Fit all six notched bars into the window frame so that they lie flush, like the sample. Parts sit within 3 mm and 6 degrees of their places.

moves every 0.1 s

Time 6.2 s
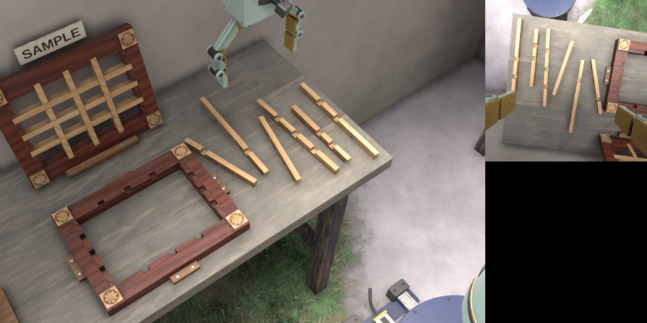C554 R502729482500600500419500442176e576569429

R500500500500500500460
R505507499500500500460
R513518497500499500460
R523532495500498500460
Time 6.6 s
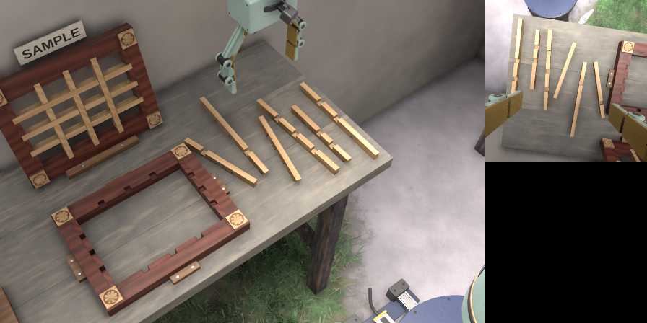C554 R505734481500600500419500441152e576569430

R531543493500498500460
R536550493500498500460
R538551493500498500460
R536549492500498500460
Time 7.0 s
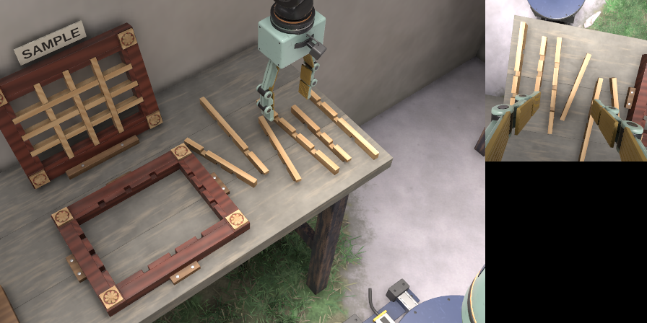C554 R521756478500600499421499438094e574573436

R533547493500497500460
R528542494501498499460
R521535495501499499460
R513526497500500499473
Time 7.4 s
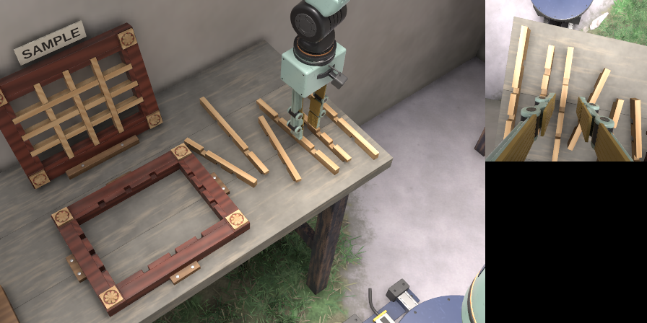C554 R532774475500600500423500436036e570580444

R507519499
R503511499
R501505500
R500501500
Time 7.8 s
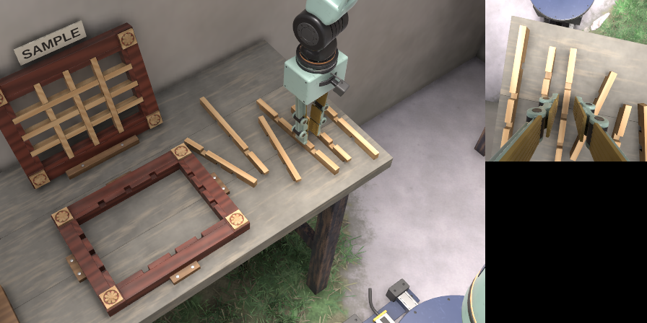C554 R534778475500600500423500437031e567584447

hold
hold
R500502500
R500510501
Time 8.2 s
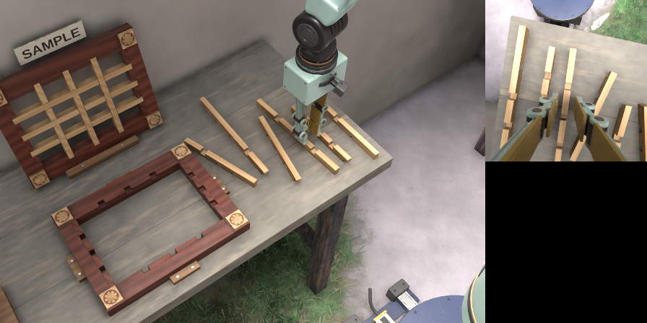C554 R534779475500600500423500437031e567584447

R499520501
R499524500
R500521500
R501512500
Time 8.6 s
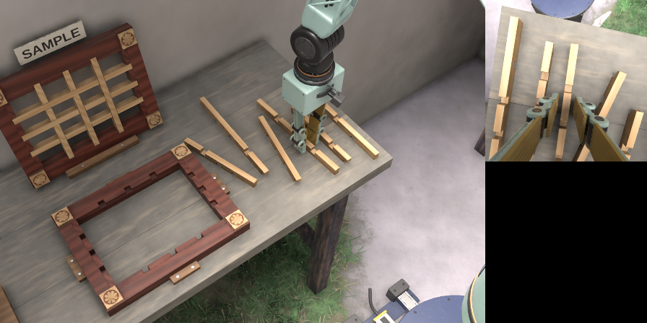C554 R533788475501600499423500437031e561591452

hold
hold
hold
R500500500500500500469
hold
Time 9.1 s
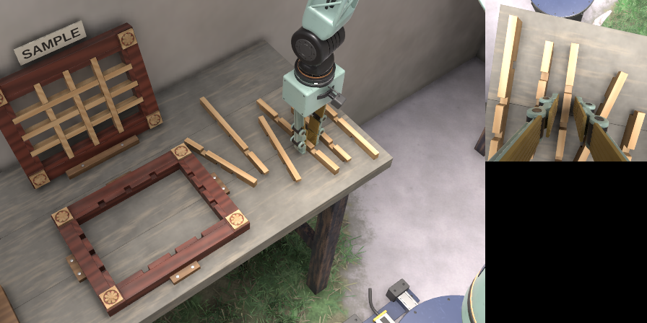C554 R533789475500600500423500437031e561592452

hold
hold
hold
hold
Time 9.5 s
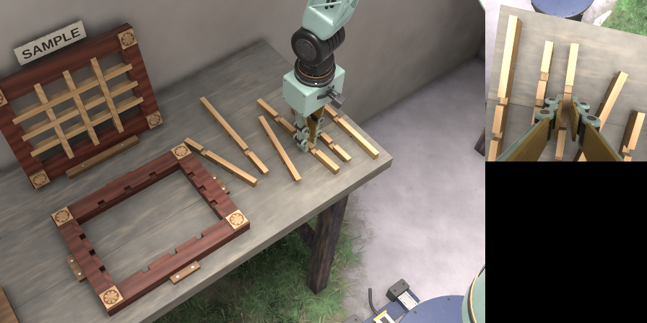C554 R533789475500600500423500437013e561592452

R500499500
R500496500
R500491500
R500483500
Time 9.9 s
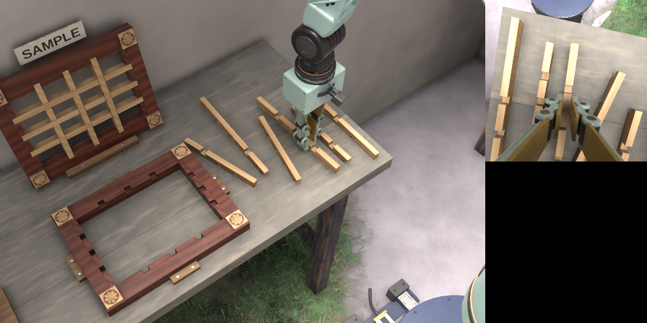C554 R533786475500600500423500437013e562590451

R498476498
R489471491500503500500
R476471483500508500500
R464481473500516499500
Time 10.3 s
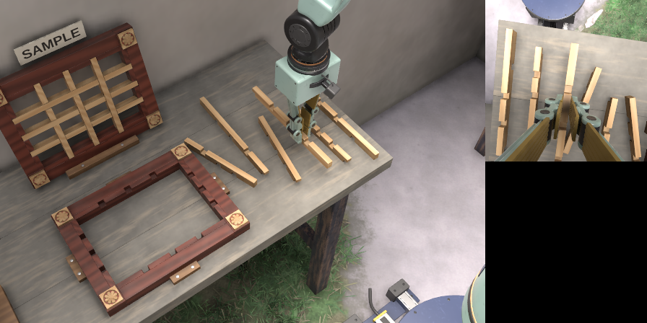C554 R526774470500600501417500444013e566582442

R455492466499522500500
R451499463499524501500
R450500463499524501500
R450501462499524502500
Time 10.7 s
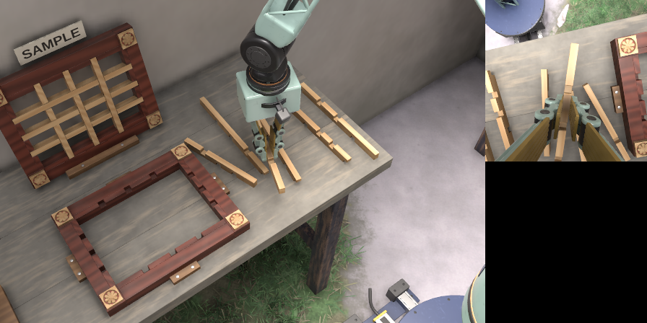C554 R505773454502600501402502478013e555584429

R451501463499524502500
R451500463499524502500
R451501463499524502500
R451501463499525502500
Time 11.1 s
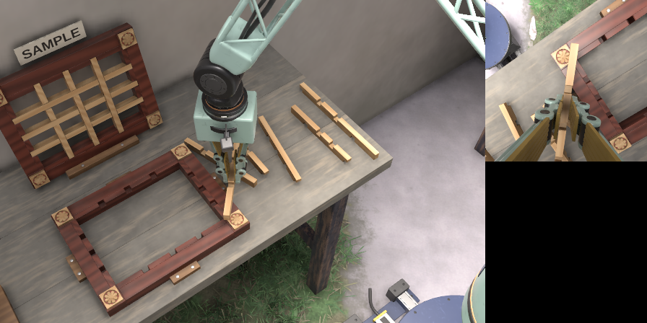C554 R484773438502600501401502516013e544588416

R451501463499525503500
R451501462499524503500
R451501462499524502500
R451500463499524502500
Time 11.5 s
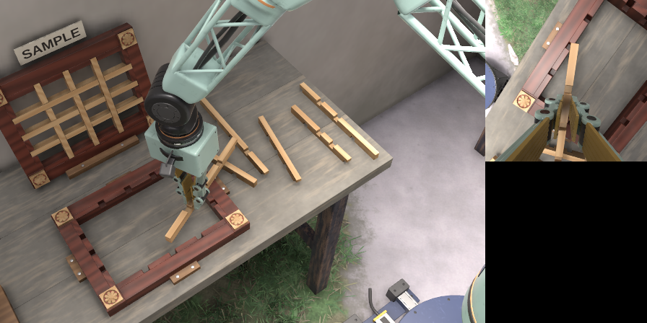C554 R463772421502600501414501551013e534595405

R451502464499524502500
R454503466499523502500
R457505469500521502500
R465507474500516503500
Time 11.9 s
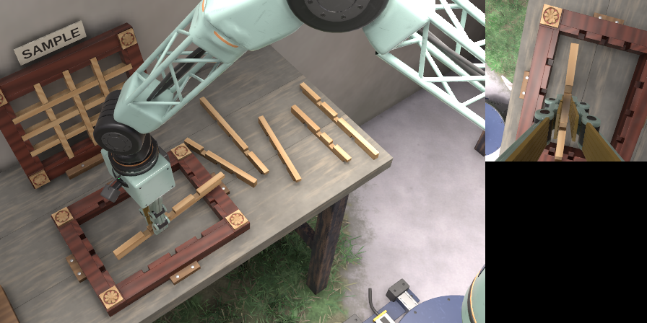C554 R444774406502600501436501577013e525604395

R474510480499511503500
R484512489499506502500
R492512496499502502500
R498508500
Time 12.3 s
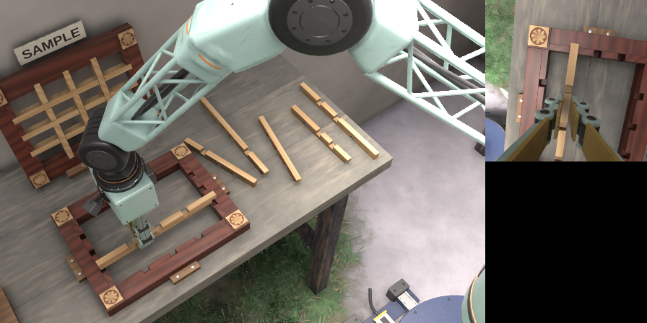C554 R438778402501600500442500581013e520610391

R500504501
R500502500
R500501500
hold
hold
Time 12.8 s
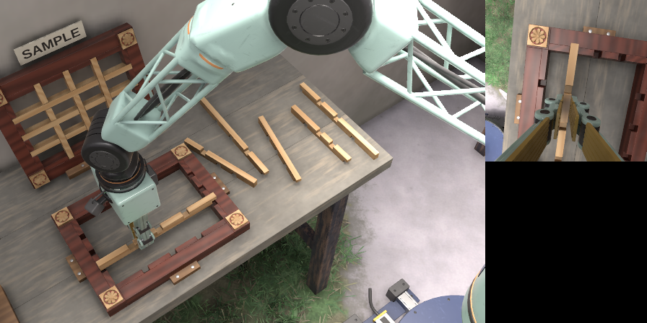C554 R438779402500600500442500581013e520610392

R500502500
R501504501
R501507501
R500508500
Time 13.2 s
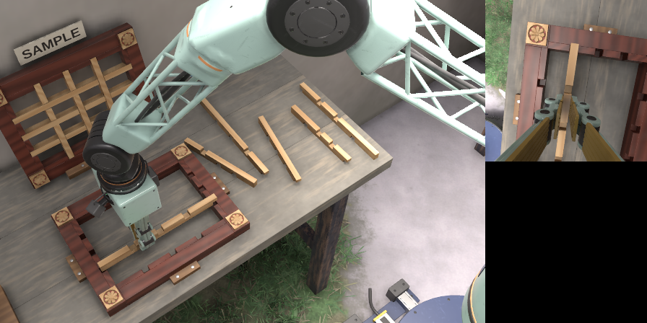C554 R438781402500600500442500581013e519611392

R500511500
R500512500
R500513500
R500512500
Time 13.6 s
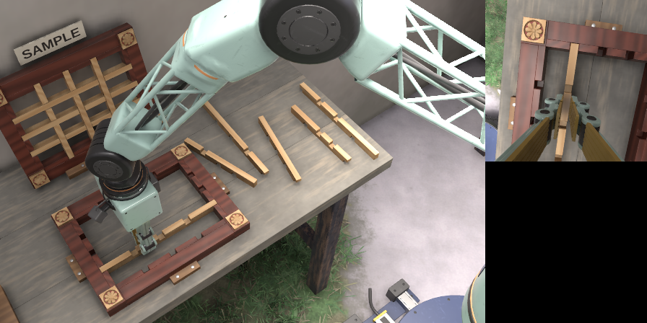C554 R438786402500600500442500581013e517614392

R500507500
hold
R500499500
hold
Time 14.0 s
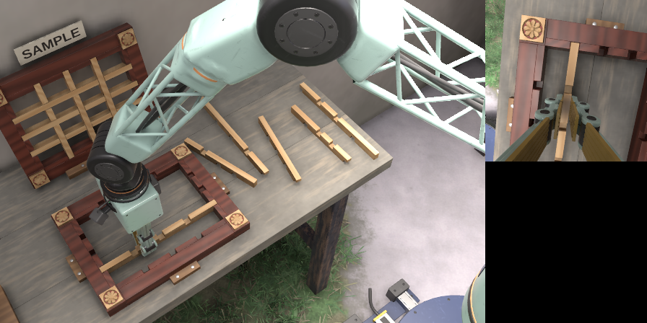C554 R438788402500600500442500581013e516615392

R500500500500500500519
hold
hold
hold
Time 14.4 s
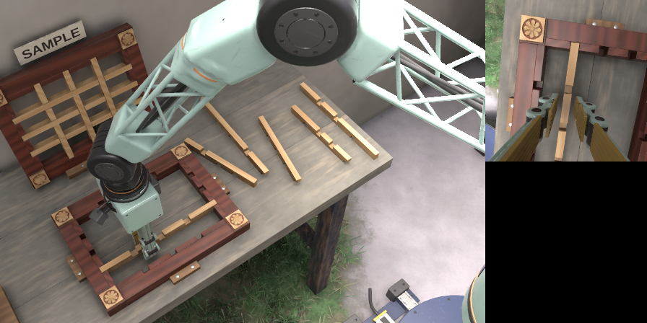C554 R438788402500600500442500581032e516615392

hold
hold
R500497500
R500491500
R500481500
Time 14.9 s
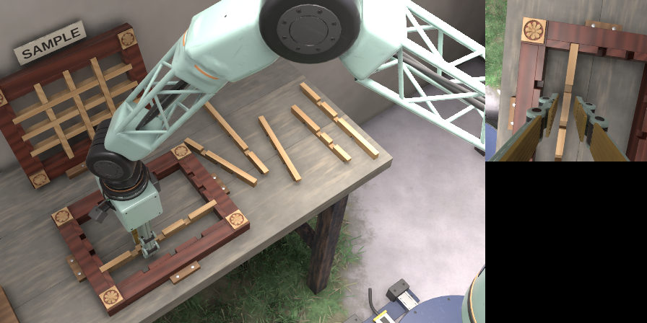C554 R438785402500600500442500581032e517614392

R503473502
R516471511500495499500
R531475521500490499500
R543485530500484500500
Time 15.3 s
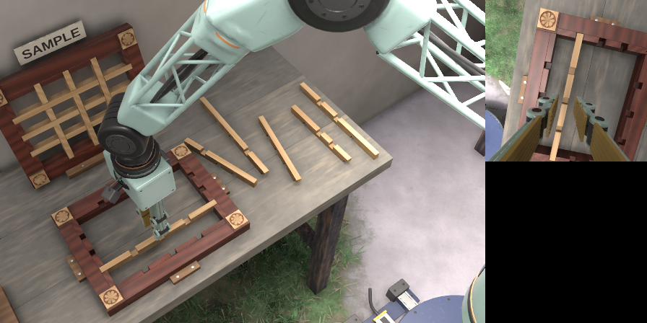C554 R447773408499600500434499575032e525603395

R551494535500479499500
R554499538500477498500
R554500538500477498500
R554500538500477498500
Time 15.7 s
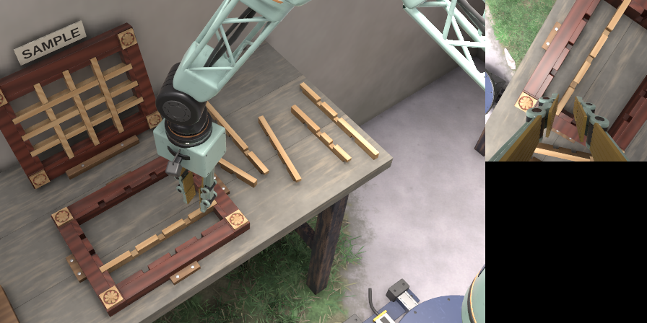C554 R470773425498600500412499547032e536593406

R554500538500477498500
R554500538501477498500
R555501538501477498500
R554501538501477498500
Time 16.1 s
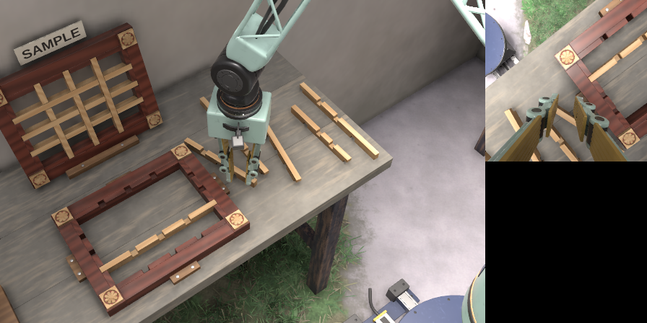C554 R494773442498600499401498514032e547586418

R554501538501477497500
R554500538501477497500
R554500538501477498500
R554500538501476498500
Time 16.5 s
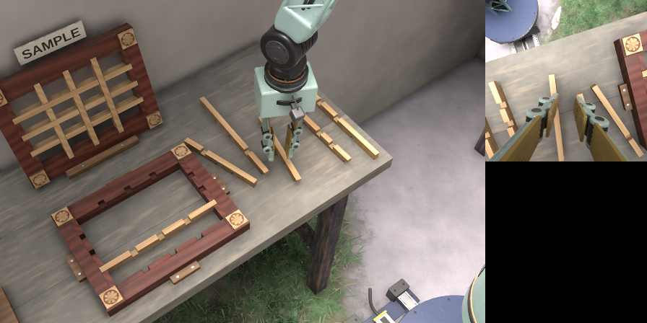C554 R518773458498600499402498478032e559581431

R554501538501477498500
R552502537502478498500
R549504534502479498500
R540508528501484498500
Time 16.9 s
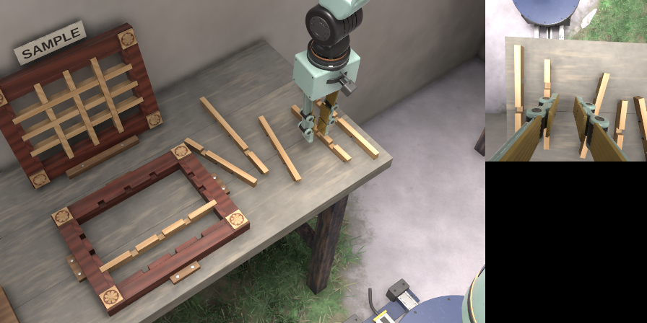C554 R540774474498600499415498448032e572579445

R530513522501489497500
R517515513501494497500
R507514505
R502509502
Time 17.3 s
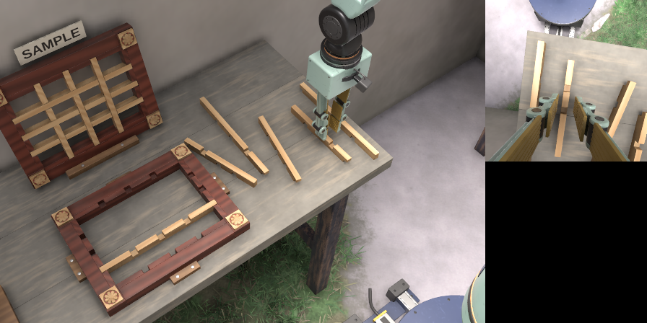C554 R546779479499600499419499441032e574582453

R500505500
hold
R500501500
hold
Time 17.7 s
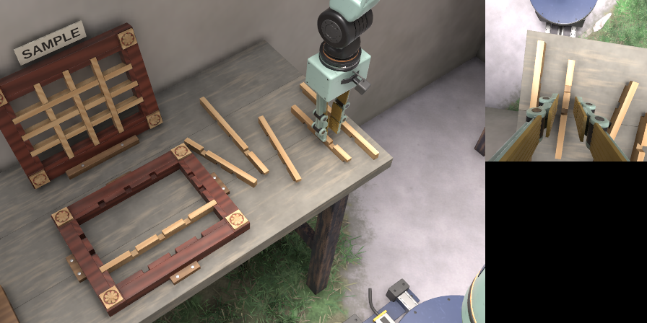C554 R547780479500600500419500441032e573583453

hold
R500509500
R500517500
R499520501
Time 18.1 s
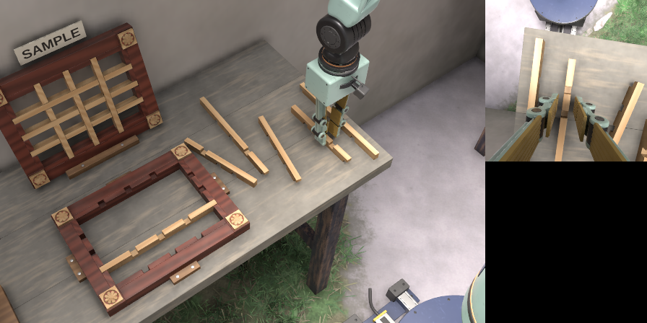C554 R546785479501600500419500441032e571586455

R500517500
R500510500
hold
hold
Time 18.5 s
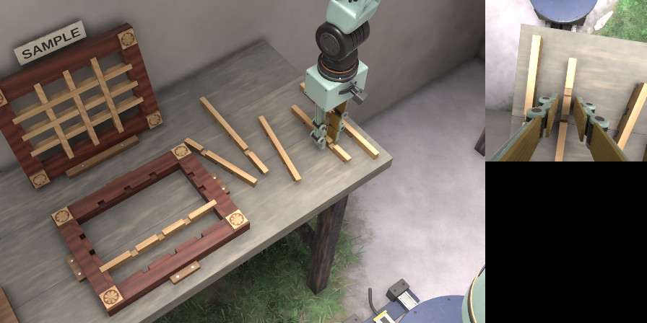C554 R546789479500600500419500441032e568590458

hold
R500501500500500500468
hold
hold
hold
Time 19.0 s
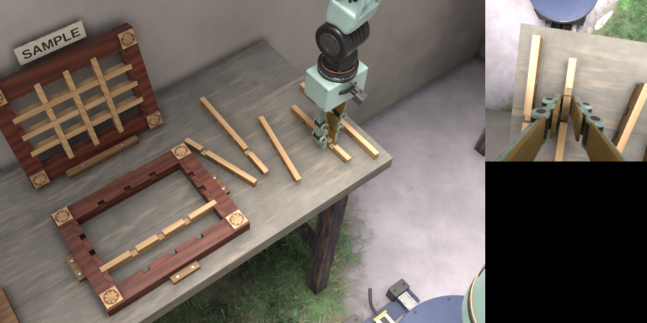C554 R546789479500600500419500441015e568590458

hold
hold
R500499500
R500496500
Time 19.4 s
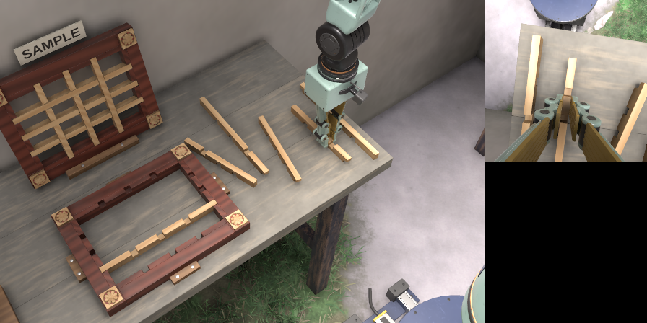C554 R546789479500600500419500441013e568590458

R500491500
R500483500
R498476499500499500500
R487470493500493500500
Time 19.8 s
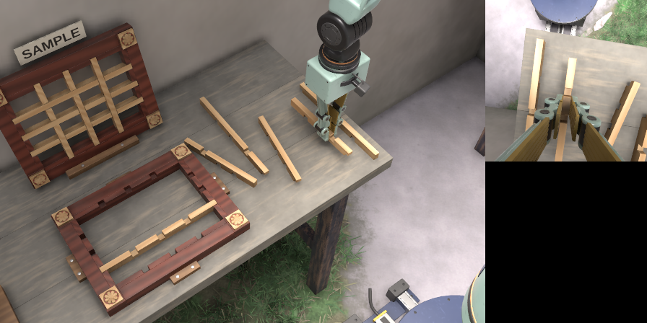C554 R546780478500600500420500440013e572585454

R473471486500486500500
R459480479500476499500
R451492476500467500500
R448499473499462500500
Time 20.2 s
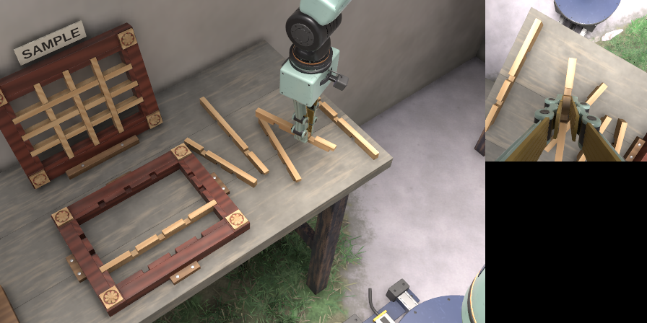C554 R528773469502600501451502413013e567580441

R448500473499462501500
R447501473499462502500
R447501473498462502500
R447501473498462502500
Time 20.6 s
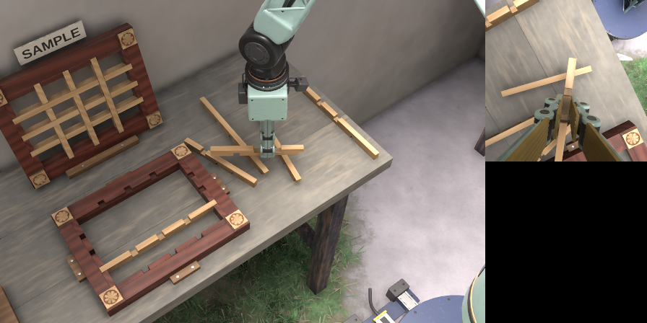C554 R505773457502600501507500400013e555584430

R448501473499462502500
R448501473499462502500
R447501473499462502500
R447501473499462502500
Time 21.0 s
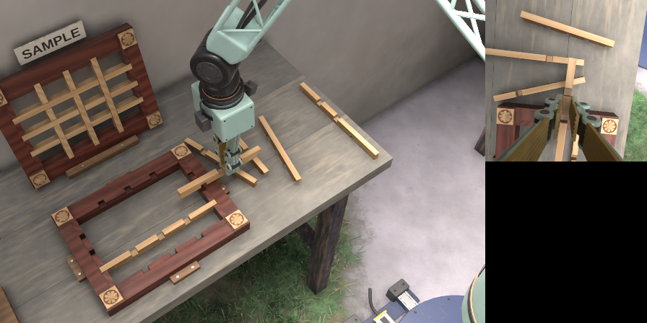C554 R482772445502600501561499421013e544590421

R448501473499462502500
R448501474499462502500
R448501474499462502500
R447501473499462502500
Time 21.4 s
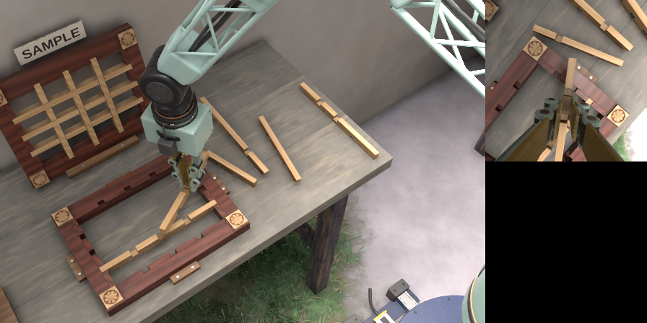C554 R460772433502600501594498467013e533598412

R447501473499462502500
R447502473499462502500
R449502474499462502500
R451502475499464503500
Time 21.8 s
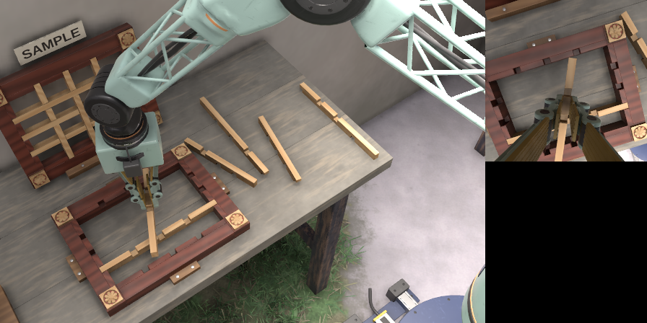C554 R437773421503600501597497524013e523608404

R455504477499468503500
R462508481499473502500
R470511486499480502500
R481512491499490503500
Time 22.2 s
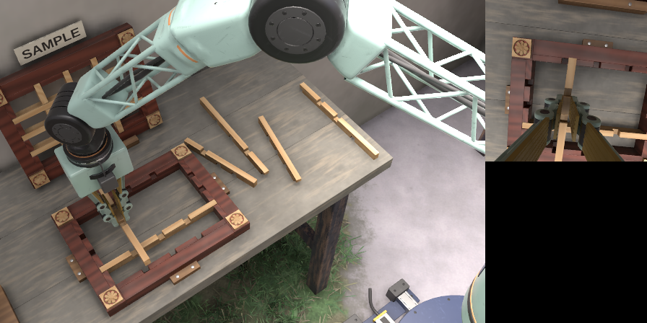C554 R422776413502600500582498557013e514620398

R491512495
R497508499500500502500
R500505501
hold
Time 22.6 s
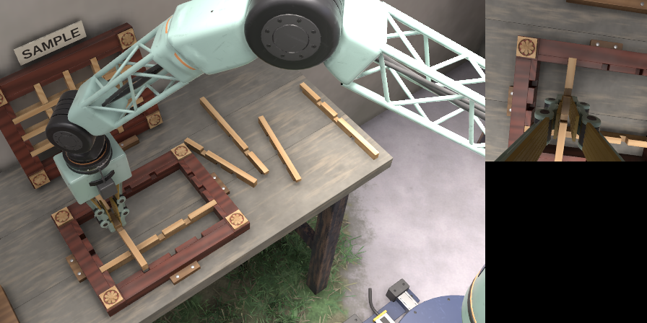C554 R421779413500600500582500558013e513622398

hold
hold
R500502500
R499504500
R499506500
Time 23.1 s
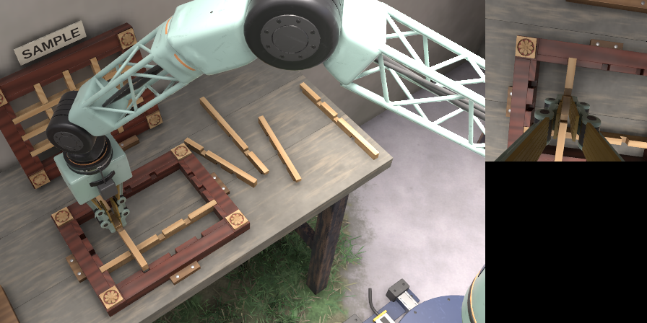C554 R421780413500600500582500558013e513622398

R500508500
R500511500
R500513500
R500513500
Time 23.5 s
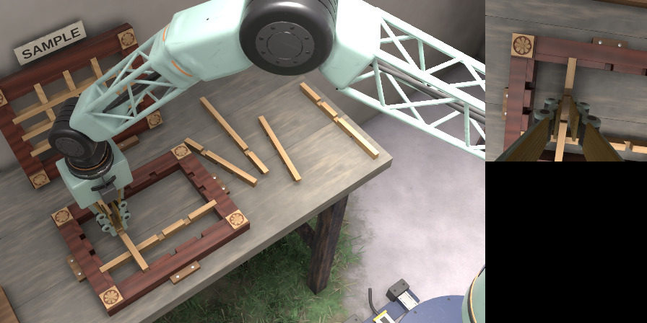C554 R421784413500600500582500558013e511625398

R500511500
R500507500
hold
hold
R500502500500500500518
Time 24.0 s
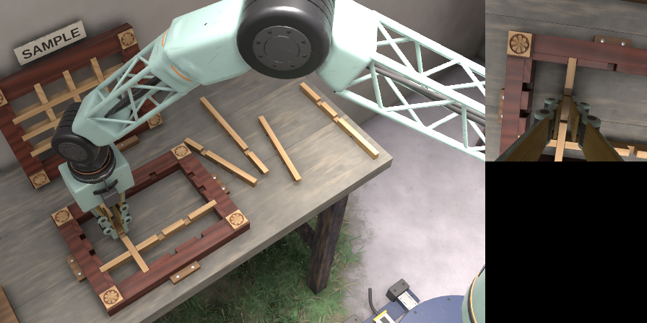C554 R421787413500600500582500558013e510627398

hold
hold
hold
hold
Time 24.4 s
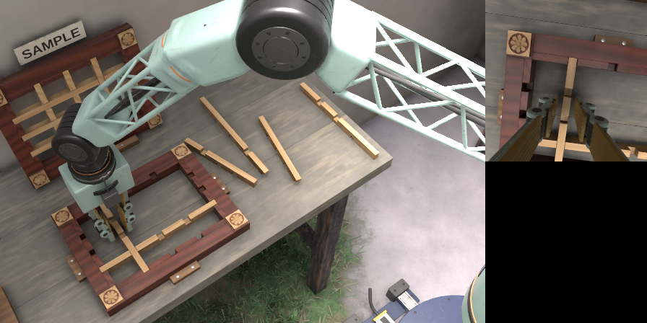C554 R421787413500600500582500558031e510627398

R500500500
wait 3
R500496500
R500491500
R500480500
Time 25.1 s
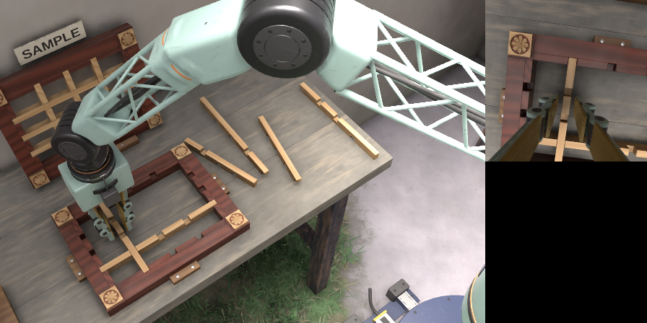C554 R421786413500600500582500558031e511626398

R503473501500501500500
R517471508500507500500
R532476517500515499500
R545485525499526499500
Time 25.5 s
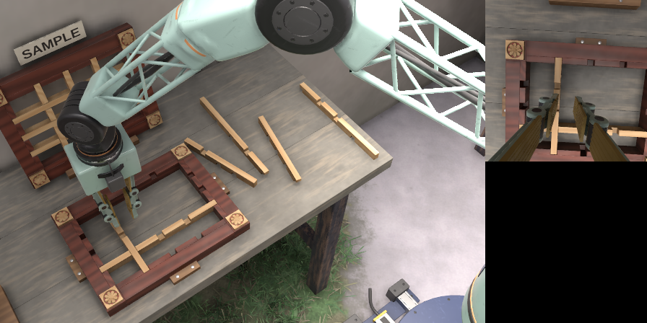C554 R428774417499600501588500548031e518614400

R554494529499534499500
R558499531500537499500
R558499530500538498500
R558500530499538498500
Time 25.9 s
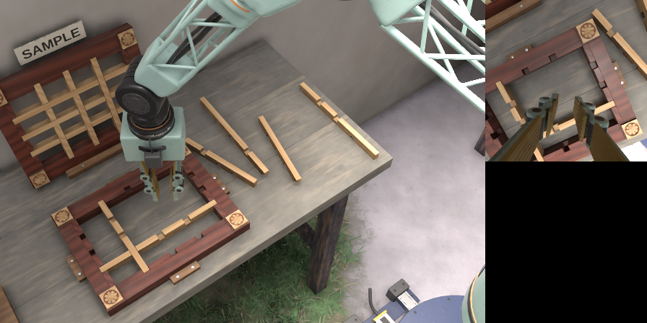C554 R452773429498600500600502495031e530601409

R558501531499538498500
R558500531500538497500
R557500530500538497500
R557500530500538497500
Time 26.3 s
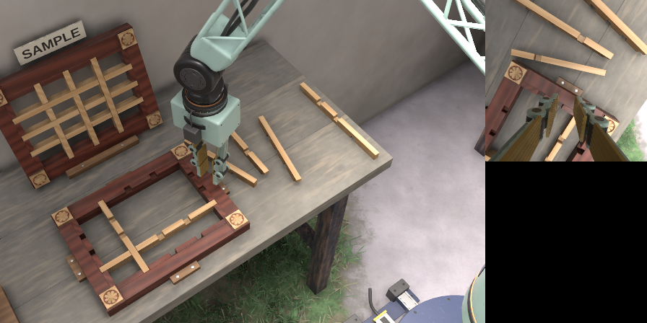C554 R477773443498600500581502441031e542591419

R558500530500538497500
R558500530500538498500
R557500530500538498500
R557500531500538497500
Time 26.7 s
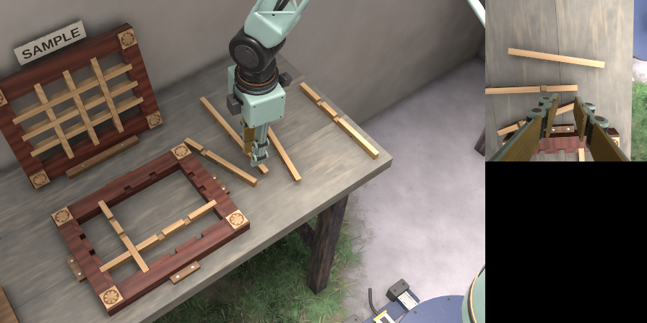C554 R503773457498600499534500406031e554584430

R557501531500538497500
R558501531500538498500
R557501531501538498500
R557500531500538497500
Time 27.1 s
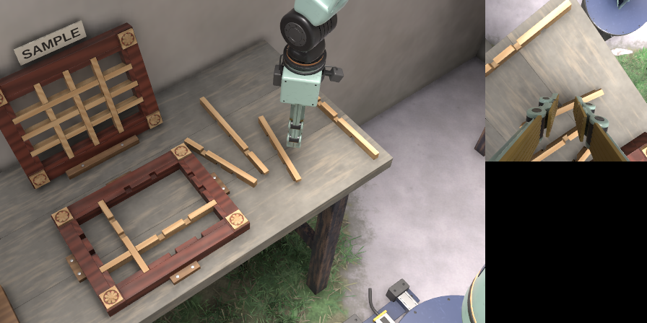C554 R528773470498600500476499403031e567580441

R557500530500537497500
R555502530501536498500
R551505527501533498500
R542509522500526497500
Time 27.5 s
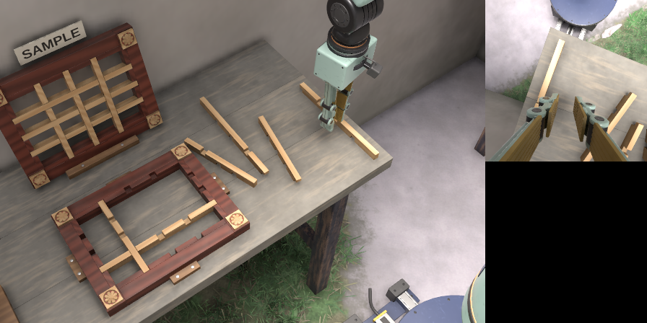C554 R552773483498600500429498429031e581578453

R532512517500518497500
R518514510501509498500
R508514505
R501510501
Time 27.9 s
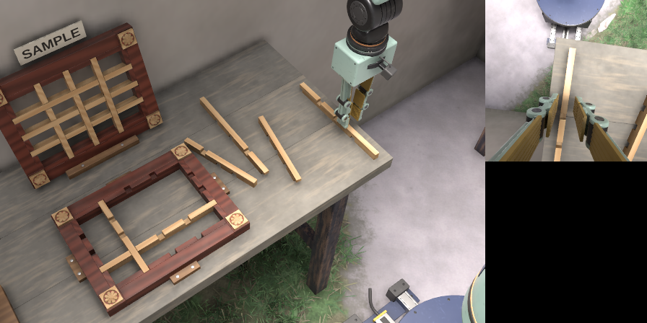C554 R561779488499600499418498442031e584582461

R500504501
R500501500
hold
hold
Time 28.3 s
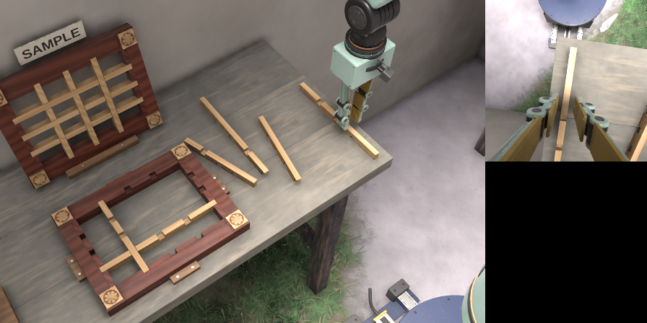C554 R561780488500600500419500442031e583583461

hold
R500509501
R500517500
R500520500
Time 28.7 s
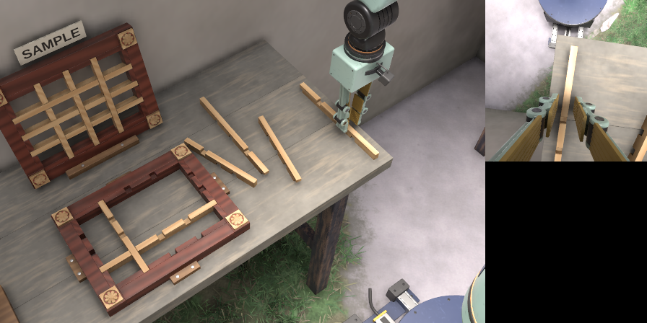C554 R561784488500600500419500442031e581586464

R500517500
R500510501
R500503500
hold
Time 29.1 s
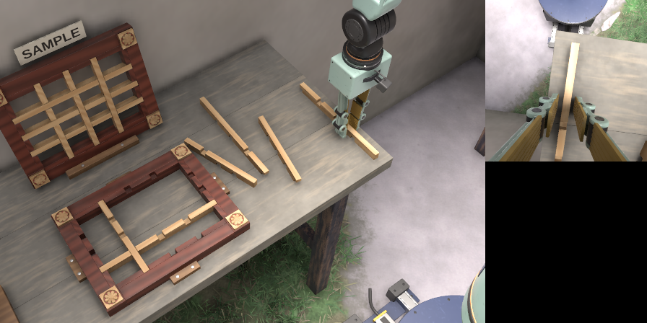C554 R561789488500600500419500442031e579589467

hold
R500500500500501500469
hold
hold
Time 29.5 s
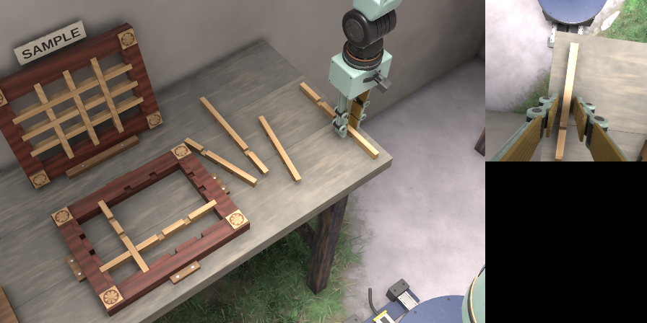C554 R561789488500600500418500443027e579589466

hold
hold
hold
hold
R500496500
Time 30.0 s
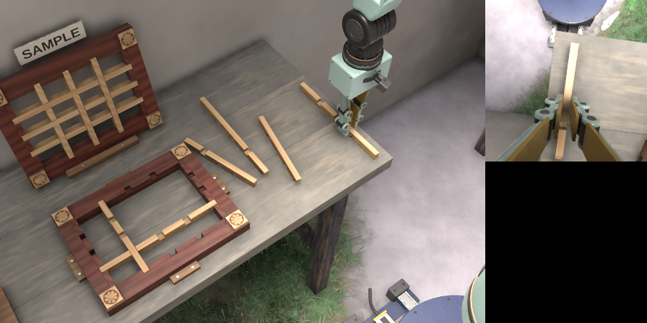C554 R561789488500600500418500443013e579589466

R500491500
R501483500
R498476499
R487470492500502500500
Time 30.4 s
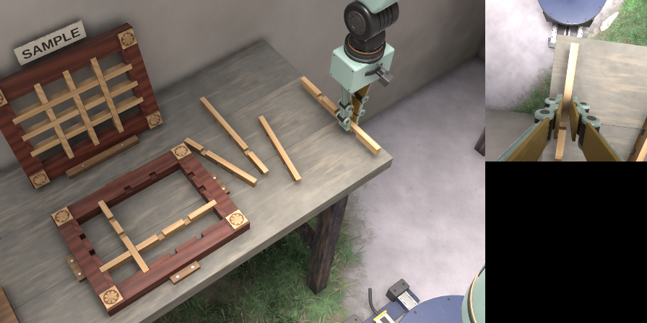C554 R561782488499600500418500443013e582584462

R474471485500506499500
R460481477500512499500
R450492472499516500500
R445498469499518501500
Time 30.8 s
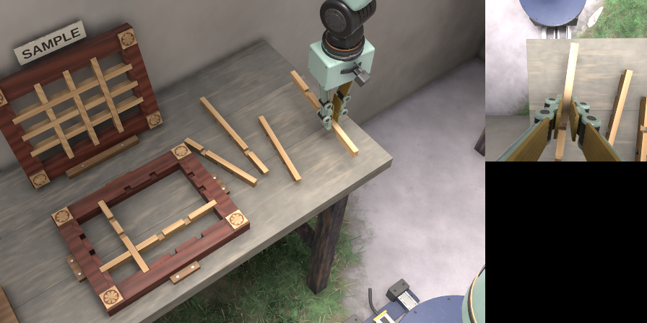C554 R545773479501600501410502457013e576579448

R445500468499519502500
R445501468499519502500
R445501469499519502500
R445501469499519502500
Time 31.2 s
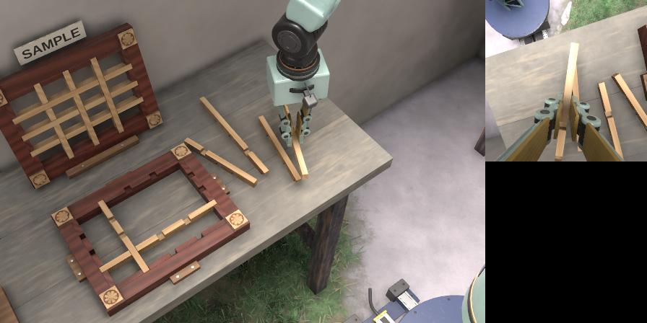C554 R521773465502600501401503485013e562582436

R445501468499519503500
R445501468499519503500
R445501468499519503500
R445501469498519502500
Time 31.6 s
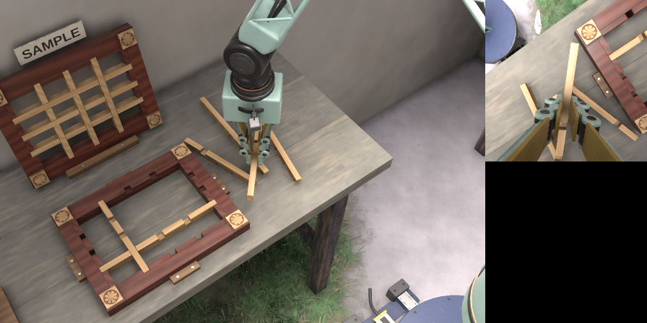C554 R497773451502600502401502515013e550586424

R446501469498519502500
R445501469499519503500
R445501468500519503500
R445501468499519502500
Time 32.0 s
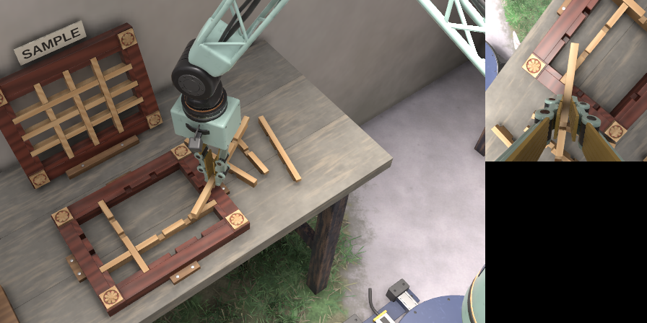C554 R474773437502600501410501543013e538593414

R445501469499519502500
R445502469499519503500
R445502469500519503500
R448502471500518502500
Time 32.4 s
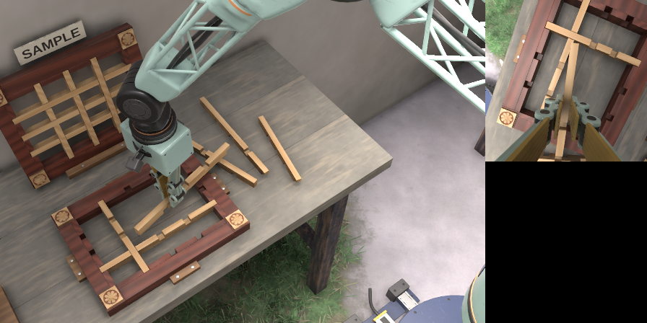C554 R450773423502600501426501567013e527602404

R452504473499516502500
R461508478499513503500
R470511483499509503500
R481513490
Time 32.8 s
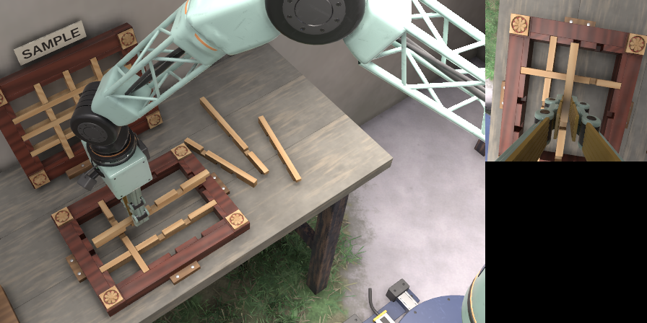C554 R433775413502600500441501581013e519613398

R491512496500501502500
R498509500
hold
R500501501
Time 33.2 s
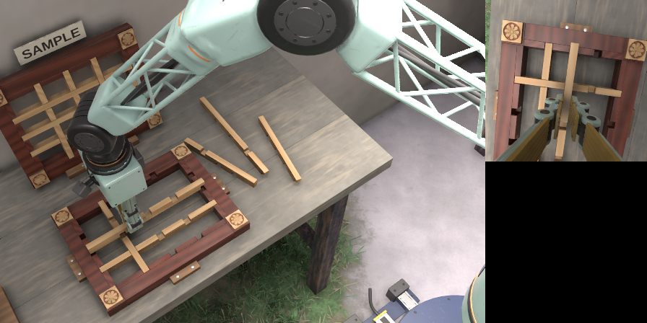C554 R430779412500600500442500581013e517615398

R500500500
hold
hold
R500501500
R500503500
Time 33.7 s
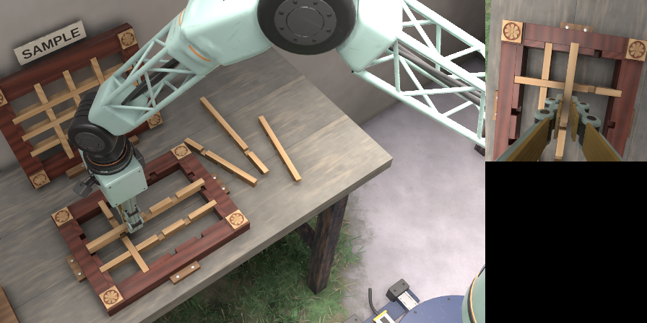C554 R431779412500600500442500581013e517615398

R500506500
R500508500
R499511500
R500513500
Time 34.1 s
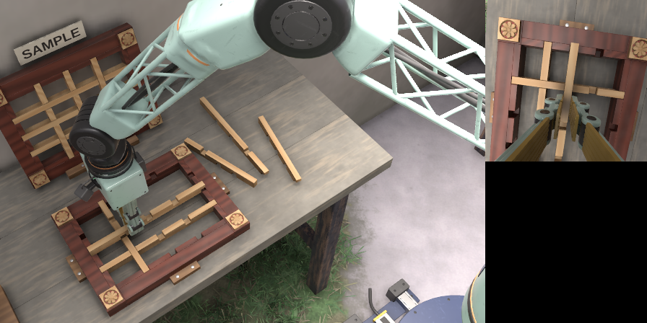C554 R430782412500600500442500581013e516618398

R500514500
R500512500
R500506500
hold
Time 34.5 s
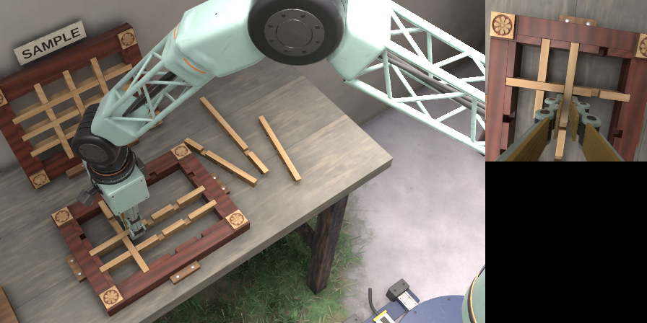C554 R430787412500600500442500581013e514620398

hold
R500502500500500500519
hold
hold
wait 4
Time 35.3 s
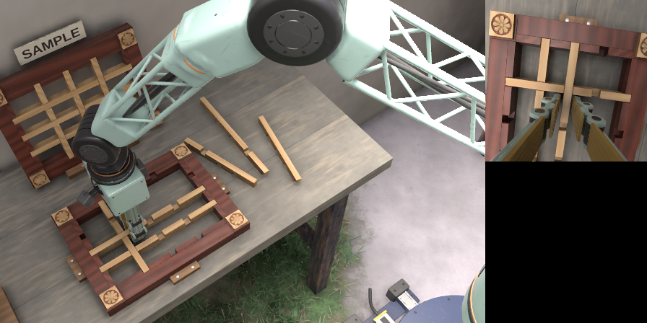C554 R430788412500600500442500581031e514621398

hold
hold
hold
R500496500500500500493
R500491500
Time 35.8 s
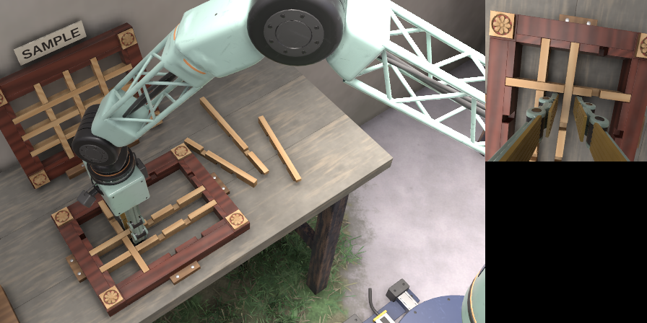C554 R430787412500600500442500581032e514620398

R500481500
R502473501500499500500
R511472509499491500500
R520477518499482500500
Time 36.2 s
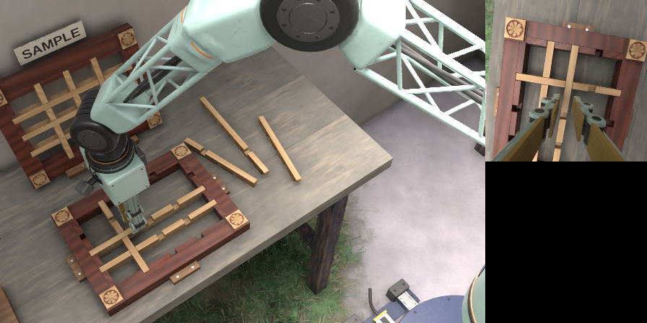C554 R432777413500600500437499578025e519613398

R529487525500473499500
R532494528500467499500
R533498529500466499500
R533499529500466499500
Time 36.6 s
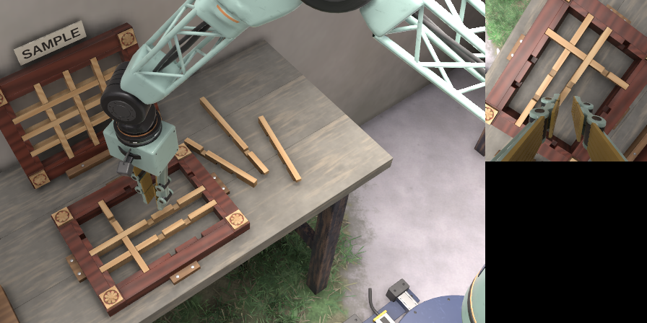C554 R446773425499600500409499541025e527604406

R533500528500466499500
R533500528501466498500
R532500528501466498500
R532500527501466499500
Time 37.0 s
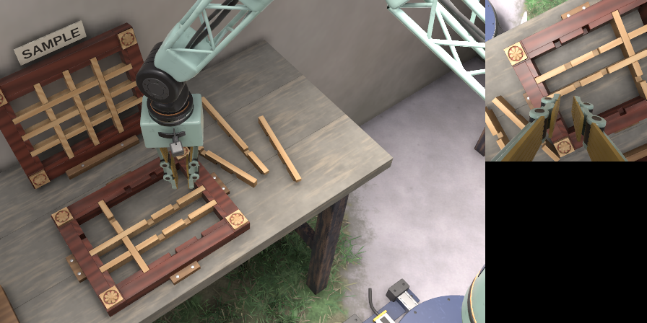C554 R458773436499600500400499496025e534598414

R533500529500466499500
R533501528500465498500
R530503527501467498500
R528504523501471499500
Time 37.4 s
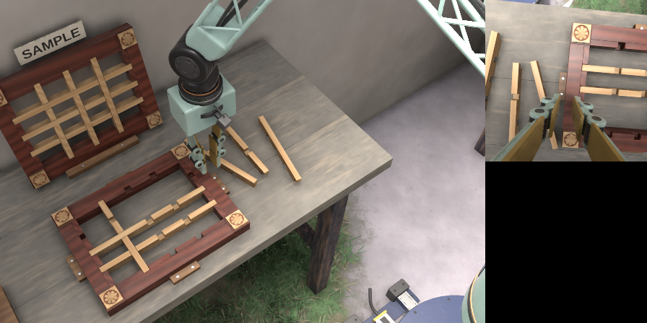C554 R474773450499600499419499441025e540595423

R523507520501476499500
R520511517501481499500
R512513511501488499500
R507512505
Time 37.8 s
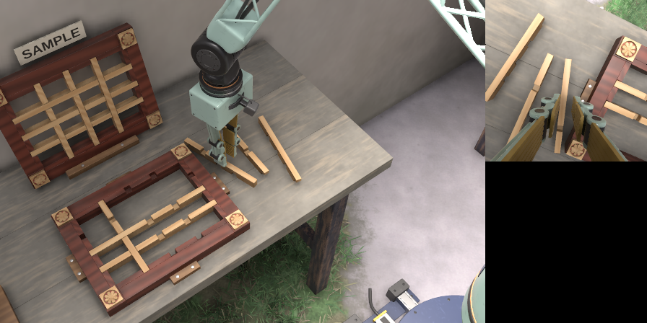C554 R483778458499600499440499420025e543595429

R502509501
R500505500
hold
hold
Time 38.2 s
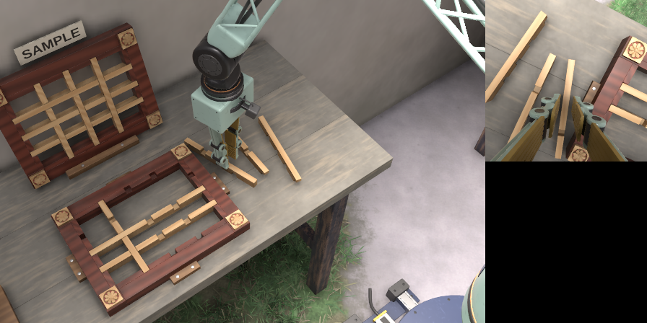C554 R483780458500600500440500420025e541597430

hold
R500509500
R500517500
R500521500
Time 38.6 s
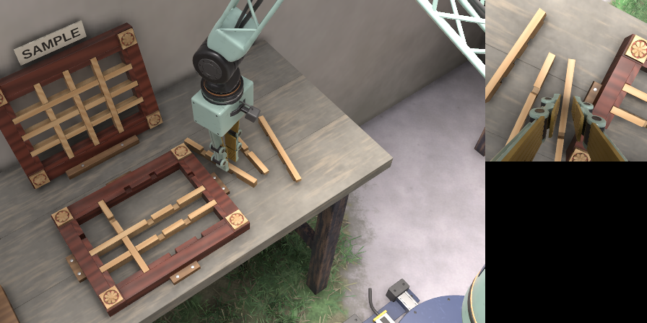C554 R483784458500600500440500420025e539599431

R500517500
R500510500
hold
hold
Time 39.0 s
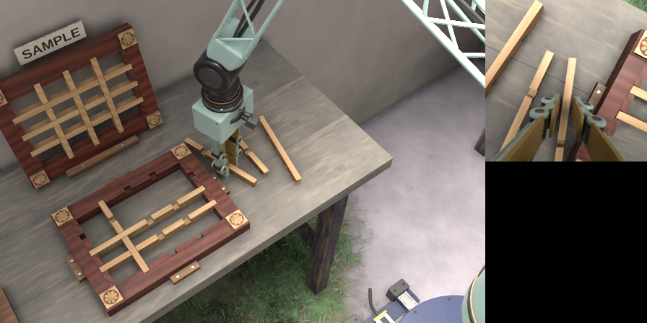C554 R483789458500600500440500420025e537603432

hold
R500500500500499500475
hold
hold
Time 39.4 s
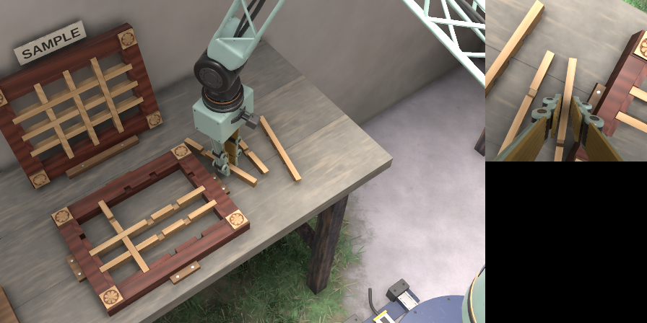C554 R483789458500600500441500420014e537602432

hold
R500499500
R500496500
R500491500
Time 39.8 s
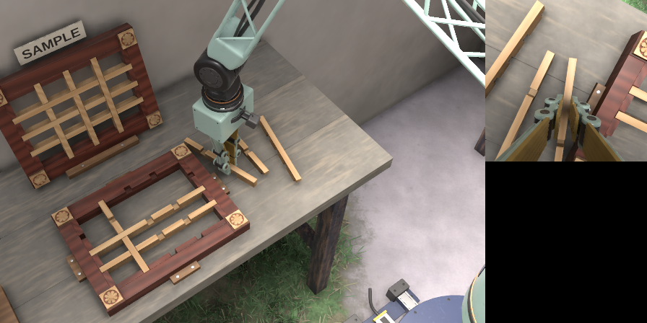C554 R483788458500600500440500420013e537602431

R500483500
R498476498500501500500
R489471488500503499500
R477471475499504499500
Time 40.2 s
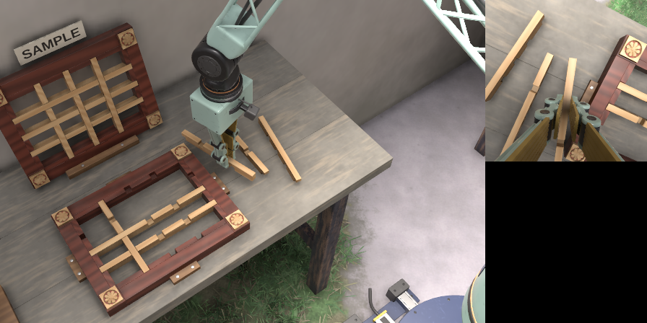C554 R481778456499600500439500421013e541596428

R465480462500507499500
R458492454500509500500
R454500450500510500500
R454501451499510501500
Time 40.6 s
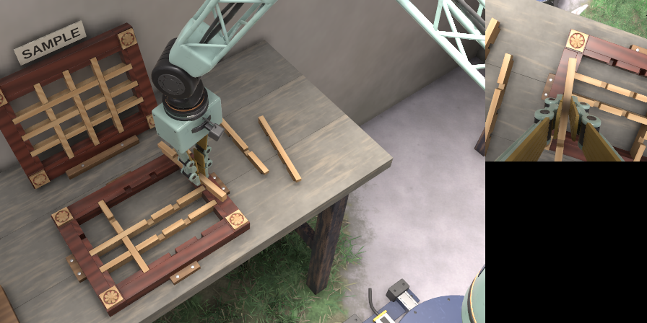C554 R464773437502600501429502429013e534597413

R456501452499509502500
R459504455499509502500
R465507462499508502500
R473511471498506502500
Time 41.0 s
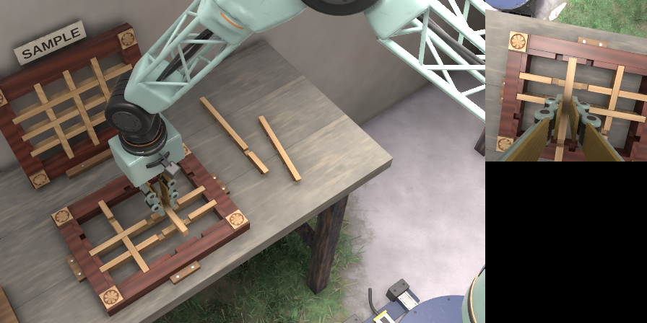C554 R447774418502600502420503440013e525604401

R483512482
R492513492499501502500
R497509497
R500504499
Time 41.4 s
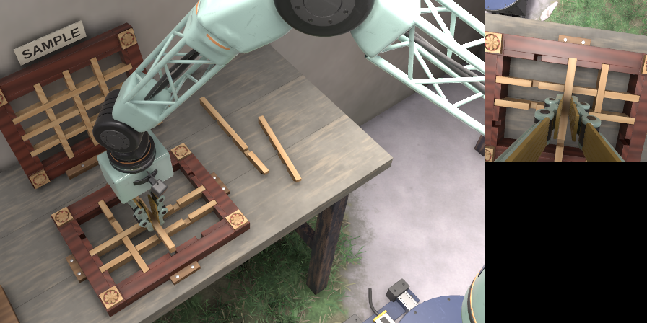C554 R442779413501600500419501442013e522608398

hold
hold
R500502500
R500504500
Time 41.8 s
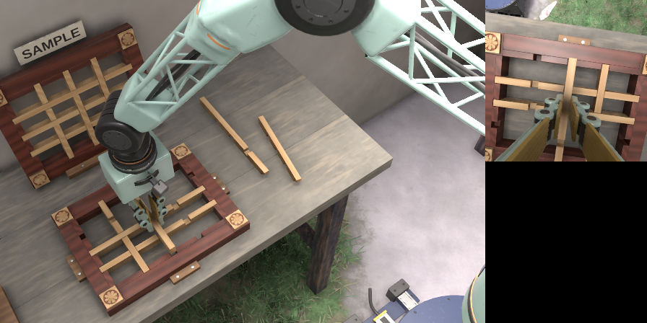C554 R442779413500600500419500442013e522608398

R500507500
R500508500
R500511500
R500513500
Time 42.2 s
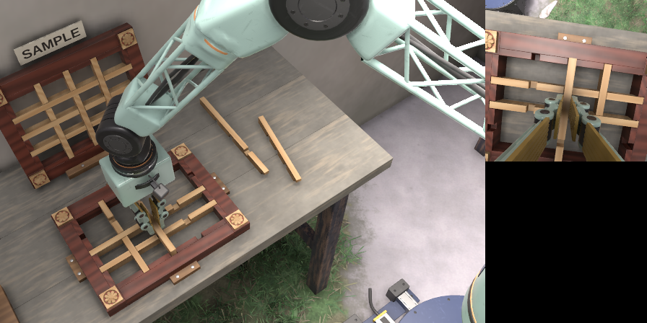C554 R442783413500600500419500442013e520611399

R500513500
R500511500
R500507500
hold
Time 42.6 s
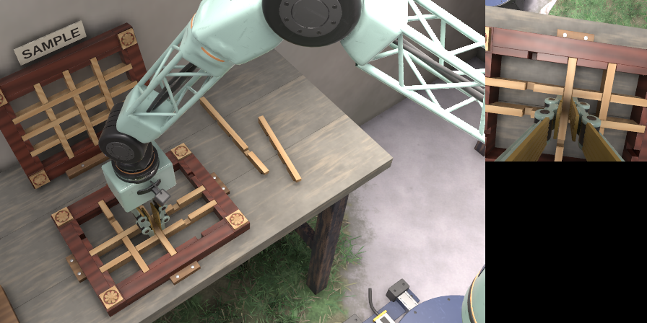C554 R442787413500600500419500442013e518613399

hold
R500503500500500500519
hold
hold
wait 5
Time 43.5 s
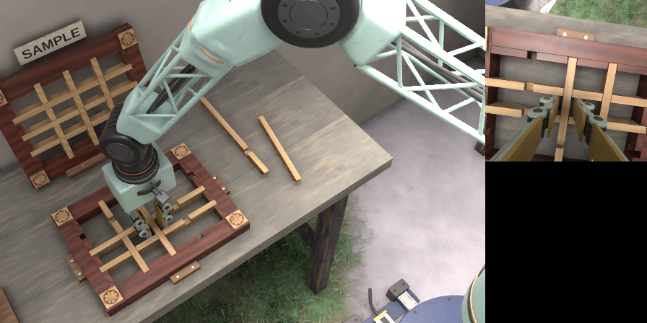C554 R442788413500600500419500442032e518614399

hold
hold
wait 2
R500496500
R500491500
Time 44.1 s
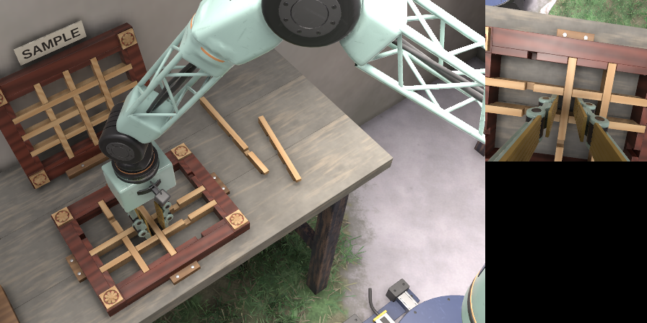C554 R442786413500600500419500442032e518613399

R501481500
R502473502
R510470513
R520477526
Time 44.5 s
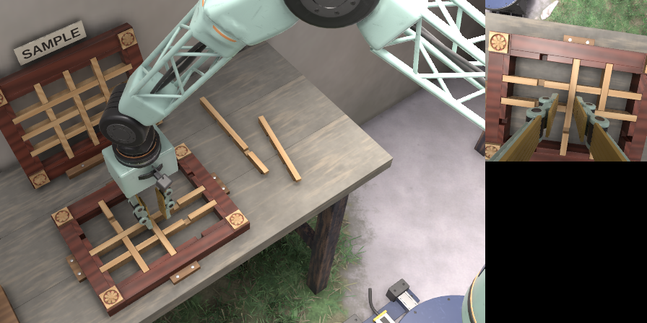C554 R445775416500600501419500442032e524606400

R530486538499501499500
R536494545499502499500
R537499548
R538500547
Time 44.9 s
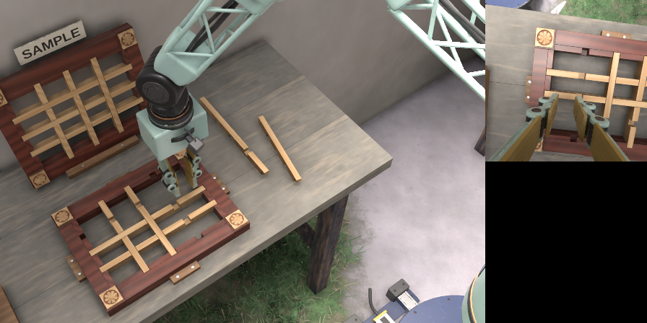C554 R460773436499600499418499443032e533599412

R537499547501500499500
R538500547
R538501547
R537500547
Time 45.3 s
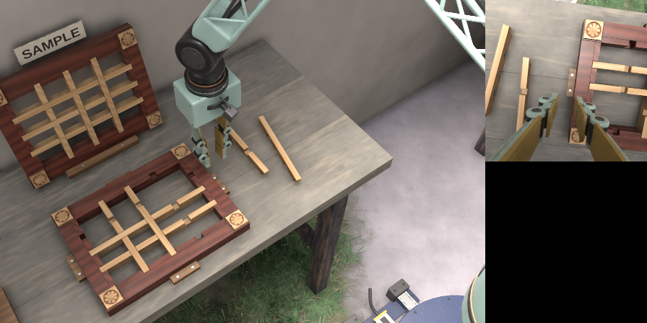C554 R477773457499600499418499443032e541594425

R535502544
R531505540
R525510532
R519512524
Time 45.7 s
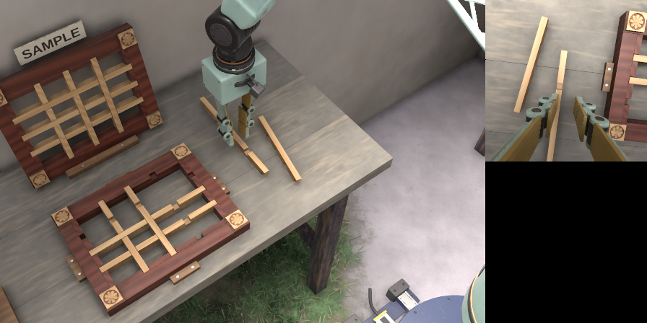C554 R490776473499600499418499443032e548594438

R510513513
R504512505
R501508501
R500504500
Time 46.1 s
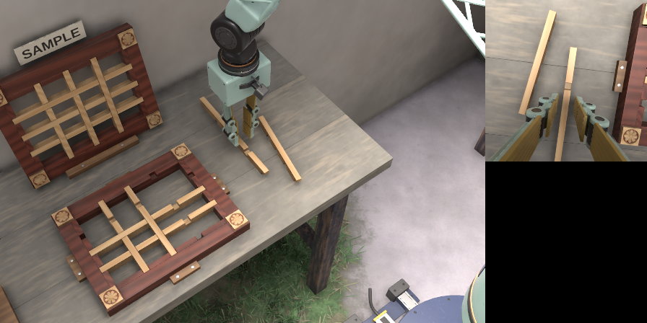C554 R492780475500600500418500443032e547597441

hold
hold
hold
R500509500
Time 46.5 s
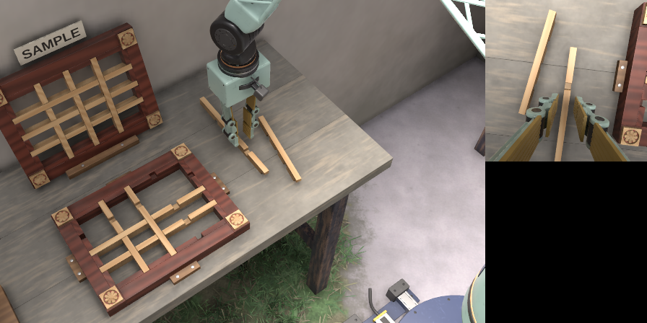C554 R491780475500600500418500443032e547597441

R500518500
R500522500
R500517500
R500510500
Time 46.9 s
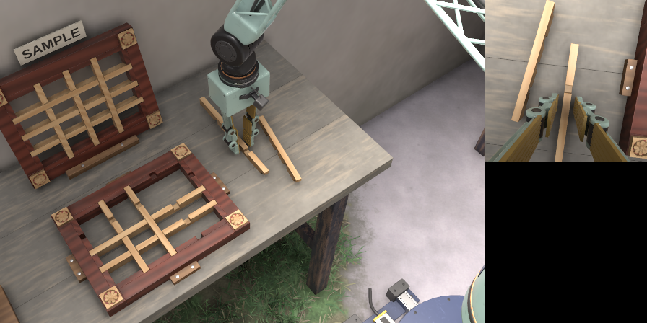C554 R492789475500600500418500443032e543602443

hold
hold
hold
R500500500500500500468
hold
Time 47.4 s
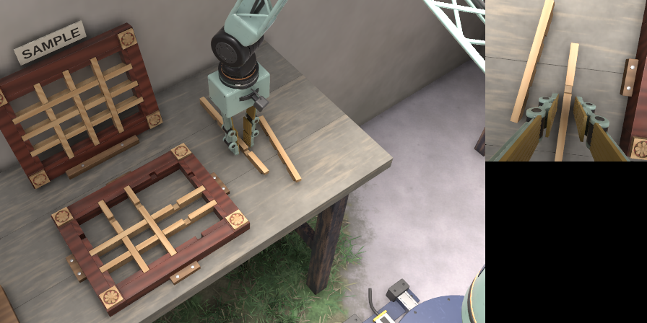C554 R492789475500600500418500443032e543603443

hold
hold
hold
hold
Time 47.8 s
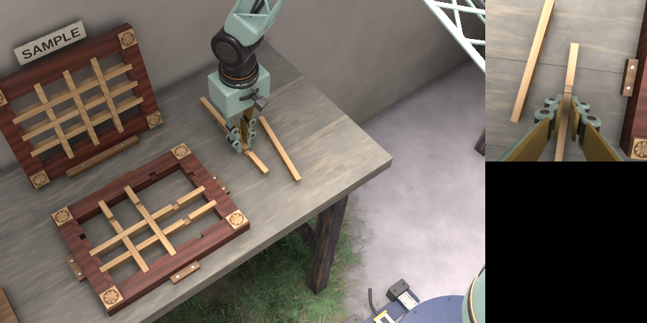C554 R492789475500600500418500443013e543603443

R500499500
R500496500
R500491500
R500483500
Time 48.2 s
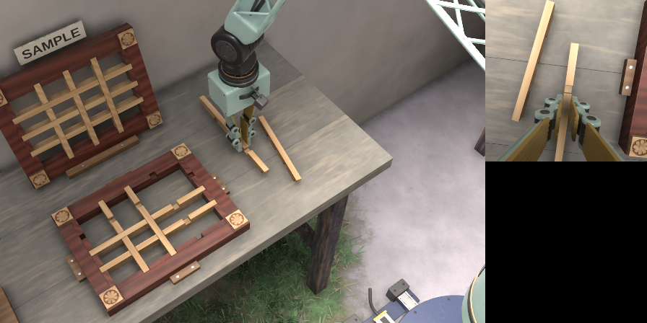C554 R492787475500600500418500443013e544602443

R499476498500498500500
R491471490500492500500
R482471480500485499500
R475481468500476499500
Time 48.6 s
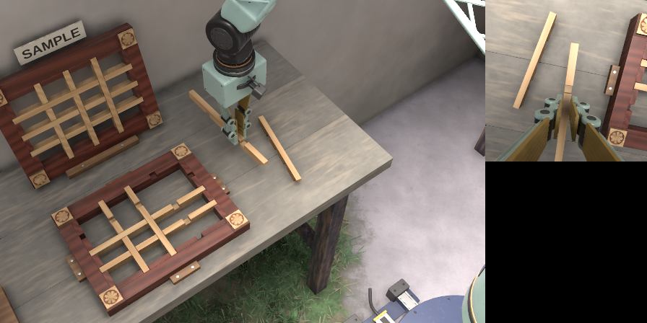C554 R488775471500600500425500434013e547594436

R471491459500468499500
R470498455499465500500
R469500456499465501500
R465501463499465501500
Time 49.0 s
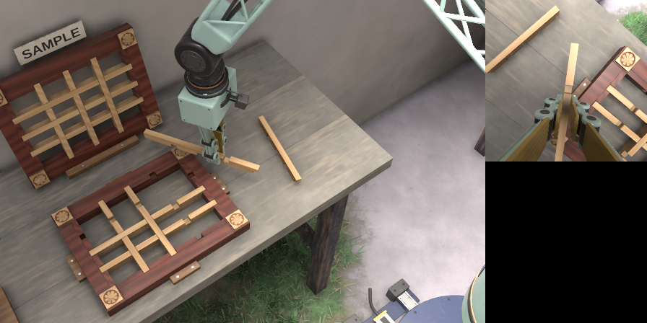C554 R475773452501600501468501405013e540595423

R460500469499465501500
R455501477498465501500
R453501482498465501500
R454503486499468502500
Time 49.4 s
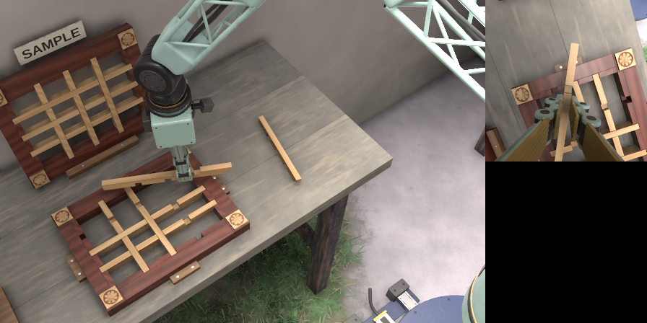C554 R456773441502600500522500402013e531602415

R459504487500472502500
R467507488500477503500
R476510488499482502500
R486511492500490502500
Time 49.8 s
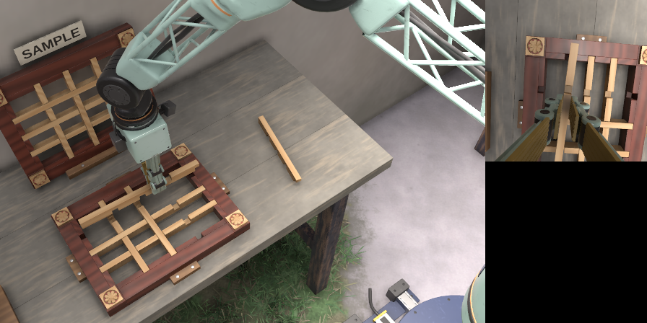C554 R441776435502600500556499417013e523611411

R493511496500497502500
R498507499
R500503501
hold
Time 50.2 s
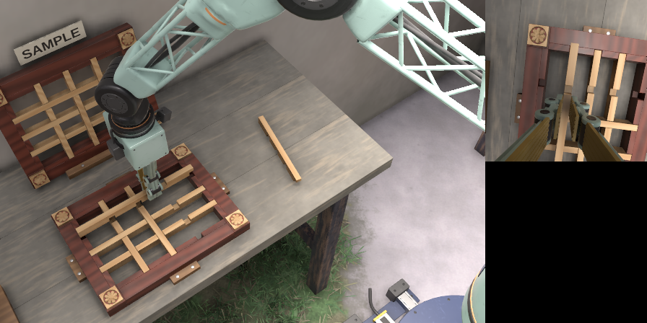C554 R439779434500600500558500418013e522613411

hold
hold
R500502500
R500504499
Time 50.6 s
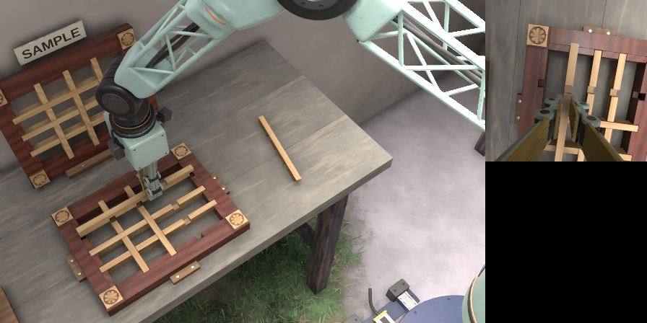C554 R439779434500600500558500418013e521613411

R500507499
R500509500
R500511501
R500513500
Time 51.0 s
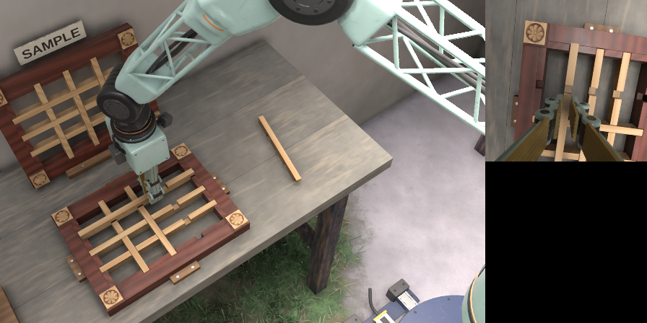C554 R439784434500600500558500418013e520615412

R500513500
R500511500
R500506500
hold
hold
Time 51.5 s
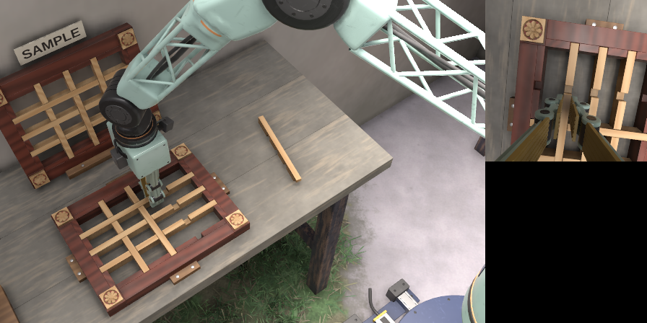C554 R439787434500600500558500418013e519618412

R500503500500500500519
hold
hold
hold
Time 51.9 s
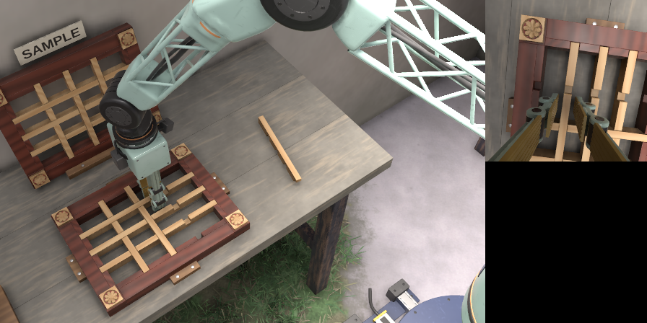C554 R439788434500600500558500418032e518618412

hold
hold
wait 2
R500496500
R500491500
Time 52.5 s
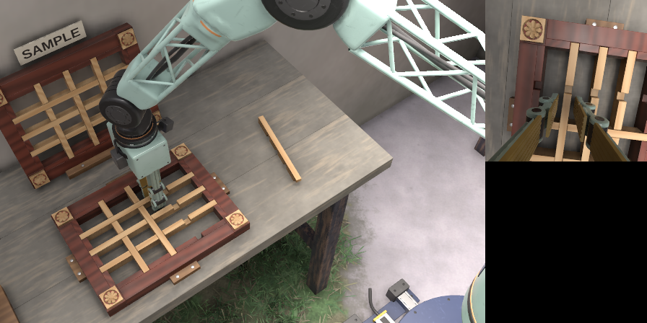C554 R439787434500600500558500418032e519618412

R500481500
R502473501500499500500
R516470509500493500500
R531475518500486500500
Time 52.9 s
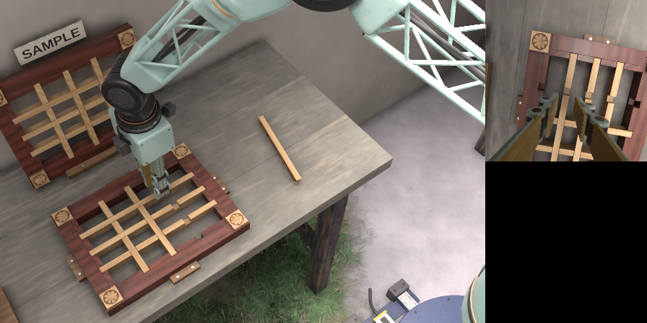C554 R444776436499600501564501423032e524610412

R543485526499478499500
R551494531499473499500
R555499533500470499500
R556499532500470499500
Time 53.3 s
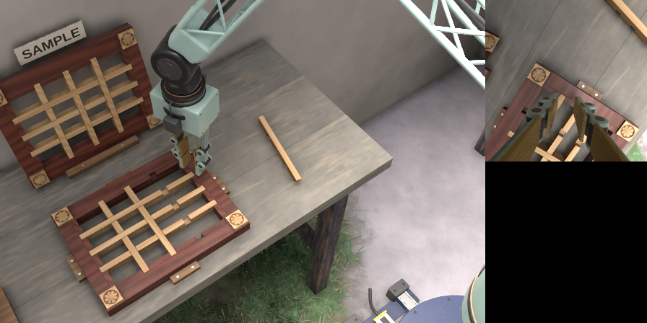C554 R466773450498600500590502456032e536598421

R555500532500470498500
R556501533501470498500
R555500533501470498500
R555500532501470498500
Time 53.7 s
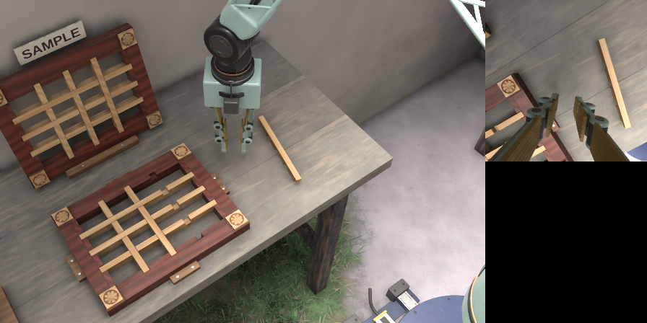C554 R490773464498600500600502500032e548591431

R552502531501471498500
R549504528500474497500
R539509523500479497500
R530513518501485498500
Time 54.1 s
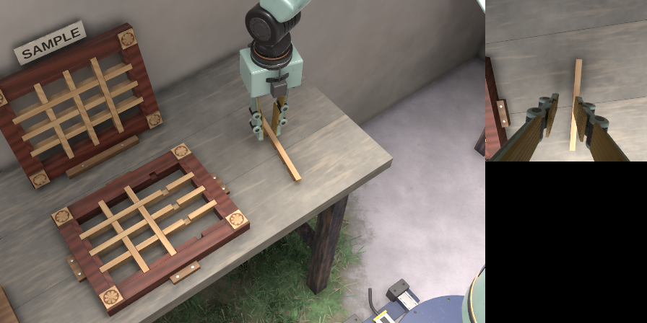C554 R510775475499600499593502536032e558588442

R518514511501492498500
R507512505
R501509501
R500505500501500499500
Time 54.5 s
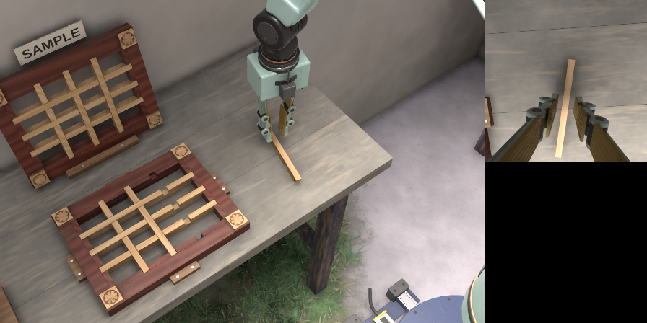C554 R513780477500600499592500540032e557590446

R500502500
hold
hold
hold
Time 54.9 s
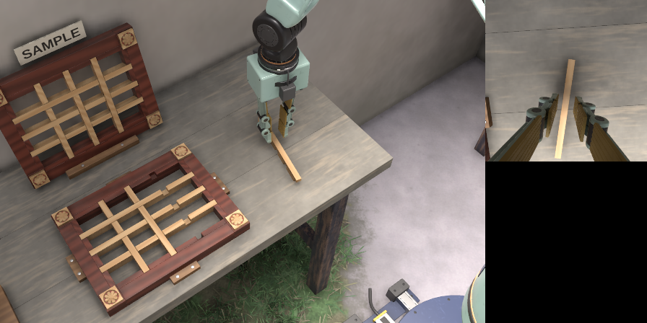C554 R513780477500600500591500540032e557591445

R500508500
R500517500
R500521500
R500517500
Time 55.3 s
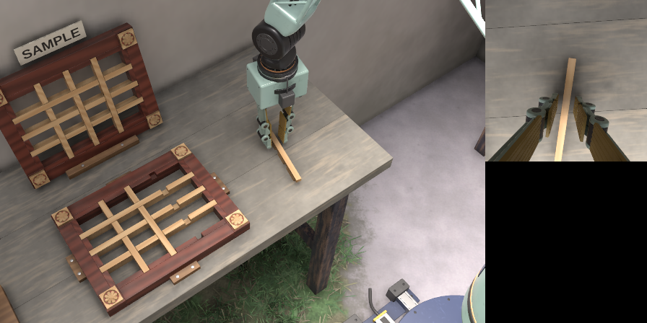C554 R513787477500600500591500540032e554595448

R500510500
hold
hold
hold
R500500500500500500468
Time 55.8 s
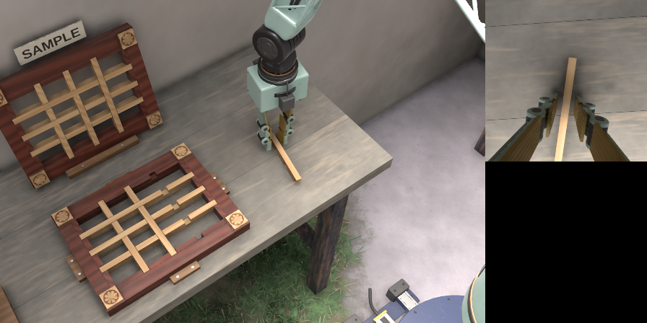C554 R513789477500600500591500540032e553597449

hold
hold
hold
hold
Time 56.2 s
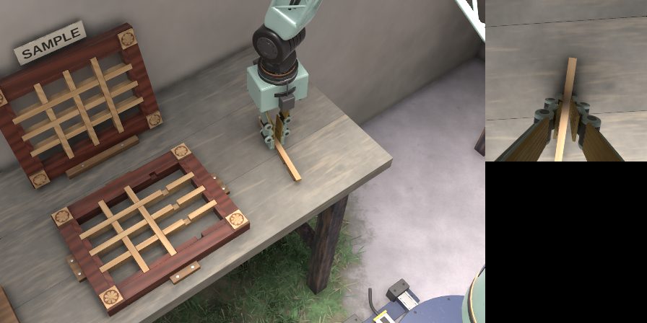C554 R513789477500600500591500540013e553597449

hold
R500499500
R500496500
R500491500
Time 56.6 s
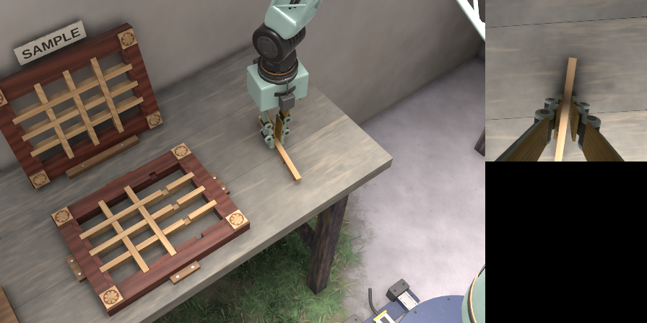C554 R513787477500600500591500540013e553596448

R500483500
R498476499500502500500
R492472492500509500500
R484473485500518499500
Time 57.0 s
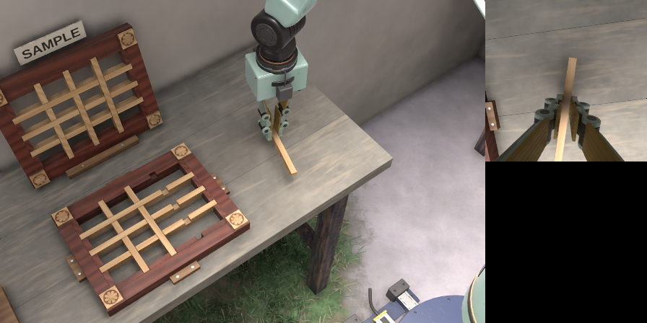C554 R511777475499600500595500531013e557589444

R480482480500526499500
R477491479499531500500
R477497479499533501500
R478499479499534500500
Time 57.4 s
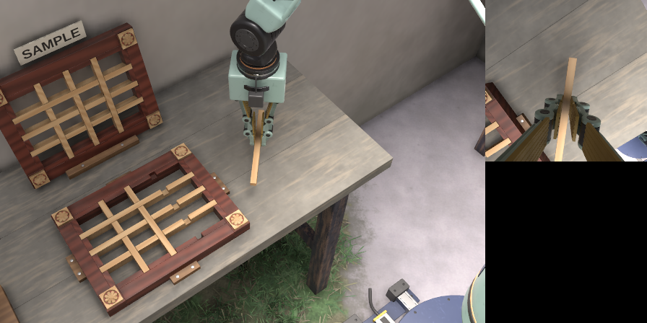C554 R501773466501600500599499483013e554587435

R477500479499534501500
R477500479500534501500
R478499478500534501500
R478500478499534501500
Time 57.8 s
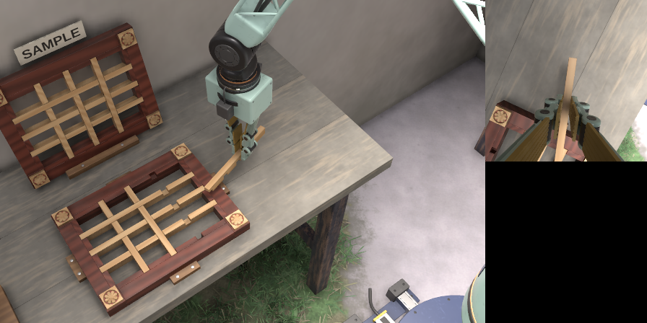C554 R491773456501600501577500436013e549589428

R478500479499534501500
R477501479499535501500
R477501478500536501500
R476500478500536501500
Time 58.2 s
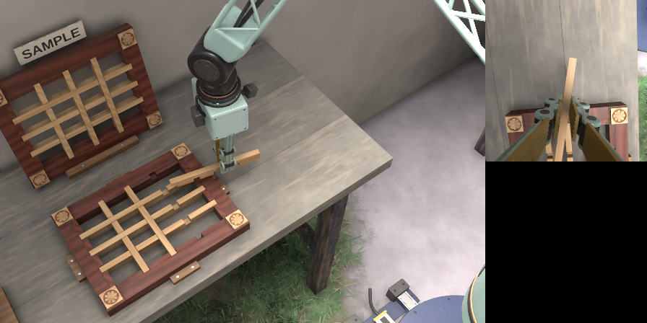C554 R481773447501600501532500405013e543591422

R477499477499535501500
R477500478499535501500
R477500478499536501500
R476501478500535501500
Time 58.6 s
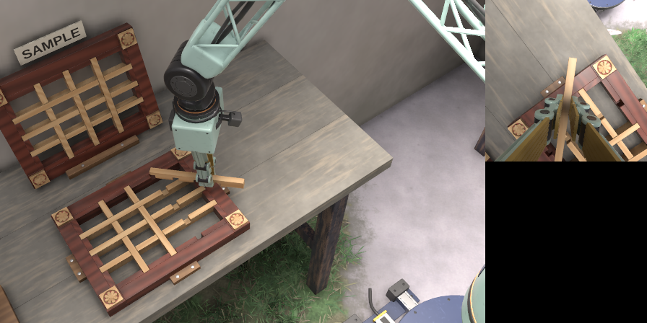C554 R471773437501600500477501403013e538593415

R477501478500535501500
R478502479500534501500
R480502481499531501500
R481504483499528501500
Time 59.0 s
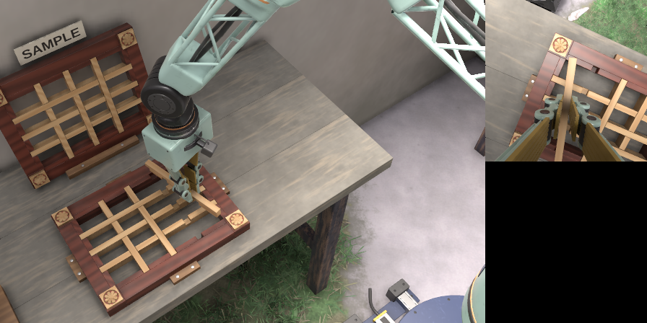C554 R461774428501600501433501425013e533597408

R485506485499524501500
R488508488500518501500
R492509492500510501500
R495510495
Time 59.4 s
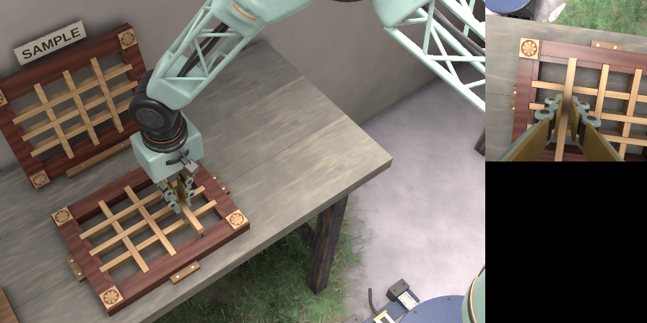C554 R457777423501600500418501443013e529601405

R498507498
R499503500
R500501500
hold
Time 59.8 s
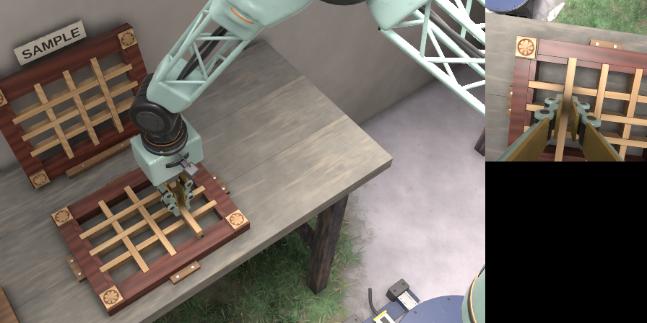C554 R456779423500600500418500442013e528602405

hold
R500501500
R500503500
R500506500
R500508500
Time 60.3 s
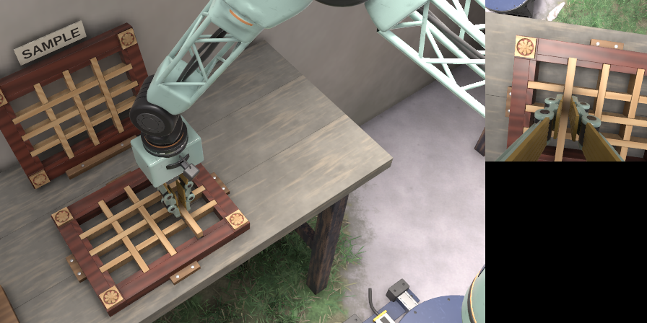C554 R456780423500600500418500442013e527603406

R500510500
R500512500
R500513500
R500512500
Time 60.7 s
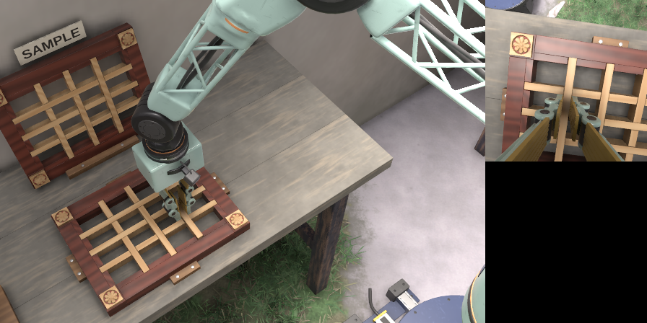C554 R456786423501600500418500442013e525606406

R500507500500500501500
hold
hold
R500503500500500500531
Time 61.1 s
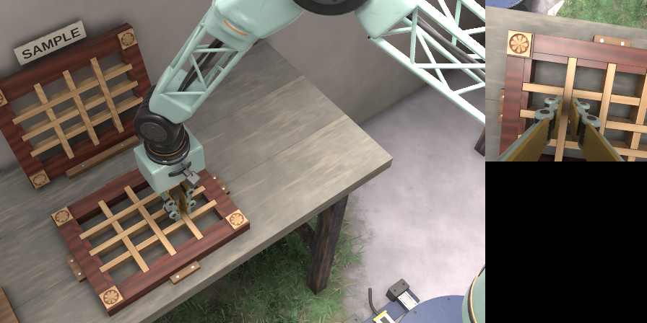C554 R456787423500600500418500442013e524607407

R500503500500500500500
hold
R500502500
hold
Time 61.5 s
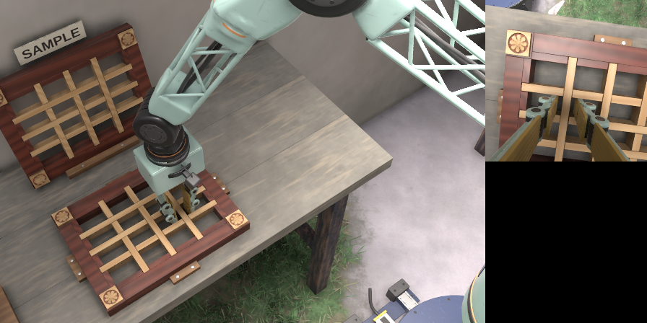C554 R456788423500600500418500442040e524608407

hold
hold
R500496500
R500491500
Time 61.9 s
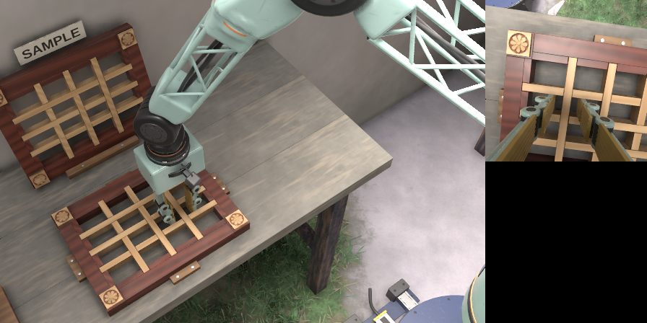C554 R456787423500600500418500442044e524607407

R500481500
R500471500
R502458498
R504448494
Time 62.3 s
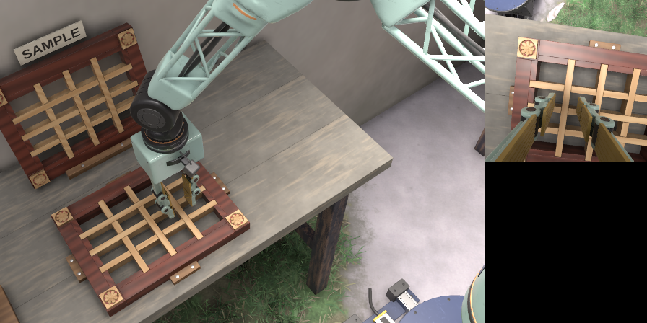C554 R457774423499600500418499442044e531599405

R511445485
R516448476
R517461475
R515477479
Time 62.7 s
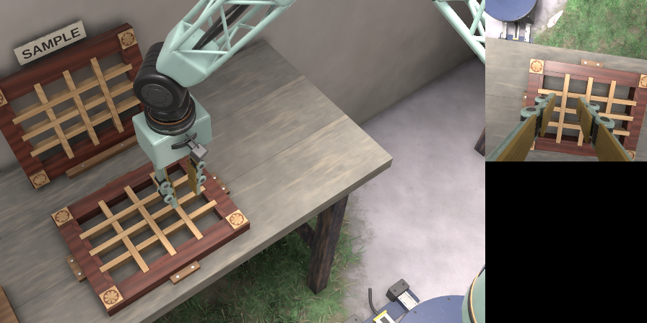C554 R463752414498600501418499442044e544583397

R508491488
hold
hold
hold
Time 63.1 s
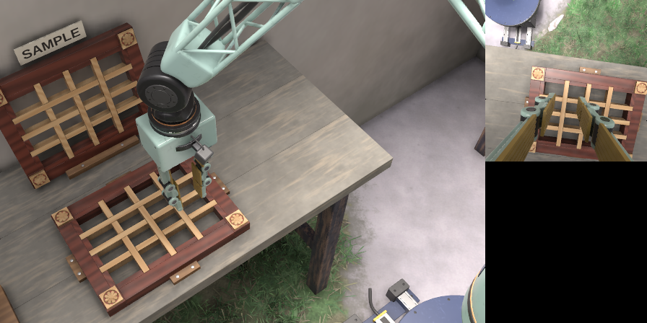C554 R465750411500600500418500442044e546581396

hold
hold
hold
hold
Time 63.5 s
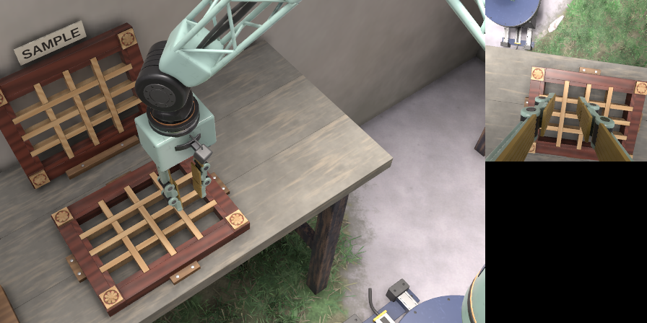C554 R465750411500600500418500442044e546581396

hold
hold
hold
hold
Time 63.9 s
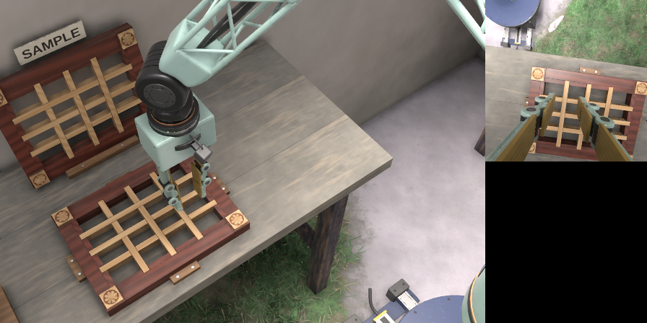C554 R465750411500600500418500442044e546581396

done
